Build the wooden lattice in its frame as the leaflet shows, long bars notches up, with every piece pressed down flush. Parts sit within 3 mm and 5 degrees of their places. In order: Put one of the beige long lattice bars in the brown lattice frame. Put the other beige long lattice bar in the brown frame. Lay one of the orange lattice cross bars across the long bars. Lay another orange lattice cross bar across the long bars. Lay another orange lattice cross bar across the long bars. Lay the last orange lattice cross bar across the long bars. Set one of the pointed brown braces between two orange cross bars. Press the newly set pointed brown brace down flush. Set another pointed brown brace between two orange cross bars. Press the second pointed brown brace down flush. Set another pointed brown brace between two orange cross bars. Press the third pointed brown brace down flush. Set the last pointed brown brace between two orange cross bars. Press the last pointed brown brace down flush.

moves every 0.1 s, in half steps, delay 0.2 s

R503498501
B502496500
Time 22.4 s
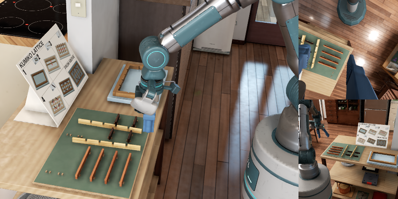C533 R510693509500600500495500400090e589575520

B507487500
B514475501
B520463501
B525454501
B527450501
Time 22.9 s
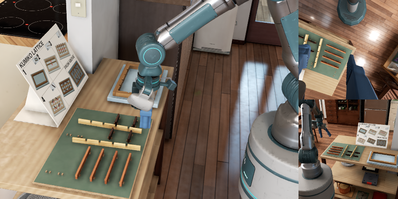C533 R505693518500600500495500400090e583575531

B528449501
B527451501
B523457501
B518466501
B512478501
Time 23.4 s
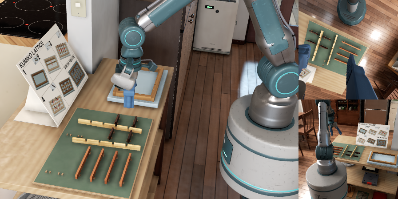C533 R492693546500600500495500400090e571575557

B505491500
hold
hold
hold
hold
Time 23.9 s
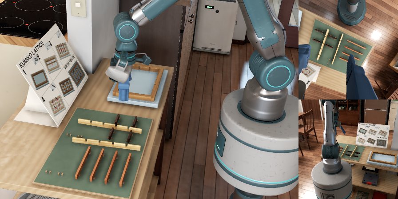C533 R490692550500600500496500400090e568575563

R498506504500500500460
R495518508498502501460
R485538514498504501460
R476556522
R469572529498504501500
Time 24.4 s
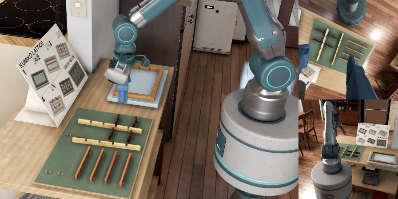C533 R488697552500600499494499400090e565577563

R466582533498504501500
R465586534498504501460
R462586533498504501467
R462586533
R465584534499504503500
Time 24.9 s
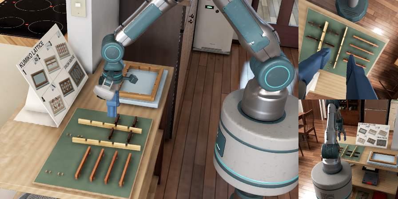C533 R477720560501600497491497400031e547590566

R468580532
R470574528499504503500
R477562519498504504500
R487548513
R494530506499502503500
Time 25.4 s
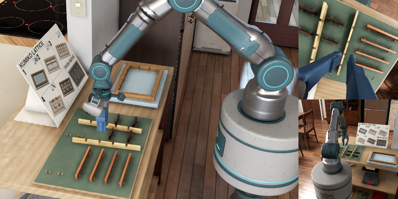C533 R468742568500600496487496401020e533606571

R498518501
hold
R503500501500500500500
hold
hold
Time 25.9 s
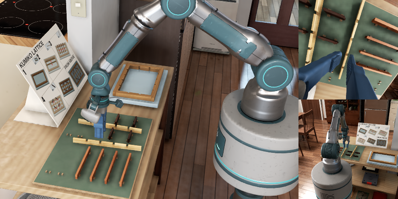C533 R467747569499600495486495401020e530609571

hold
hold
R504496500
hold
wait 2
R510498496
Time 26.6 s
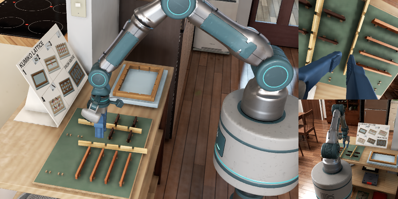C533 R468747569499600495486495401020e530609571

R519500493
R534506486
R545510481
R545508481
R540508485
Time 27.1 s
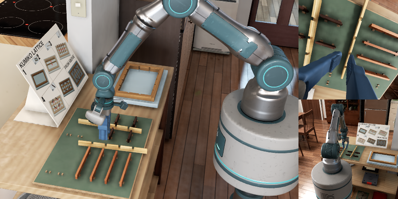C533 R474748566499600496486495401020e532607570

R526506489
R515504493
hold
R504500500
R503498501
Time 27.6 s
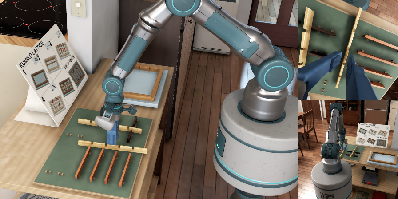C533 R480750564499600496486496401020e533605568

hold
R503498501
R503510501
R501522502
R501528502
R502528503
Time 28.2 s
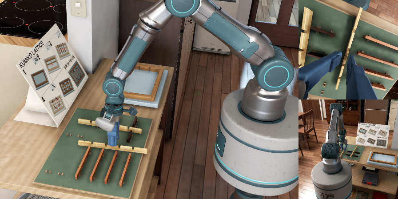C533 R480753564499600496486496401020e531607568

R502520503
R501514502
hold
hold
R503500501500500500480
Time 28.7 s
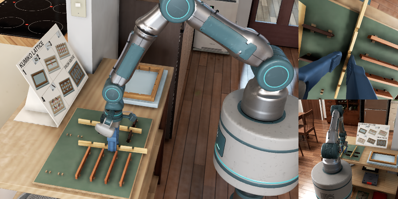C533 R480758564499600496486495401020e529611569

hold
R503502501
hold
hold
hold
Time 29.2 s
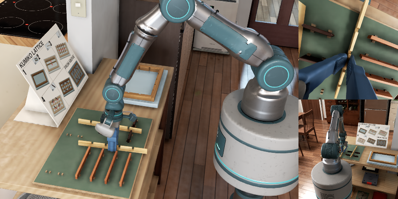C533 R480758564499600495486495401006e529611569

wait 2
R503490501
R503474501
R503448508501492502500
R506430520500482500500
R513432551500474500500
R515448580500470500500
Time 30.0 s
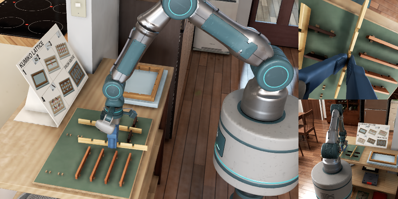C533 R480751565499600496491496401005e534604570

R518470600500468500500
R519488606500466500500
R520498608502466499500
R520498608502466499500
R520498608502466499500
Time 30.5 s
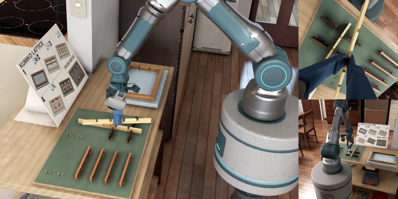C533 R484742589500600495521495402006e539599585

R519498606501468502500
R519498606501468502500
R521498605503466501500
R519498606503466501500
R519498606502466499500
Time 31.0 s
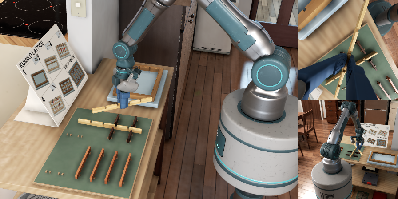C533 R489742619501600494550495414005e543601602

R519498606502466499500
R519496606503468501500
R521496605501468502500
R521496605501466502500
R521498605502466499500
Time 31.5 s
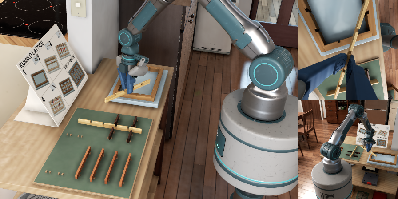C533 R494742649502600495575495434005e547607618

R518498604502468499500
R517500598501468502500
R517504591501466502500
R515510573503466501500
R511514555503470501500
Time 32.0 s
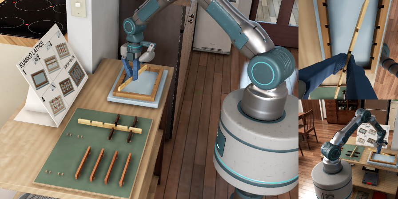C533 R498742677503600495592496461005e551617632

R505516527503478501500
R503516508501488502500
R501508497500494500500
R502500496500498500500
hold
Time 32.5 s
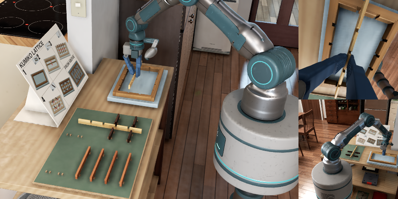C533 R500747687503600496598496481005e551623636

hold
hold
hold
R501496497
hold
R502496496
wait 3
R499498498
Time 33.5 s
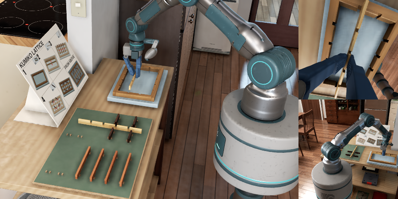C533 R500747687503600496598496481005e551623636

R497500499501500497500
R497504499
R496504500501500497500
R497502499
R499502498
R502502499
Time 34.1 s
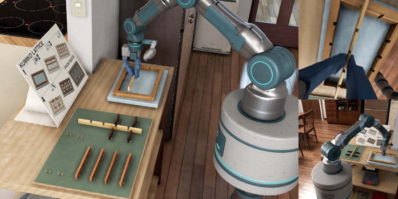C533 R498748687505600496598494481005e549625636

R502502499
R503502498
hold
R503498498
R503498501
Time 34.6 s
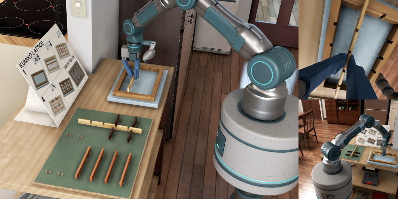C533 R498750687505600497598494481005e549626637

R501498502
R501498502
R502498499
R502500499502500499500
R503502498
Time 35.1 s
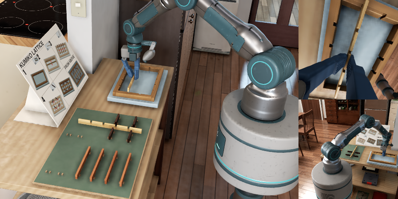C533 R498750688506600497598494481005e549627637

R503500498503498501500
R503500498
R501500497503500501500
R501502497502502499500
R501506497
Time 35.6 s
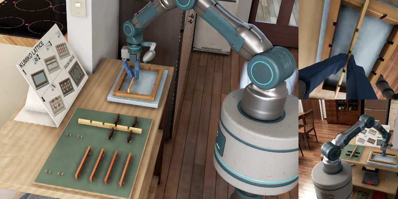C533 R499751688506600498598494482005e549627636

R501508497
R502508499
R502508499
R502508499
R501506497
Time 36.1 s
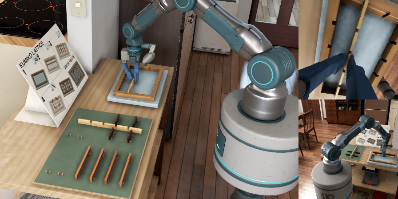C533 R499753688506600499598494481005e548629637

R501502497
hold
hold
R502500496500500500514
hold
hold
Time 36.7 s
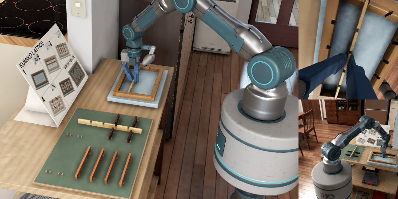C533 R498755688506600499598494482005e548629637

R501500497
hold
R503496498
R503492498
R503482498
R501468494500504500500
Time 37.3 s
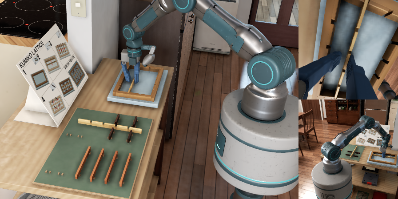C533 R499754688506600499598494482020e548629637

R499452484500512500500
R494446468500522500500
R485456441501530502500
R478472419500536500500
R475486412498538501500
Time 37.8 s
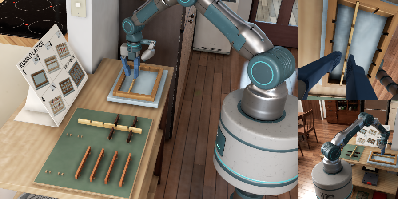C533 R497744681505600498594494467020e549619632

R475494412498538501500
R476496413500538500500
R475496412500538500500
R475496412498538501500
R475498412498538501500
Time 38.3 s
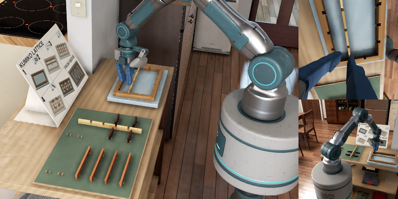C533 R490742657504600497576495435020e544612620

R475498412500538500500
R475496412501538502500
R477496411499538503500
R476496413498538501500
R476498413498538501500
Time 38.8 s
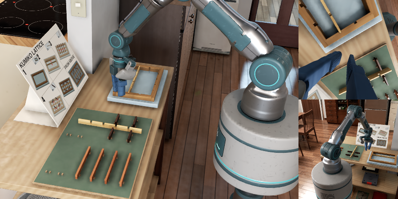C533 R483742633502600496548496412020e540607607

R475498412500538500500
R475498412500538500500
R476500413498538501500
R477506418498538501500
R481514427501538502500
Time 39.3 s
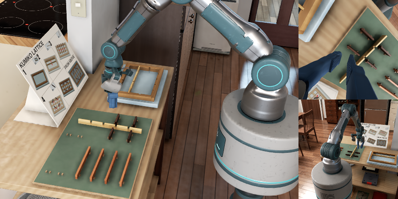C533 R476743609501600495513495401020e536606594

R486526447501538502500
R494530471498536501500
R498524489498524501500
R501514497498512501500
R502506499
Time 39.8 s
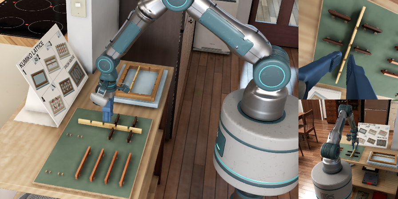C533 R472749598499600496481496402020e532610588

hold
hold
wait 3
R503498501
hold
hold
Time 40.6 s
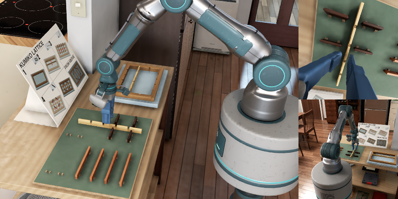C533 R472751598499600495480495402020e531611589

R502508499503502501500
R500520500
R500528500
R501528502
R503520501
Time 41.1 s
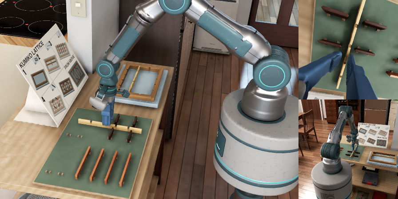C533 R472755598499600496479496402020e529614589

R503512501
R502506499
hold
R500500500500500500480
hold
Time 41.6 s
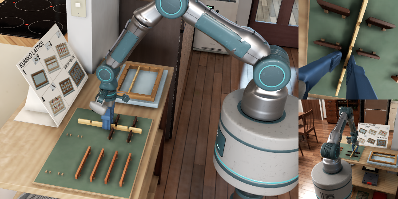C533 R472758598499600496479496402020e528616589

hold
R502500499
hold
hold
hold
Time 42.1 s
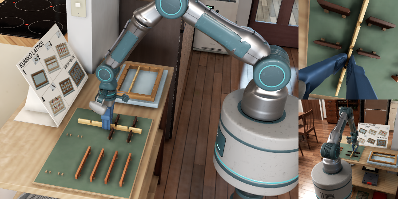C533 R472758598499600496479496402006e528616589

hold
R502490499
R502478499500498500500
R505454504500490500500
R510438513500480500500
R519438535500470500500
R531450556500464500500
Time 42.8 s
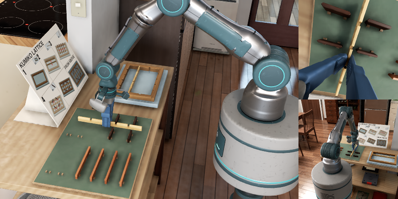C533 R472752599499600496484496401006e532610589

R535468570500462500500
R539484577500462500500
R540494579500462500500
R538496580500462500500
R538498580502462499500
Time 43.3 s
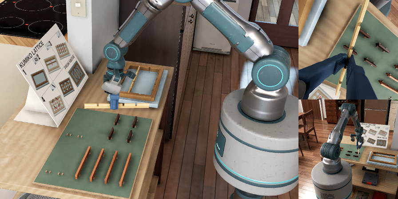C533 R481743617499600495518495402006e539604600

R541498581502462499500
R541498581503462501500
R540496579501462502500
R540496579500462500500
R540498579502462499500
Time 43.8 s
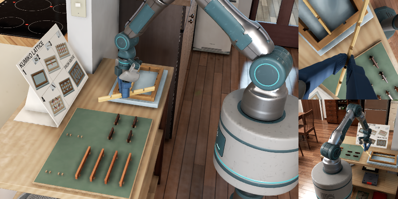C533 R491743639500600495552496415006e545605613

R540498579502462499500
R540498579502462499500
R540496579501462502500
R540498579500462500500
R538500575502462499500
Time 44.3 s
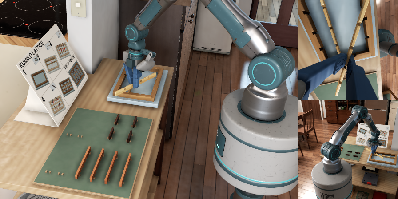C533 R501743662502600495579496439006e551608625

R535504570502462499500
R529510557501462502500
R521516541501464502500
R513518520502474499500
R505512504502486499500
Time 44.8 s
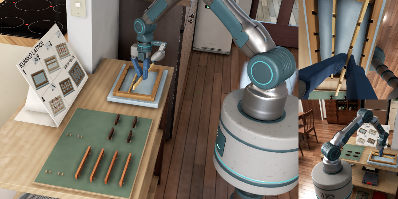C533 R510745680503600496596496472006e556614634

R501506497
hold
hold
hold
hold
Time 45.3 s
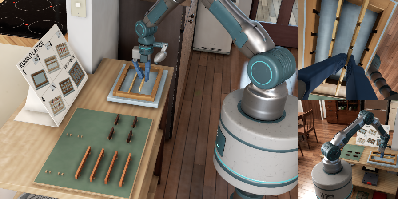C533 R510748682504600497598496481006e555616635

R503498498499498498500
R504500500500498496500
R503502498
R503502498
R503502498
R502502499
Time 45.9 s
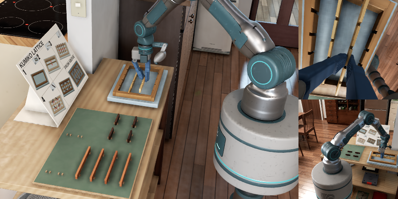C533 R511749682506600496598494482006e554617635

hold
R501500497500498500500
R503498501
R503498501501500502500
R503498501
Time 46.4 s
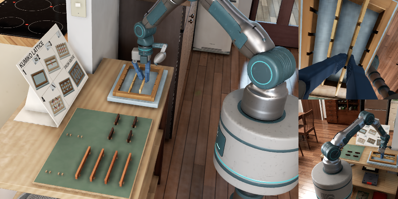C533 R511750682506600496598494482005e554617636

R503500501
R503502501502500499500
hold
R500502500503502501500
R500502500
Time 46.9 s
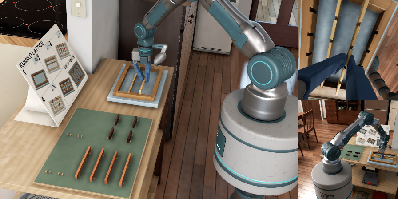C533 R511750683506600498598494482005e554618636

R503502498500500500500
R503504498
R503506498
R503508498
R503510498
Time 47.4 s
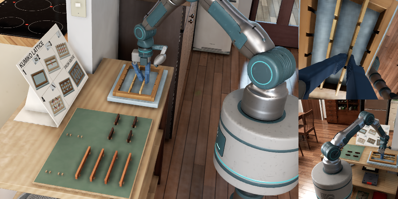C533 R511752683506600499598494481005e554618636

R502508499
R502508499
R502506499
R502504499
hold
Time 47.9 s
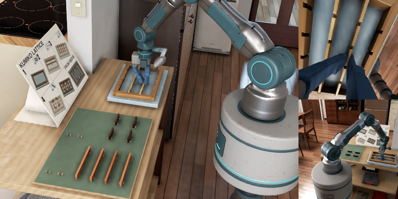C533 R511755683506600499598494482005e553620636

hold
R502498499
hold
hold
hold
R502496499
hold
hold
hold
R502498499500500500514
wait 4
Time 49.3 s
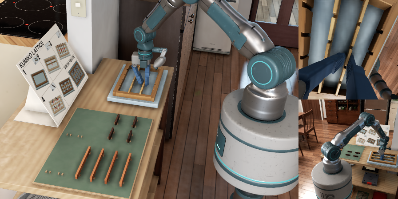C533 R511755683506600498598494481020e553620636

R503496498
R503494498
R503486498
R502474496
R502456485
R499442468
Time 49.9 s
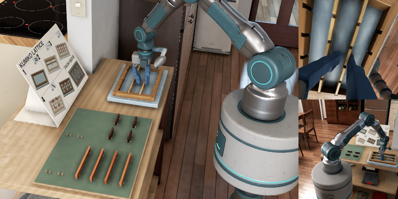C533 R511753683506600498598494481020e554618636

R494450438
R491470407500500500500
R490486393
R489492391
R490496390
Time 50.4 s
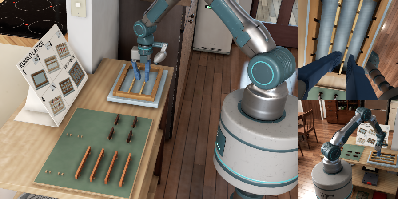C533 R510743667505600499598494481020e553605624

R490498390
R489498391
R489498391498500501500
R489498389
R490498390
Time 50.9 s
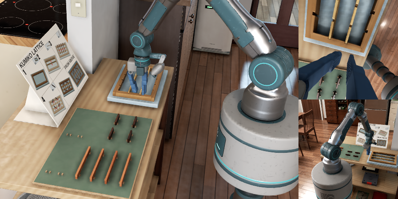C533 R506742638506600499598494481020e549598609

R489496391
R490498390498500501500
R488498390
R488496390
R489498391
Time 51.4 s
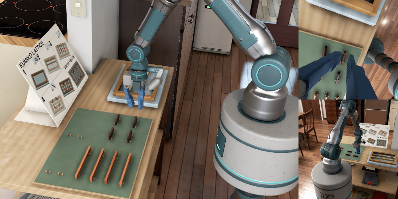C533 R503743608505600499598495481020e545595592

R489498391
R489498391498500501500
R489498391
R489498391
R489498391498500501500
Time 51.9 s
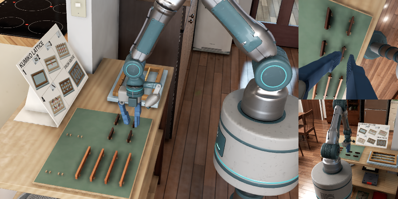C533 R500742578505600500598495481020e542594574

R489498391
R489498391
R488504397498500501500
R490510405
R492520427
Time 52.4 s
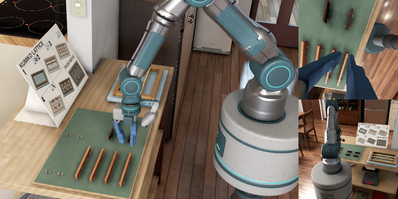C533 R497743548504600500598496481020e542596556

R495530454
R496530479
R499522494
R501510502
hold
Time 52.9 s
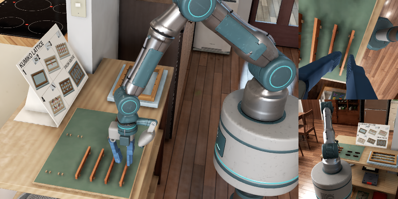C533 R495749534504600500598496482020e538602548

hold
hold
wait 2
R502498503
hold
hold
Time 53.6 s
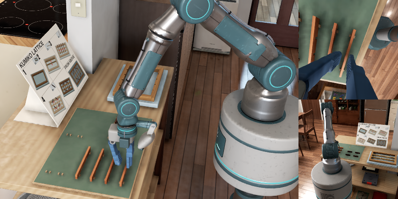C533 R495750534504600499598496481020e538603548

hold
R504508502
R504520502
R501528502
R499528503
R499522503
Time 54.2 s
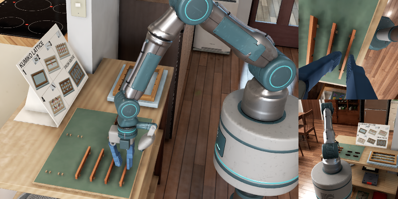C533 R495754535504600499598496481020e535606548

R501512502
R500504500
hold
hold
R501500502500500500480
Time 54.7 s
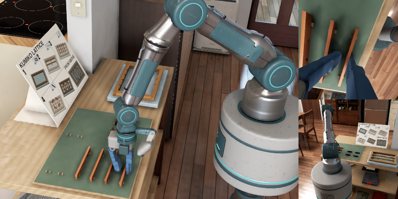C533 R495758535504600499598496482020e534608547

hold
hold
hold
hold
hold
hold
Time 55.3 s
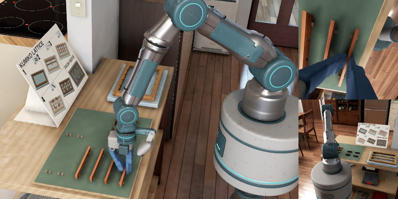C533 R495758535504600499598495482006e534608547

hold
R501490502
R502474503501502502500
R504450510500508500500
R505432523500514500500
R506436555500520500500
R508452585500524500500
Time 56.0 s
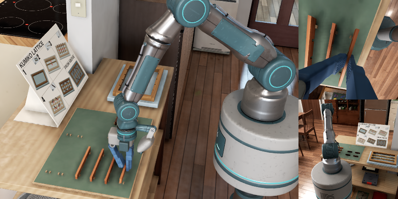C533 R495751536504600499597496477006e538601550

R510474602497526499500
R510490607500526500500
R510498607500526500500
R511498609502524499500
R511498609502524499500
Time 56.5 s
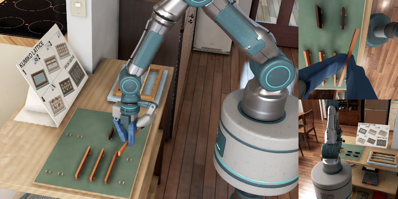C533 R497743560503600497590496456006e542595568

R510498607501526502500
R510498607501526502500
R511498609502526499500
R510498607502526499500
R510498607503526501500
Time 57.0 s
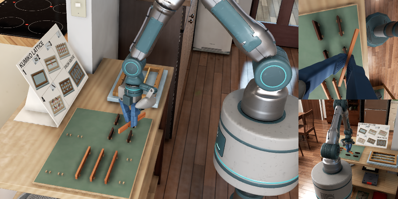C533 R499742590502600495576495436006e544595586

R510498607503526501500
R508498608501526502500
R507498606500526500500
R509498605502526499500
R509498605503526501500
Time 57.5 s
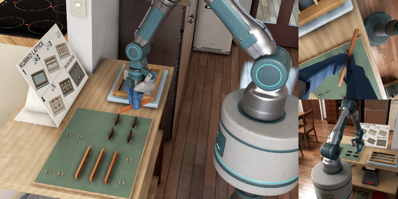C533 R501742620501600494558495419006e547597604

R509498605503526501500
R510498607501526502500
R510498607501526502500
R511498604503526501500
R509496605503526501500
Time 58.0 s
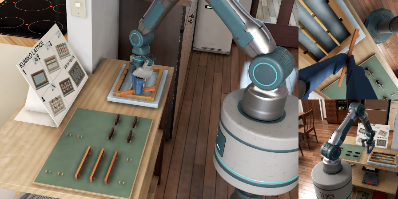C533 R503743649499600494536495407006e552603620

R509496605503526501500
R509498605500526500500
R509498605501526502500
R509498605503526501500
R510500600503526501500
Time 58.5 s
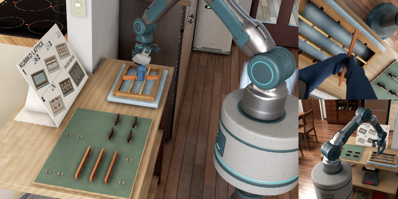C533 R505743679498600494512494401006e556613634

R510504591503524501500
R508510573503524501500
R507514552501524502500
R503518527501518502500
R501516506503510501500
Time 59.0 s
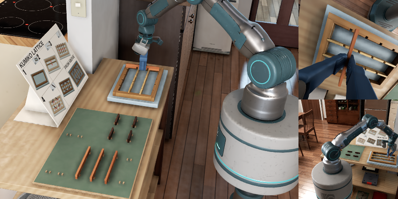C533 R507745703496600495488495401006e559627645

hold
R502498496
R502496499
hold
hold
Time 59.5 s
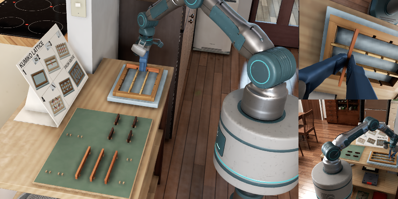C533 R507748705495600497482496402006e558628646

hold
R502496496
R501496494
R501496494
hold
hold
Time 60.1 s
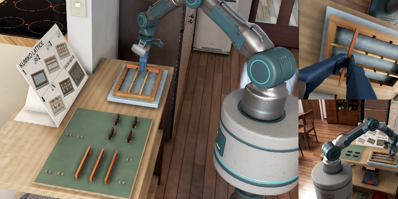C533 R507748705495600497482496402006e558628645

hold
R502500499
R502504499
R502506499
R503504498
R505502497
hold
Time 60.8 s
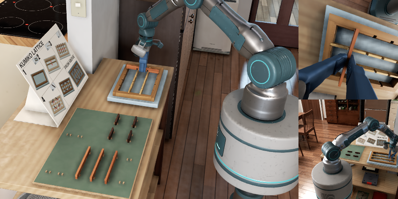C533 R507749705495600496482496402006e558629646

R505498497
R503498498499500498500
R503500498498500497500
R502504496499500494500
R502506496
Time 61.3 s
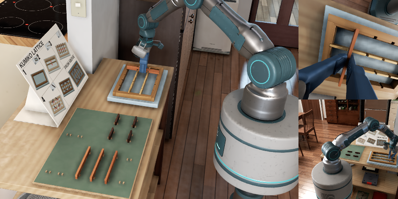C533 R507750705496600496482495402006e558630646

R501508497
R501508497
R502508499
R502508499
R502508499
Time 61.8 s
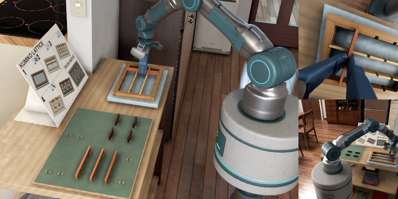C533 R507753705499600496482495402006e557633646

R501508497
hold
hold
R502496499
hold
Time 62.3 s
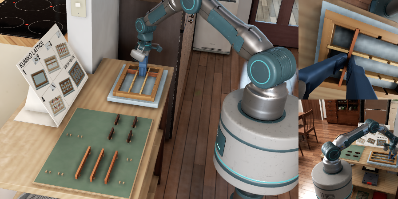C533 R507755705499600495482495402006e556634647

hold
hold
R501496497500500500514
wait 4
R503498498
hold
hold
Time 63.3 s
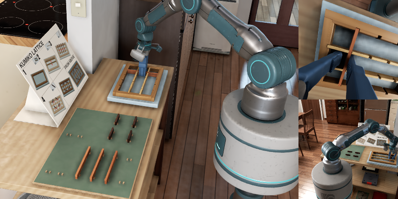C533 R507755705499600495482495402020e556634647

hold
R502496496
R502490496
R502480496
R501466490500498500500
R498450478500492500500
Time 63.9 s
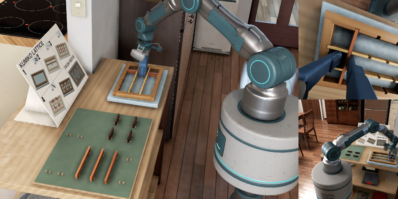C533 R507753705499600495482495402020e557633646

R494444457500484500500
R491458425500478500500
R488476401500476500500
R485488394500474500500
R484494392500474500500
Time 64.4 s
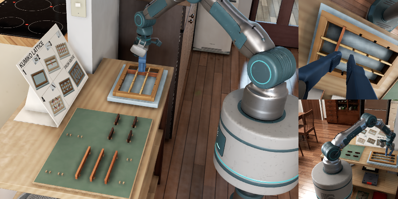C533 R505743690499600496497496400020e556618637

R485498394499474498500
R487496393499474498500
R487496393498474501500
R486496391498474501500
R485498394497474499500
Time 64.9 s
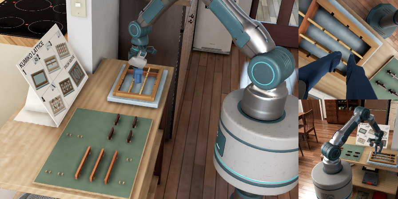C533 R501742661500600496522496402020e551607623

R485498394497476499500
R485498394500476500500
R485496394500474500500
R484496392498474501500
R485496394498474501500
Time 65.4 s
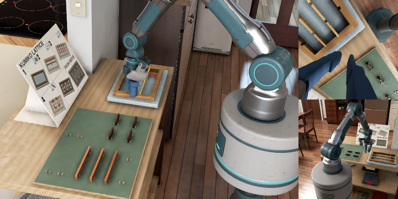C533 R497742632502600497545496411020e546601607

R485496394498474501500
R487498393497474499500
R487498393497474499500
R485498394500474500500
R484496395500474500500
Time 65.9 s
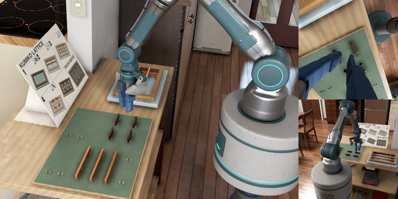C533 R493742602503600497565496424020e542598591

R485496394498474501500
R485498394498476501500
R485498394498476501500
R485498394498474501500
R485498394498474501500
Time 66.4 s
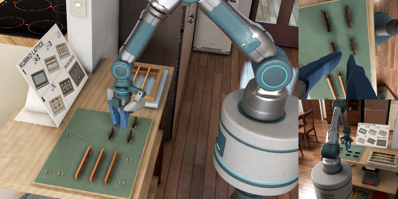C533 R488742573503600498582496442020e539598573

R485498394497474499500
R486500398497474499500
R486506405498474501500
R490514419498474501500
R493524443498474501500
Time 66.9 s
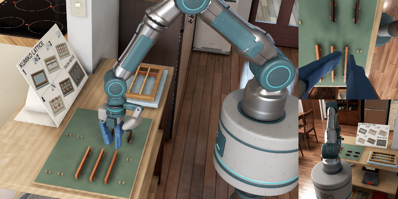C533 R484743545504600499593496465020e537601556

R495530470498478501500
R499526491498486501500
R502516499498494501500
hold
hold
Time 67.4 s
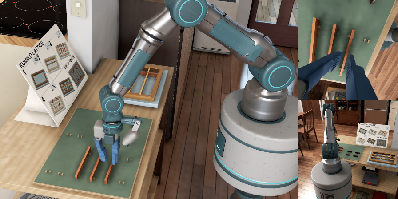C533 R483750536504600499598496481020e534607551

R501498502500500500500
hold
hold
hold
R504496502
R503496505
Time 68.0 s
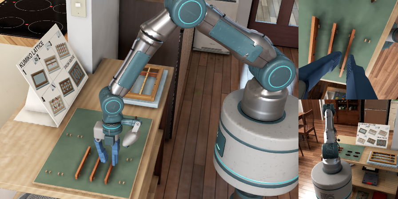C533 R483750536504600499598496481020e534607550

hold
R502498503
hold
hold
R501510502
R500522500500498500500
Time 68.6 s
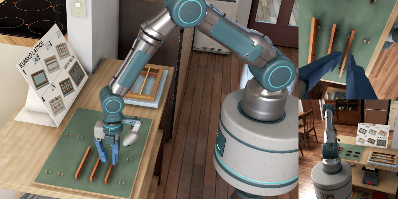C533 R483750537504600499598496481020e534607551

R498528501
R498528501
R499522503
R501512502
R503504501
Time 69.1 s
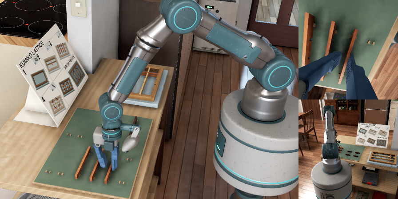C533 R482758537504600499598496482020e530613550

hold
R503500501500500500480
hold
hold
hold
hold
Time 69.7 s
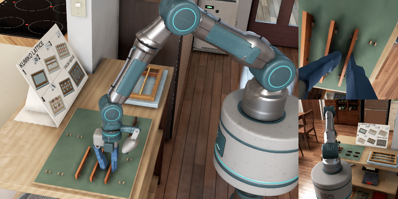C533 R482758537504600499598496481008e530613550

hold
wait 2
R503490501
R502474503500502500500
R504450510500508500500
R507434522499514498500
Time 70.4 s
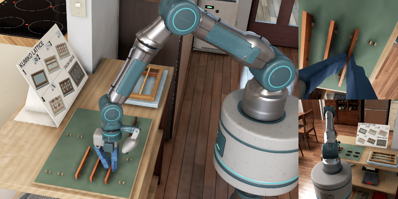C533 R482757537504600499598496481006e531611550

R510436553499520498500
R514452583500526500500
R518472600500528500500
R518488604500528500500
R516496605500528500500
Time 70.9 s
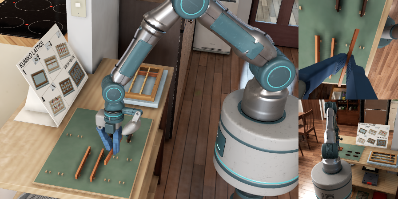C533 R484743550503600498593496464006e537600562

R516498605500528500500
R519498606500526500500
R519498606501526502500
R516498605503528501500
R518498604502528499500
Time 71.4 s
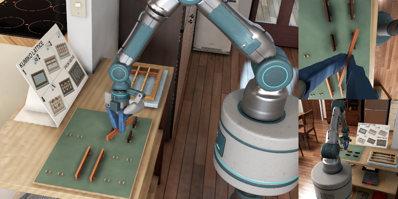C533 R488743579503600495581495441006e539598579

R518498604502528499500
R518498604501528502500
R518498604501528502500
R518498604500526500500
R518498604502526499500
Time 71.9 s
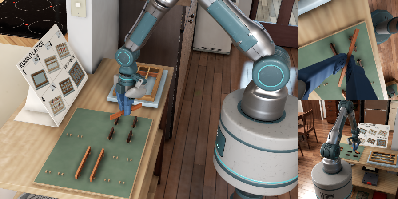C533 R493743608501600495562495422006e543599597

R518498604503528501500
R517496603503528501500
R515496604503528501500
R517498603500528500500
R517498603500528500500
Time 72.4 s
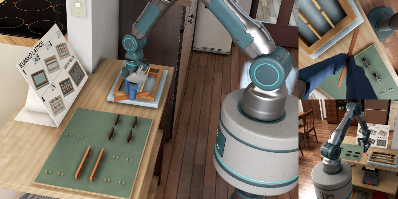C533 R497743638499600494540495409006e548602613

R518496604503528501500
R518498604503526501500
R517498603503526501500
R517498603501528502500
R515498596501528502500
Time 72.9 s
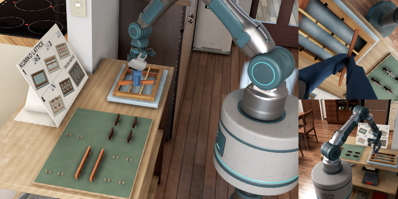C533 R501743667498600494515495401006e553610628

R515502588503528501500
R513510570503528501500
R510516550503526501500
R507518526503518501500
R503514508501510502500
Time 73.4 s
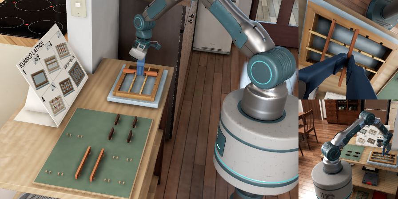C533 R504745690496600495488495401006e556620639

R501508497
R501500497
hold
hold
hold
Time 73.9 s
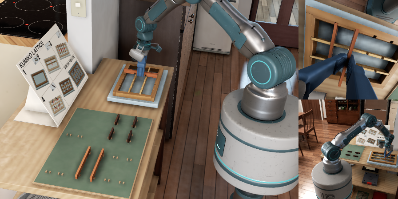C533 R505748693495600496482495402006e556621640

hold
R501496494
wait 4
R502500496
R502504496
R502506496
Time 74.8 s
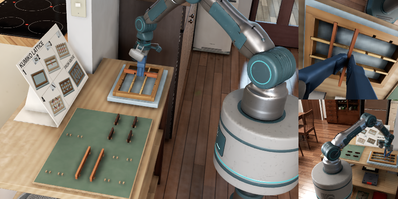C533 R504748692495600496482495402006e556621640

R503506498
hold
R505500497500500500500
R505498497
R503498498501500497500
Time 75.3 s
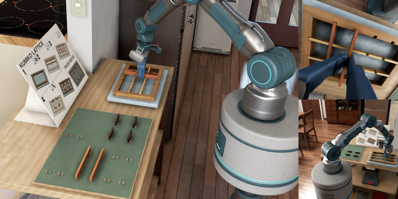C533 R505750692495600496482495402006e556622640

R503500498499500494500
R503504498499500494500
R501506497
R501508497
R501508497
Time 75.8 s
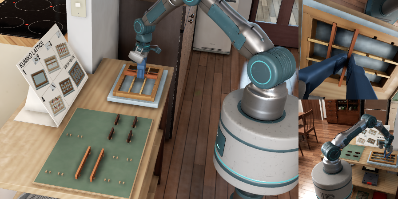C533 R505751692499600495482495402006e554624640

R501508497
R501508497
R501510497
R501508497
hold
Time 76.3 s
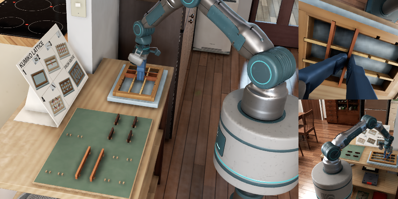C533 R505754692499600495482495402006e554626641

hold
R502500499500500500514
hold
hold
hold
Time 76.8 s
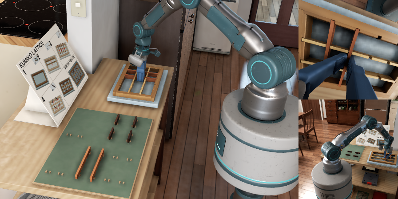C533 R505755692499600495482495402020e554627641

R502500496
R502498496
R501492494
R501482494
R501470494
R499452484500492500500
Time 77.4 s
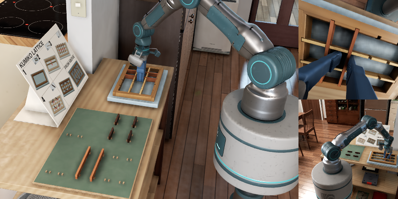C533 R505754692499600495482495402020e554626641

R494442464500484500500
R486454433500478500500
R479474407500474500500
R478488396499474498500
R478494396499472498500
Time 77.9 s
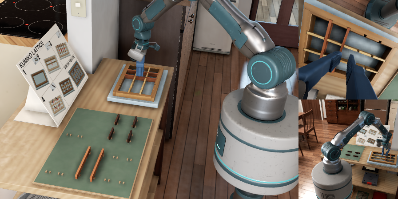C533 R503743681499600496494496400020e553614632

R478496396500472500500
R479496395498472501500
R478496393498472501500
R478498396498474501500
R478498396500474500500
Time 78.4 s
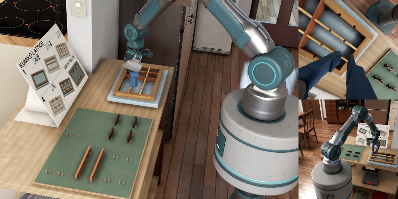C533 R496742653501600496521496402020e547606617

R478496396500472500500
R476496394497472499500
R476498394497472499500
R478498396498472501500
R479496395498474501500
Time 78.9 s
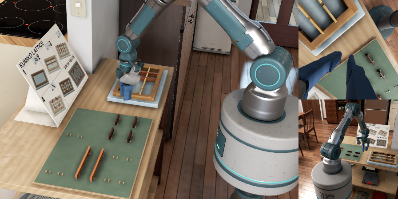C533 R489742624502600496545496411020e542602601

R479496395498474501500
R478498396500472500500
R476498397500472500500
R476498394498472501500
R476498394498474501500
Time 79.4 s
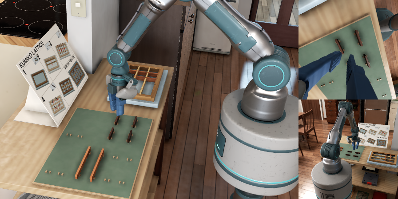C533 R483742596503600498567496426020e537601585

R478498396498474501500
R478498396497472499500
R478496396497472499500
R479498398498472501500
R478500401498472501500
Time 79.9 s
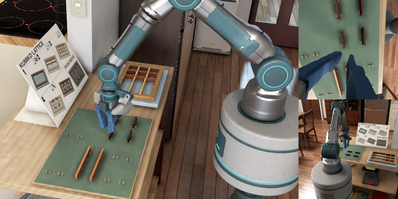C533 R477743567504600498584495446020e534604568

R478504405498474501500
R480510416498474501500
R489524441500472500500
R493532467498474501500
R497528488498482501500
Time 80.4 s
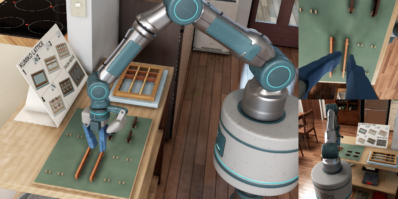C533 R471745542504600499595496470020e531610554

R499516498498490501500
R503506501
hold
hold
hold
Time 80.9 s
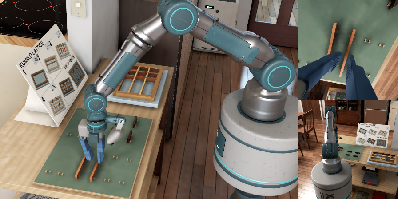C533 R470751539504600499598496481020e529614552

hold
hold
R503498505
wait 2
R501496502
hold
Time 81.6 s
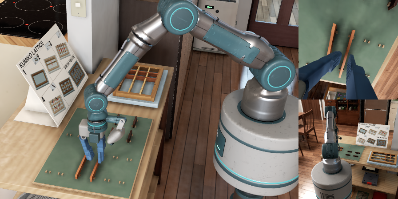C533 R470750539504600499598496481020e529614553

hold
R501504502
R501516502
R498524501
R498528501
R499524503
R501516502
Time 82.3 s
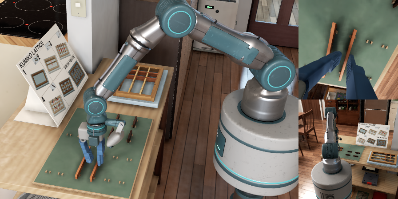C533 R469756539505600499598495481020e527617553

R501508502
hold
hold
R503498501500500500480
hold
R503500501
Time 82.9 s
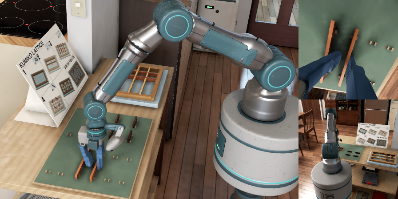C533 R469758539504600499598496481020e526619552

hold
hold
hold
hold
hold
R501488502
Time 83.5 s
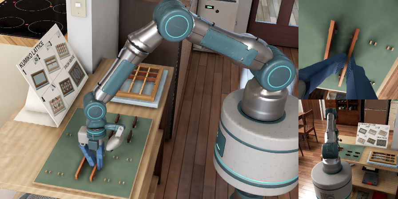C533 R469758539504600499598496481006e526619552

R502474503
R505450508498508501500
R508434521500516500500
R515436550500522500500
R519452580500528500500
R525474597500530500500
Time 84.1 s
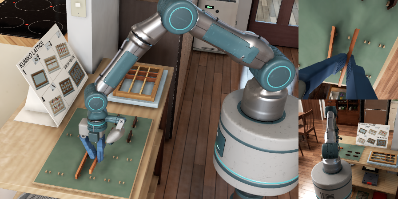C533 R470747542503600498596496474006e531609556

R527488603500530500500
R527496603500530500500
R527496603500528500500
R527498603500528500500
R527498603500530500500
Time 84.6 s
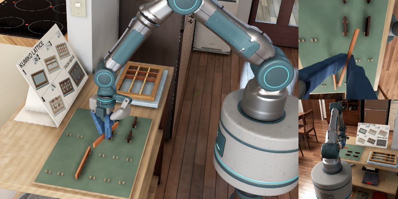C533 R476743569503600496585496448006e535603573

R527498603500530500500
R528498601502530499500
R528498601502530499500
R526498602503528501500
R527498603501528502500
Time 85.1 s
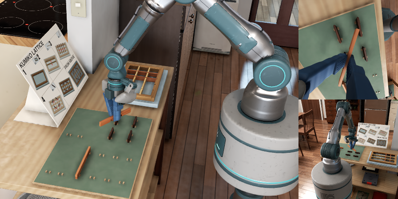C533 R483743598502600495567495426006e538601590

R528498601500530500500
R528498601500530500500
R526498602503530501500
R526496602503530501500
R525496600503530501500
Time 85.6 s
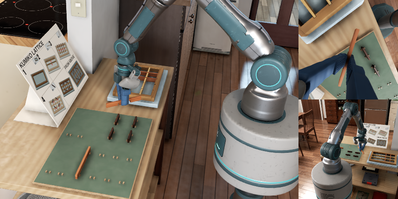C533 R490743626500600494544495410006e544603607

R526496599503530501500
R528498601500528500500
R526498602500528500500
R525498600503530501500
R526500595503530501500
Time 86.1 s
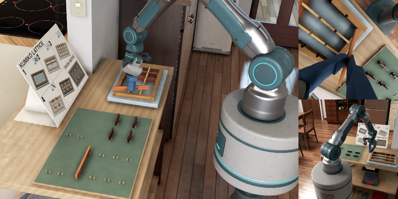C533 R496743655498600494517495402006e550607622

R524502587503530501500
R519510568501530502500
R514516548501528502500
R508518524503520501500
R503514508503510501500
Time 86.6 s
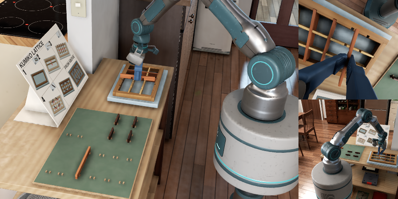C533 R502745678496600495489495401006e554614633

hold
R501500497
R501496497500500500500
hold
hold
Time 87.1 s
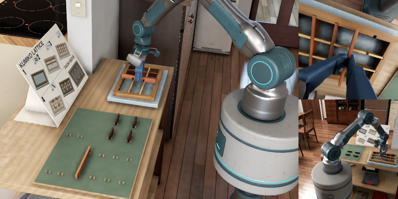C533 R502748680495600497482496402006e553616634

R502498496
R502500496
R502502496
R502502496498500501500
R502502499
R502504499
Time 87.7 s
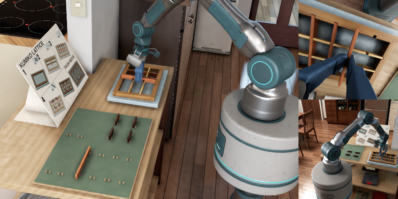C533 R502749680495600496482495402006e553616634

R505502497
R505500497
R505500497500500500500
R503500498501500497500
R502500499500500496500
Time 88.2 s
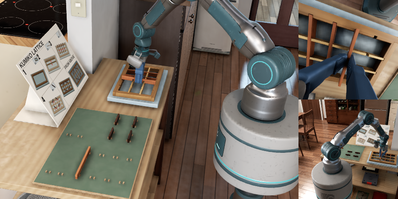C533 R503750679495600496482495402006e553617635

R502502499500500496500
R502506499500500496500
R502510499
R502514499
R500512500
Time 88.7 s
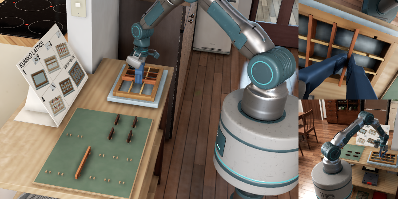C533 R503751679498600495482495402006e552619635

R502508499
R502508499
R502508499
hold
hold
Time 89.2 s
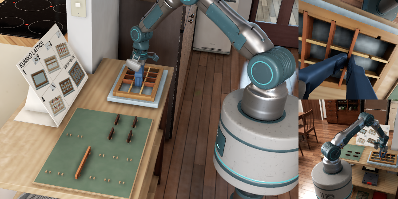C533 R503755679499600495481495402005e551621635

R502498499
hold
hold
hold
R502496499
hold
hold
hold
R502496499500500500514
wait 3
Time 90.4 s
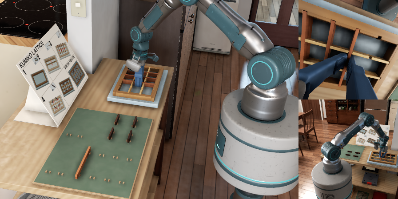C533 R503755679499600495482495402019e551622635

R502498499
R502496499
R501494497
R501488497
R502478496
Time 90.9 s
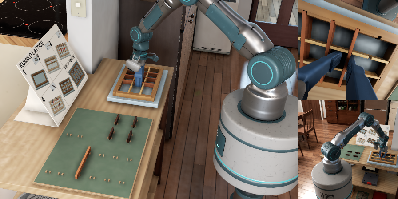C533 R503754679499600495482495402020e551621635

R499460487500496500500
R495444473500488500500
R486446447500480500500
R475464419500474500500
R469482401500470500500
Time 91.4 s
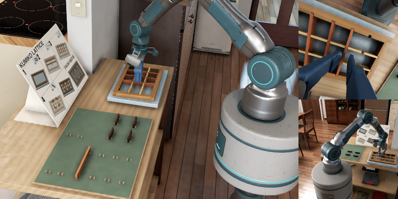C533 R501744673499600495490495401020e552613630

R467492398500470500500
R467496398500470500500
R469498397498470501500
R470498399498470501500
R470498399500470500500
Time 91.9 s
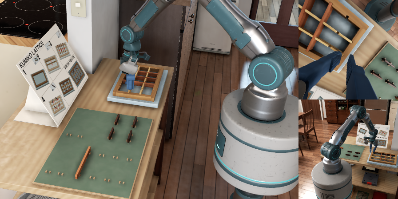C533 R492742646500600496518496402020e546606615

R467496398500470500500
R467496398498472501500
R469496397497472499500
R469498397498470501500
R467498398498470501500
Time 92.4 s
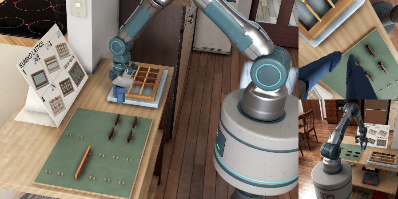C533 R483742618502600496545496411020e539604599

R470498399500470500500
R468496400500470500500
R469496397498472501500
R467498398498472501500
R467498398498470501500
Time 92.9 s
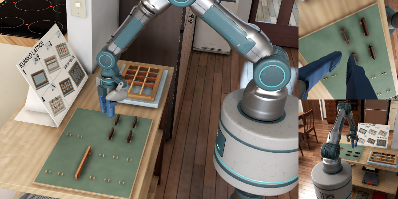C533 R474742591503600497568496427020e534605583

R468498400498470501500
R468496400498470501500
R468498400498472501500
R468498400500472500500
R471502405500470500500
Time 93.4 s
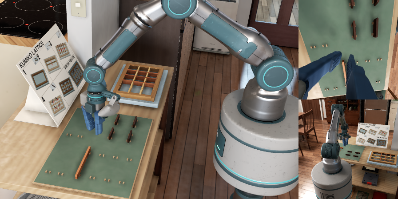C533 R464742563503600498586496449020e530610567

R471508412498470501500
R479520433498470501500
R487530456498472501500
R494528480498478501500
R500520496498486501500
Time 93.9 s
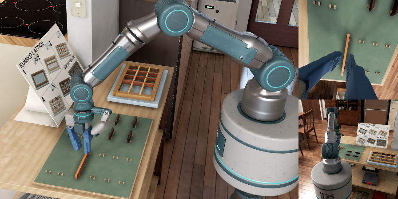C533 R458747542504600499597496475020e526619555

R501510502
hold
hold
hold
R502508503
R501522502500498500500
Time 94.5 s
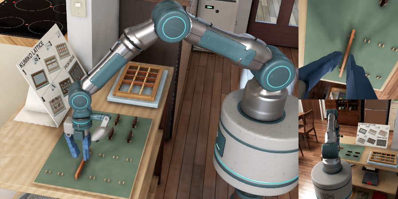C533 R457750541504600499598496481020e525621555

R499528503
R498528501
R501522502
R501512502
R501504502
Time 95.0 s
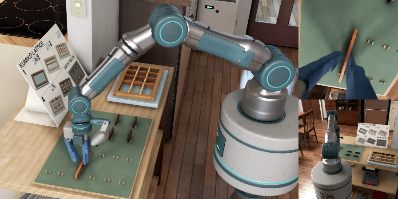C533 R457757541504600499598495482020e522626554

hold
hold
R503498501498500501480
hold
R503498501500500500500
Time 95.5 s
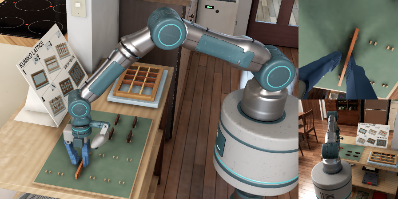C533 R457758541504600499598496482020e522627554

hold
hold
hold
hold
hold
R501486502
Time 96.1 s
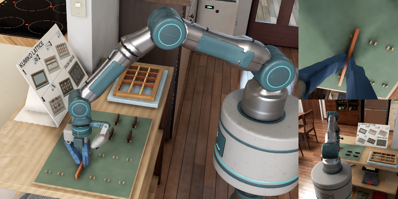C533 R457758541504600499598496482006e522627554

R502472503500502500500
R505450508500508500500
R511436521500516500500
R519436549500524500500
R530452578499530498500
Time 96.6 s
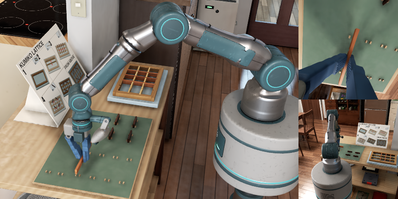C533 R457749543504600498597496475006e525620556

R535472594497532499500
R536488600500532500500
R537496602500532500500
R538498599500532500500
R538498599500532500500
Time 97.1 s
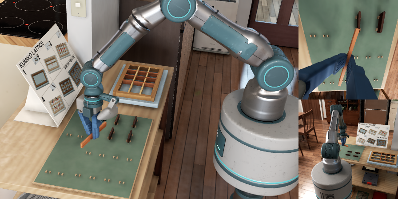C533 R466742568503600496585496448006e530609571

R536498600502532499500
R538498599502532499500
R538498599500532500500
R536496600501532502500
R536498600500530500500
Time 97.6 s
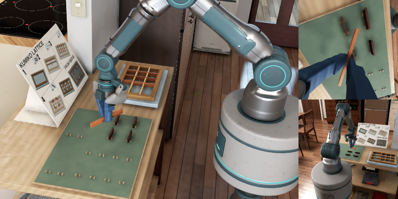C533 R475743595501600495565495425006e535605587

R538498599502532499500
R538498599502532499500
R537496597501532502500
R537498597501532502500
R537498597502532499500
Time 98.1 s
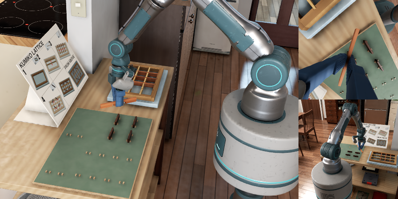C533 R485743623499600494540495408006e541604603

R537498597502530499500
R537498597503532501500
R537498597503532501500
R534498592501532502500
R531502584501532502500
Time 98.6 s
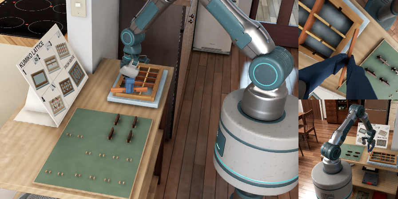C533 R495743650497600495511495401006e548606618

R527510566502532499500
R518516548502530499500
R509518525503520501500
R504516507503512501500
hold
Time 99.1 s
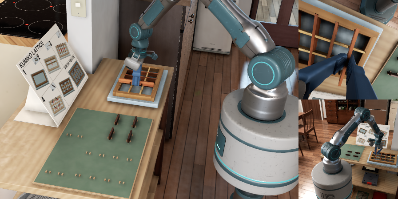C533 R500747667496600496484495401006e551611627

R502500496
hold
hold
hold
hold
R501496494
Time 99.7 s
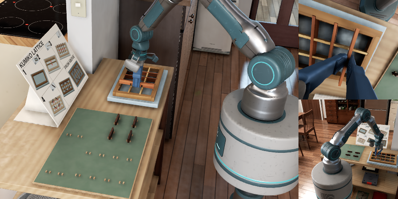C533 R500748667495600497481496402006e551611628

hold
hold
hold
R501498497498500501500
R501500497
R502504499
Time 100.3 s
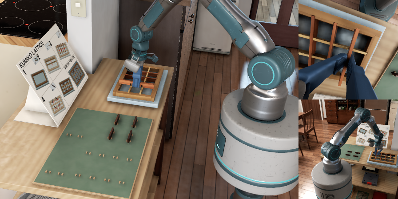C533 R500748666495600496481495402006e551611627

R502506499
R502504499
R503502498
R506500499
hold
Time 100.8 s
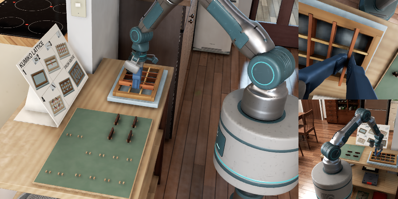C533 R500750667495600496481495402006e550613628

R503498498
R502500496498500497500
R502504496499500494500
R503506498500500496500
R502508499
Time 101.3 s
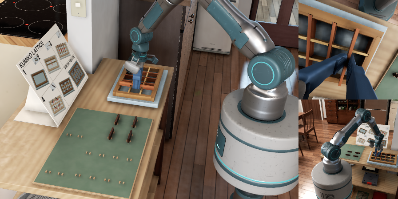C533 R500751667497600495481495402006e550614628

R502508499
R501508497
R501508497
R502510499
R502508499
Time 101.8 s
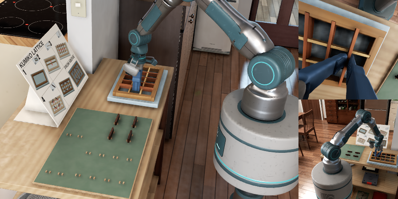C533 R500754666498600495482495402006e549616629

hold
hold
R501500497500500500500
R501500497499500498500
R499500498
R501500497501498497514
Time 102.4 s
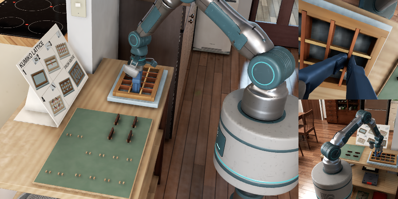C533 R500755667498600495481495402006e548617629

hold
R501500497
hold
hold
R501498497
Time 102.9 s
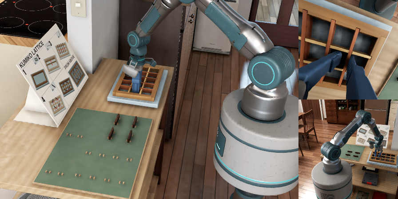C533 R500755667500600495482495402020e548617629

R500494496
R501486494
R502474496
R503456489
R501446476498500501540
R500452443498500501540
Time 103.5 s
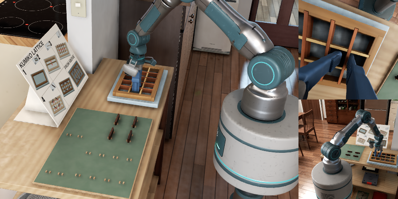C533 R500751666500600495482495402020e549613627

R499468416498500501540
R500482401497500499531
R500492398
R500496398
R500498398497502502500
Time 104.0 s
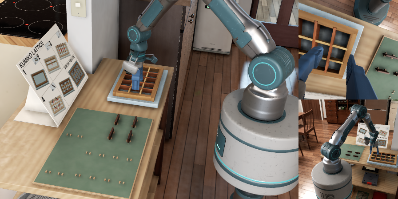C533 R500742647499600494482494402072e549602615

R500498398
R500496401
R499498400
R500500401496500500500
R501506407
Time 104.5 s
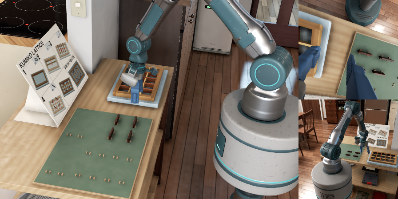C533 R499742620498600493481493402072e547597601

R501512422497500502500
R501522445497500502500
R501530468
R501528487
R500518496498500501500
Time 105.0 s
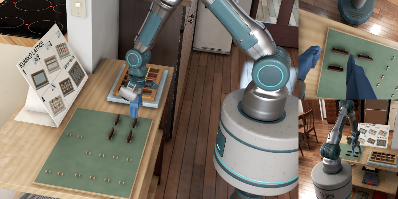C533 R499747599498600491481490402072e542598593

hold
hold
hold
R503502501
R501508502
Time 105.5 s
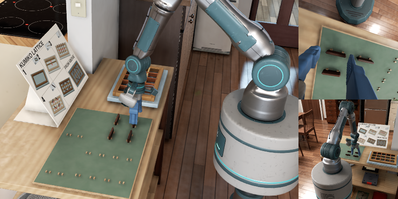C533 R499750599498599490481490402072e541600593

R501512502
R502514499
R503516501
R503514501
R503508501
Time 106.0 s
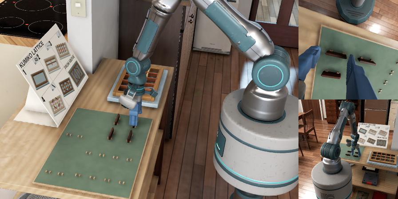C533 R499754599498599490481490402072e538603594

hold
hold
R502498499500500500460
R502498499500500500460
R502498499501500502460
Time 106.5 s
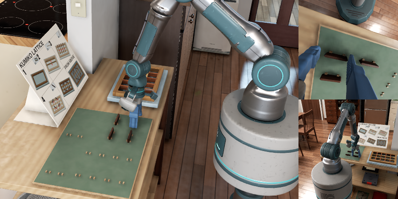C533 R499756599498599490481489402072e538604595

R502498499501500502490
R502498499500500500490
R502498499500500500490
hold
hold
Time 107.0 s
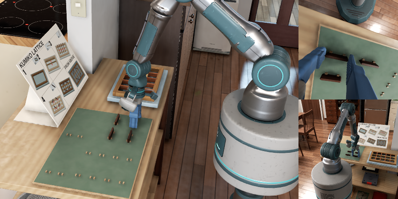C533 R499756599497599490481490402060e538604595

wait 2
R502488499
R502474499
R505452504500494500500
R508436516500488500500
R514438545502484499500
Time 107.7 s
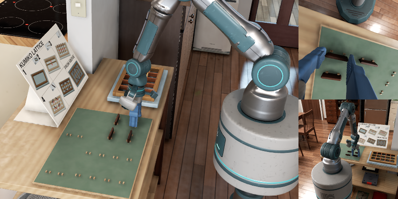C533 R499752600497599490482490402060e541600594

R522452573502482499500
R527472592502480499500
R528488598503478498500
R529496600503478498500
R529498600504480500500
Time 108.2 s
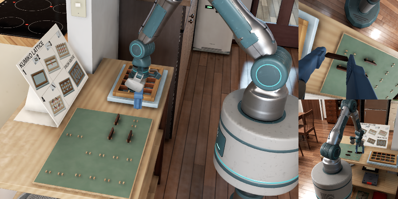C533 R504740617498600490499490400060e550594604

R531498599504480500500
R530498597504480500500
R528498598503480501500
R528498598503480501500
R529498600504478500500
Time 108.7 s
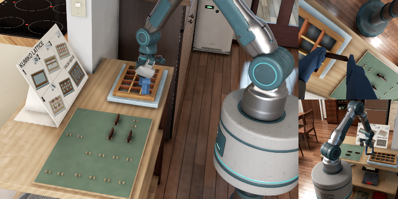C533 R511740645500600492518492402060e556598618

R528498598504478500500
R528498598504480500500
R528498598503480501500
R527502592503480501500
R525506581506480501500
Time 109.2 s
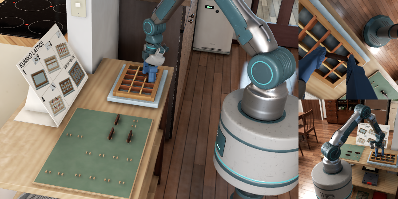C533 R519740672501600494537494407060e562605631

R519514564506478501500
R513520544503480501500
R508520521503486501500
R503514505503492501500
R502506496
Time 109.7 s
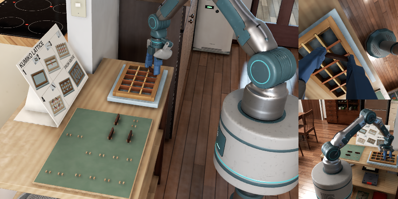C533 R523744691501600496554496416060e564612640

hold
R501498497
hold
hold
R502498499501500497500
R503498501502500496500
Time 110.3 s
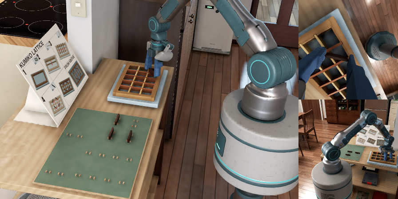C533 R523746691501600497556497417060e563613640

R501500502
R500502500502500499500
R502504499
R502504496
hold
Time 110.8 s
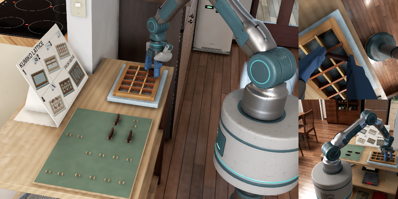C533 R523747691504600498556496417060e562614640

R504500495
R504498495492500495500
R503498498487500491500
R502502499
R502506499
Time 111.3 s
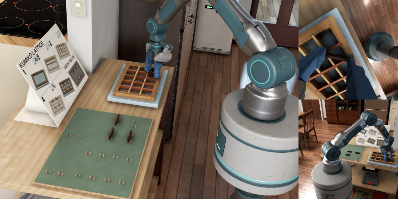C533 R524748691507600493556491418060e561617641

R501504497500500500500
hold
hold
hold
R503498498500500500510
hold
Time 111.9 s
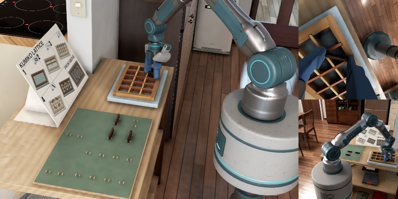C533 R523749691507599492556489418060e561618642

hold
hold
R502490496499500503500
R503478493501500506500
R496476505505500508500
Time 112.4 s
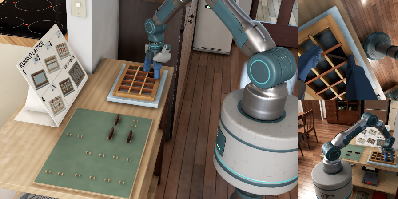C533 R524749691507599492556490418070e561618642

R480484529508500509500
R472500541510500508500
R478514533
R489518516
R498514504
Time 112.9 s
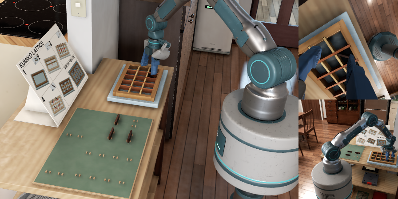C533 R519748698500600498556498417070e562619643

R502506499
hold
hold
hold
R502492496500504500500
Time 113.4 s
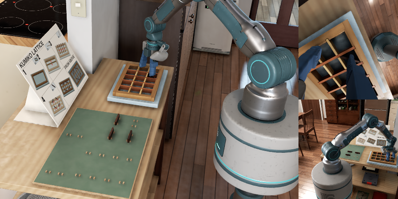C533 R518750698500600498556498417070e561620643

R502480492500508500500
R497466469500512500500
R492460441499514498500
R486470417499516498500
R482484403497516499500
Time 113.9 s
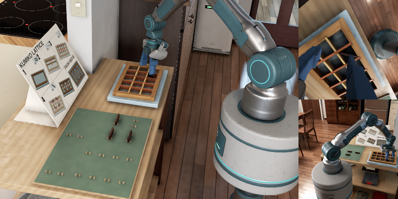C533 R517744692501600498549498413070e561614639

R481494394497516499500
R483496393497516499500
R483496393497516499500
R481496394497516499500
R480498392496516500500
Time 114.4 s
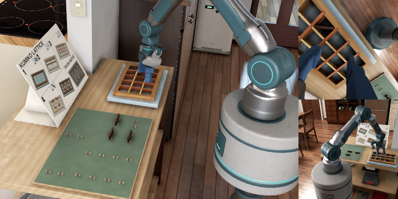C533 R512743664501600497535496406070e556604626

R480498392496516500500
R481498394497516499500
R481496394497516499500
R483496393496516500500
R481496394497516502500
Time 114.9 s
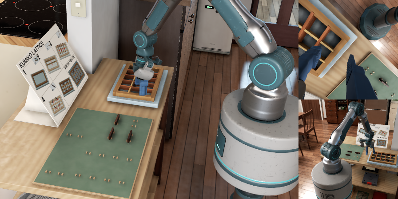C533 R506743635501600495520495402070e551598611

R481498394497516502500
R481498394497514499500
R481498394497514499500
R481496394496516500500
R481496394496516500500
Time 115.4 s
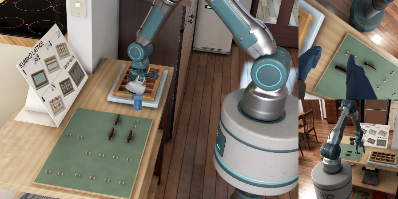C533 R501743607500600493505493400070e546595595

R481498394497516502500
R480504400497516502500
R483512412496516500500
R489524436496516500500
R492530460497514502500
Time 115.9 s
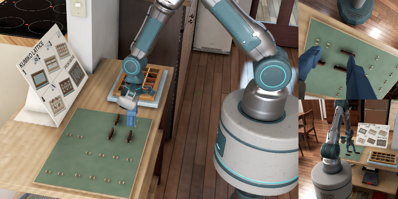C533 R496744579499600491490491401070e542595580

R496528482497510502500
R500520496498506501500
hold
R503500501
hold
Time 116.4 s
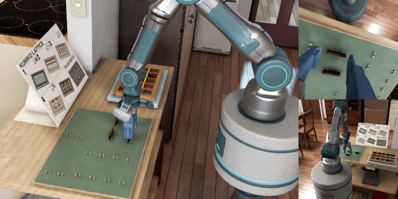C533 R495750574498599490481490402070e537600577

hold
hold
hold
R501498502
hold
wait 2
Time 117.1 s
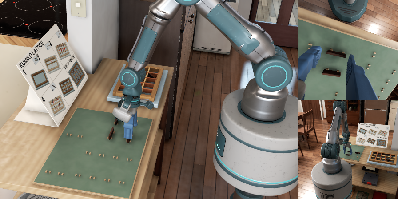C533 R495750574497599490482489402070e537600578

R503510501
R501522502
R501524502
R501518502
R504508502
hold
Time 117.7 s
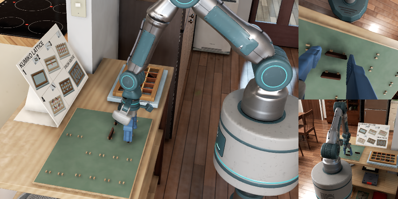C533 R495755575498599490482489402070e534604578

hold
R502498499
R502498499500500500460
R502498499500500500460
R502498499500500500460
R502498499500500500460
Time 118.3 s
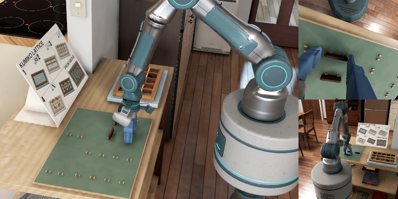C533 R495756575497599490482489402066e534604578

R503498501500500500490
R503498501500500500490
R502498499500500500490
hold
hold
hold
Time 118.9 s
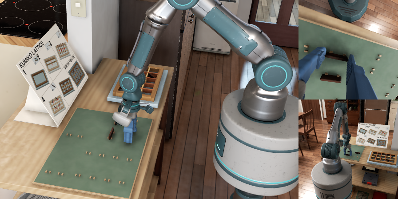C533 R495756575498599490482489402060e534604578

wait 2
R501488502
R501474502
R504454507500506500500
R505438516501512502500
R510438546502516499500
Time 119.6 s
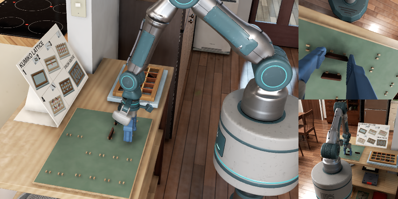C533 R495752575498599490481489402060e537600578

R513450574502518499500
R514470595502520499500
R516488601502522499500
R517496603503522498500
R519498602503520498500
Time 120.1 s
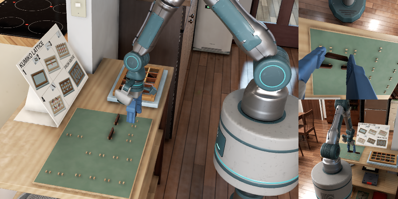C533 R497740593496599491465490407060e546593589

R518498600504520500500
R516498601504522500500
R518498600503522498500
R519498602503520498500
R519500602503520498500
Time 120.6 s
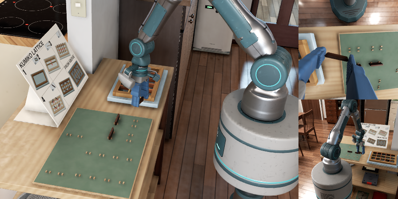C533 R501740621495600493447492416060e550595604

R518498600502520499500
R515498599504522500500
R517500598504522500500
R516502594503520498500
R514506583503520498500
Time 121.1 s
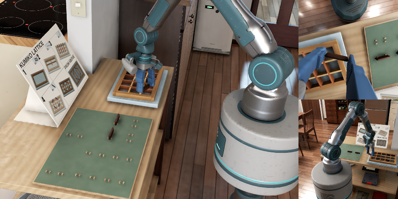C533 R505740649496600496431494428060e555600619

R511514564503520498500
R509520544502520499500
R506520520502514499500
R503514505503508501500
R501506497
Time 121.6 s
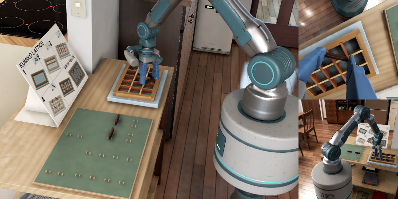C533 R508744667497600497419495442060e555607628

hold
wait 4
R502496496
hold
hold
hold
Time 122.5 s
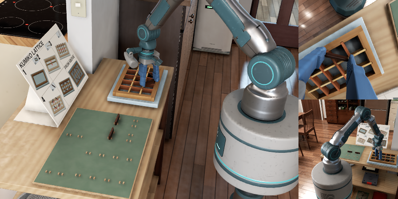C533 R508746667496600498417496444060e555607627

R502500499
R503502498499500498500
R503504498
R501506497
R501504497
R498500497
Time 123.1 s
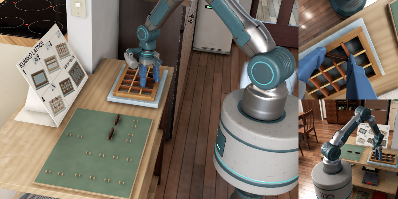C533 R508747667497600497417496444060e554608628

R498498497498500504500
R501498497495500510500
R503500498493500511500
R503504498495500508500
R502506499
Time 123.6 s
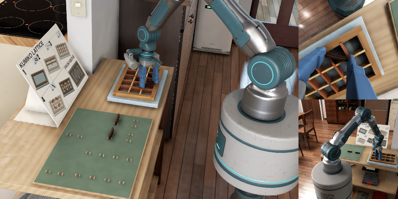C533 R508748667493600495418491444060e556608630

hold
hold
hold
R503500498500500500510
hold
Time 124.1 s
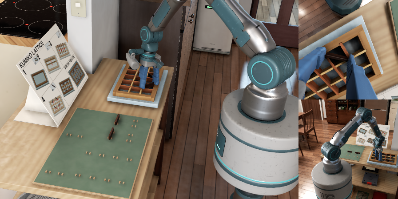C533 R508749667491599494418489444060e556609630

hold
hold
R501496497
R498486497502500499500
R498474497503500498500
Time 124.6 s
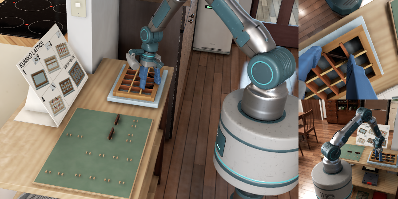C533 R508750667491599494418489444070e556609630

R518476510507500493500
R542488526509500487500
R545506526505500490500
R529518517
R514518508
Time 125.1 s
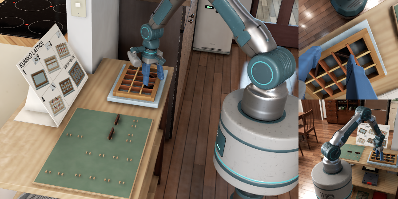C533 R514747671498600499417497444070e557607630

R506512501
hold
R502502496
hold
hold
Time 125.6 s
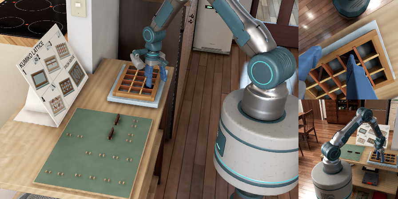C533 R516750672498600499417498444070e557609632

R502492496500494500500
R499480491500488500500
R487466472499482503500
R475462449499478503500
R465472425498476501500
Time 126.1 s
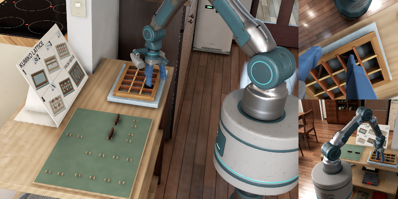C533 R514746670498600498422497437070e558606629

R457484412497478502500
R455492405497478502500
R455496405498476504500
R454498404497476502500
R454496404497478502500
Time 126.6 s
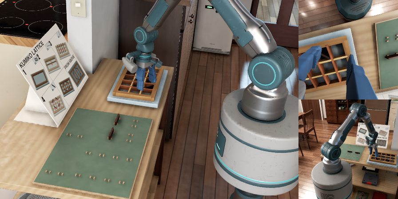C533 R503743647496600496438495421070e552601616

R454496404497478502500
R454496404497476502500
R452498405497476502500
R454500404497478502500
R458504411497478502500
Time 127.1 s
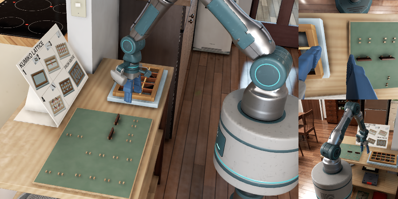C533 R490743621497600494457493410070e544601602

R462510420497476502500
R473522441497476502500
R485530465497478502500
R495528484497484502500
R500518496497492502500
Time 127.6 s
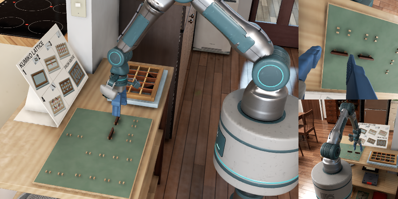C533 R481748603497600491478491403070e536605593

R502508499
R502500499500500500500
hold
hold
R503510501
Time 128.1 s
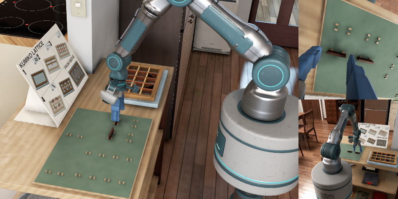C533 R481750602498599490481489402070e535607594

R503522501
R501524502
R503516501
R503508501501500502500
hold
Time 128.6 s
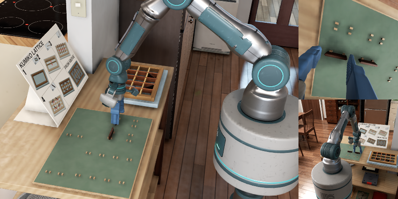C533 R481755603498599490481489402070e533611595

R502498499
hold
R502498499500500500460
R502498499500500500460
R502498499500500500460
R502498499500500500460
R502498499500500500490
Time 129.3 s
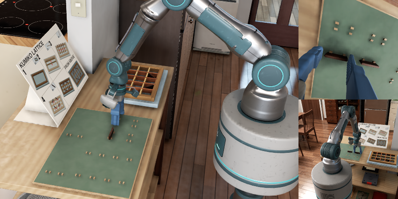C533 R481756603497599490481489402061e533611595

R502496499500500500490
R502496499500500500490
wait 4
R502488496
R502476499501498502500
R503454505501492502500
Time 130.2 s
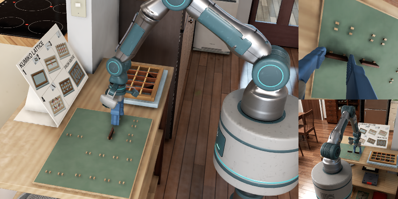C533 R481755603497599490481489402060e533611595

R507440515502486499500
R511438540502482499500
R515450569502476499500
R518468590502474499500
R521486598503474498500
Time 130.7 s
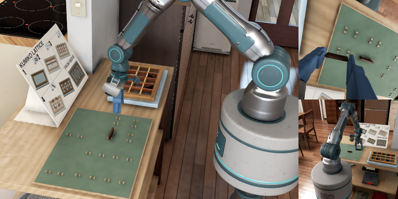C533 R482742611498600491496491401060e540602598

R521496598503474498500
R521498598504474500500
R521498598504474500500
R521496598504474500500
R521496598503474501500
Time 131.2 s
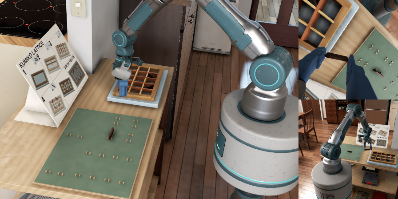C533 R487740639501600492521492402060e544606612

R520498596504474502500
R518502590506476501500
R518508578504476500500
R514516560503474501500
R509520541504474502500
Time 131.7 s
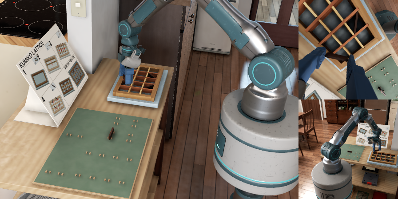C533 R492741664502600495544495410060e547612624

R504518518504482502500
R502514503503492501500
R502506499
hold
hold
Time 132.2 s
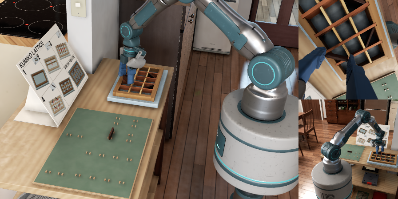C533 R493746670501600497556497417060e547617627

hold
R501498497500498500500
R502500496
R503504498501500497500
R503506498
R502504496
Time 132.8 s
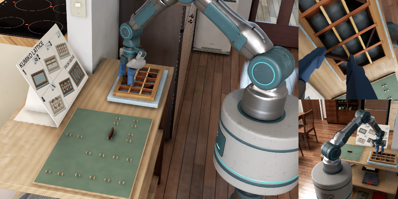C533 R493747670502600497556496417060e547617628

R504500495
R504498495497500499500
R502498496490500495500
R502500499489500493500
R502506499
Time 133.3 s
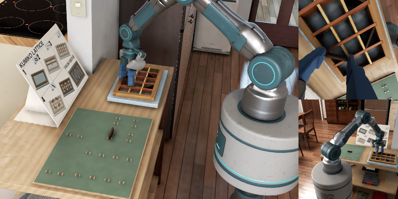C533 R494748670504600494556492418060e546619628

R502506499
hold
R501498497
hold
hold
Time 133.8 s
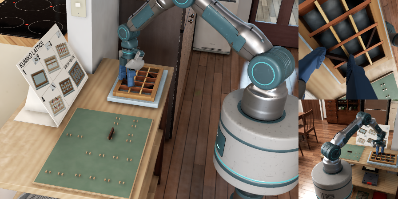C533 R493749670506599491556490418060e545622630

R503498498500500500510
hold
hold
hold
hold
hold
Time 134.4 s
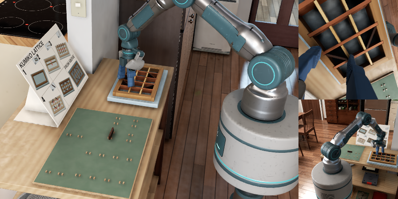C533 R494750670506599491556489418070e545622630

R501492497
R503480493502500503500
R498474501506500506500
R482482528510500508500
R471498544511500507500
R477512535508500505500
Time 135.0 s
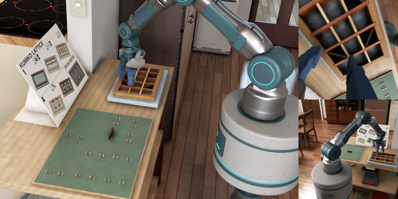C533 R493746671503600494556493418070e546619629

R489518516
R498514504
R500508500
hold
R502502499
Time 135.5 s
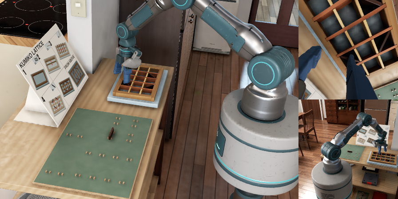C533 R488750677500600498556498417070e545624631

hold
hold
R501492497500504500500
R502480492500510500500
R499466472499514498500
R497460446497518499500
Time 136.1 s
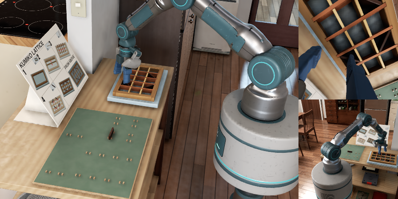C533 R488748677500600498553498415070e545623630

R491470418497520499500
R491484402499520498500
R488492394499518498500
R488494394497518499500
R490496393496518500500
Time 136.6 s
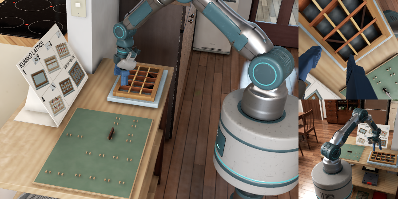C533 R485743655501600497537497407070e543612619

R490498393496518500500
R488498394497518499500
R488496394497520499500
R488496394496520500500
R491496395496518500500
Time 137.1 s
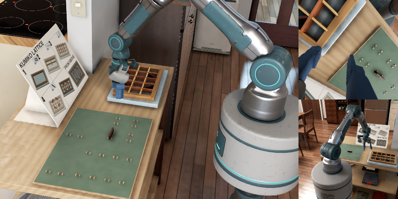C533 R482742627501600495520495402070e540606604

R489496396497518499500
R488498394497518499500
R488500394496518500500
R489500396497518502500
R491502402497520502500
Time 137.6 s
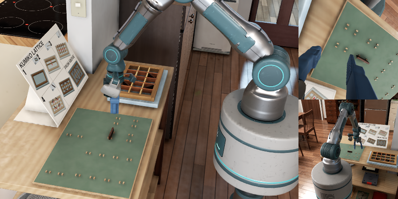C533 R479743598500600492503492400070e537603589

R491510414496520500500
R492522439496518500500
R496532463497516502500
R499528484498512501500
R501518494498508501500
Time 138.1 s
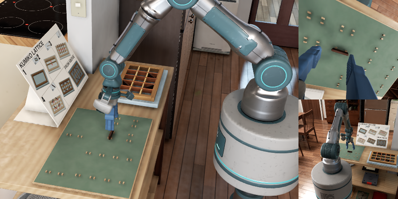C533 R476748578498600490485490402070e533605579

R502506499
hold
hold
hold
hold
R501498502
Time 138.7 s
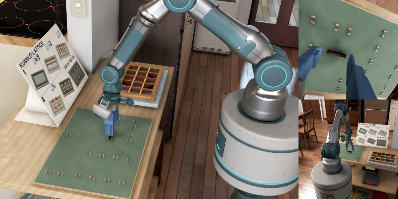C533 R476750577497599490481489402070e532607579

hold
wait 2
R502510499
R502522499
R501524502
R501518502
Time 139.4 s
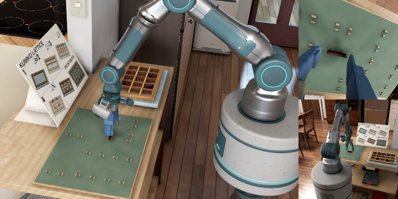C533 R476752578497599490482489402070e531609579

R504508502
R503500501
R503498501
R502498499500500500460
R502498499500500500460
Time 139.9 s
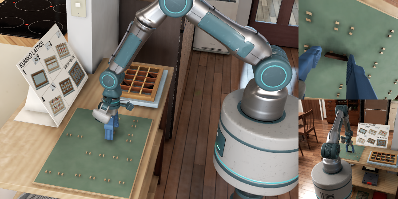C533 R476756578497599490482489402070e530611580

R502498499500500500460
R503498501500500500460
R503498501500500500490
R502498499500500500490
R502498499500500500490
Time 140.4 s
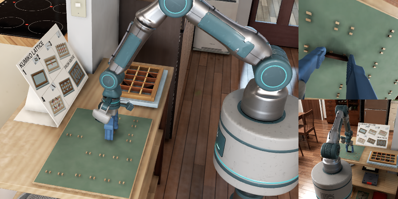C533 R476756578497599490481489402060e529611580

hold
hold
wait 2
R502486499
R503472501
R504452507500504500500
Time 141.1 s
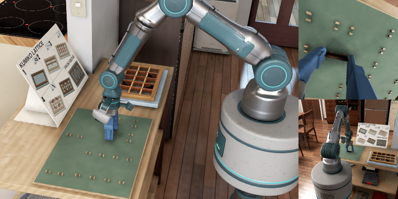C533 R476755578498599490481489402060e530611580

R506436520500508500500
R506436551502514499500
R509452579502516499500
R511474597502516499500
R511488604502518499500
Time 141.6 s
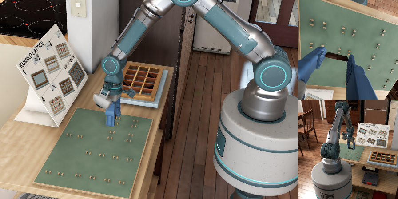C533 R477741588497599490473490404060e537601585

R512496606502518499500
R512498606504518500500
R512498603504518500500
R512496603503516501500
R512498603502516499500
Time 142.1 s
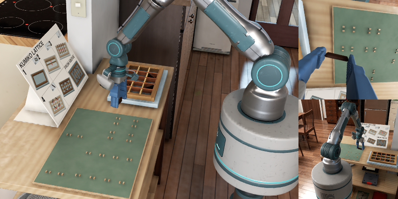C533 R480740617496600492457491410060e541603600

R512498603503518498500
R512498603504518500500
R511496604503518501500
R512498603502518499500
R512498603503516498500
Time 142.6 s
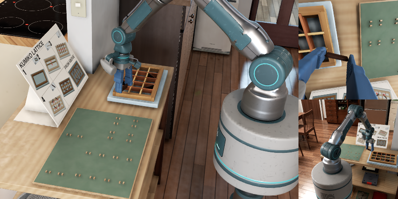C533 R482740647495600494443492419060e544608615

R512498603504516500500
R512496603503518501500
R512496603502518499500
R511498601503518498500
R511502597504518500500
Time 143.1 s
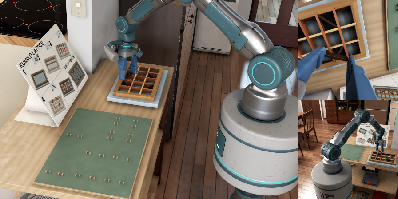C533 R485740676496600495430494429060e547618629

R512506587503518501500
R509512567502516499500
R505520546502516499500
R503520524504512500500
R503516505503506501500
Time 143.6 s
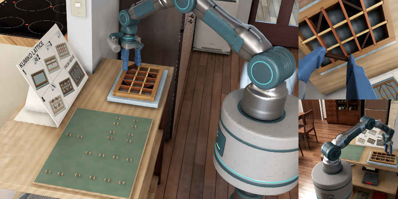C533 R487744697497600497419495441060e548633639

hold
hold
R502496499
hold
hold
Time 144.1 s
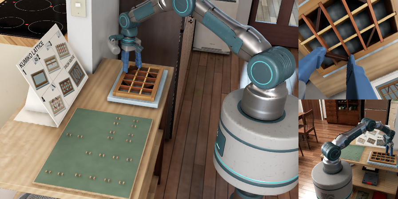C533 R487746698496600498418496444060e548634640

R502498496
R501500494499500498500
R501500494
R502502496
R503504498
R502504499
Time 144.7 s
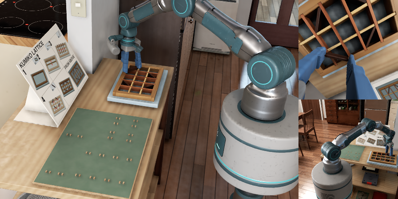C533 R487747698497600497418496444060e548635640

R500502496
R499500494
R500496496497500507500
R502498499493500511500
R503502501493500511500
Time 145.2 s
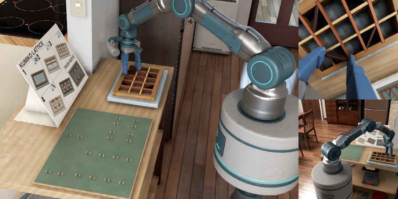C533 R487748697497600497418496444060e548636640

R503506498
R503504498
hold
hold
R501498497500500500510
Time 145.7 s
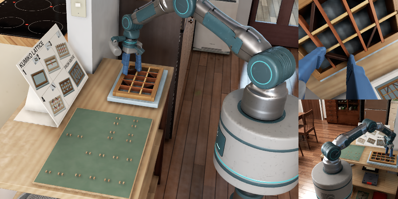C533 R487749697491599494418489444060e549636642

hold
hold
hold
R501492497
R500480496502500499500
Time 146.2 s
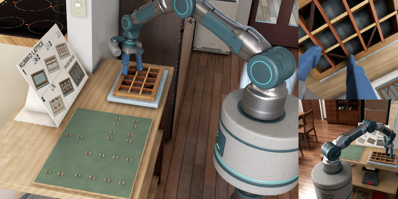C533 R487750697491599494418489444070e549636642

R507474500505500497500
R531482516508500490500
R546496528509500487500
R538510523
R522518512
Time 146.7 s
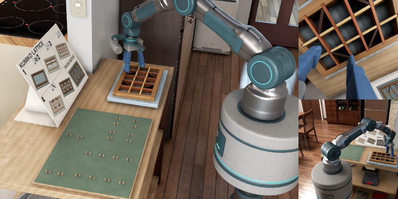C533 R492747701497600498418497444070e550633641

R509516504
R503508498
R502502496
hold
hold
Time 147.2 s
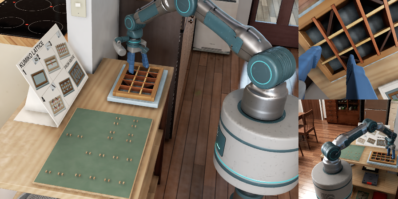C533 R494750703498600499418498443070e551635643

hold
R502488496
R504472495
R508446490502500499500
R517428485502500499520
R525420475
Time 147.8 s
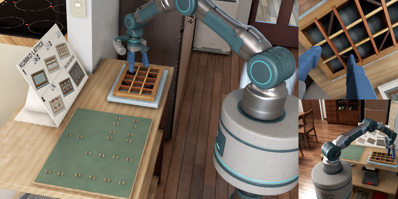C533 R495746702498600499418498443070e552630641

R532420468
R538424462
R539432461501500497500
R534448464
R525464472
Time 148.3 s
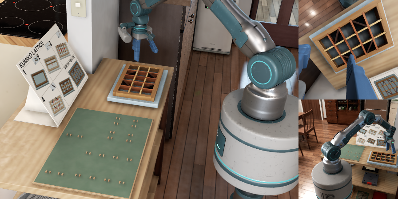C533 R502726695498600500418499443090e559609633

R514480484
hold
hold
hold
hold
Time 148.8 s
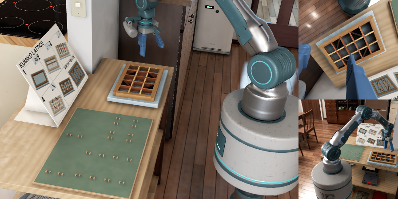C533 R507720691499600500418500443090e561604630

hold
R503496498
R502496496
R502496496
hold
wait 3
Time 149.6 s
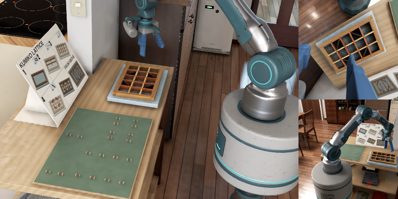C533 R507720690499600500418500443090e562603630

hold
hold
hold
hold
hold
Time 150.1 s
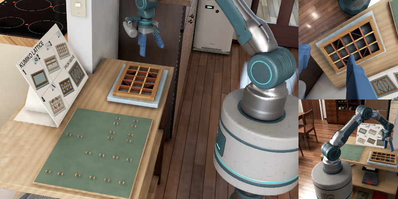C533 R507720690499600500418500443090e562603630

done
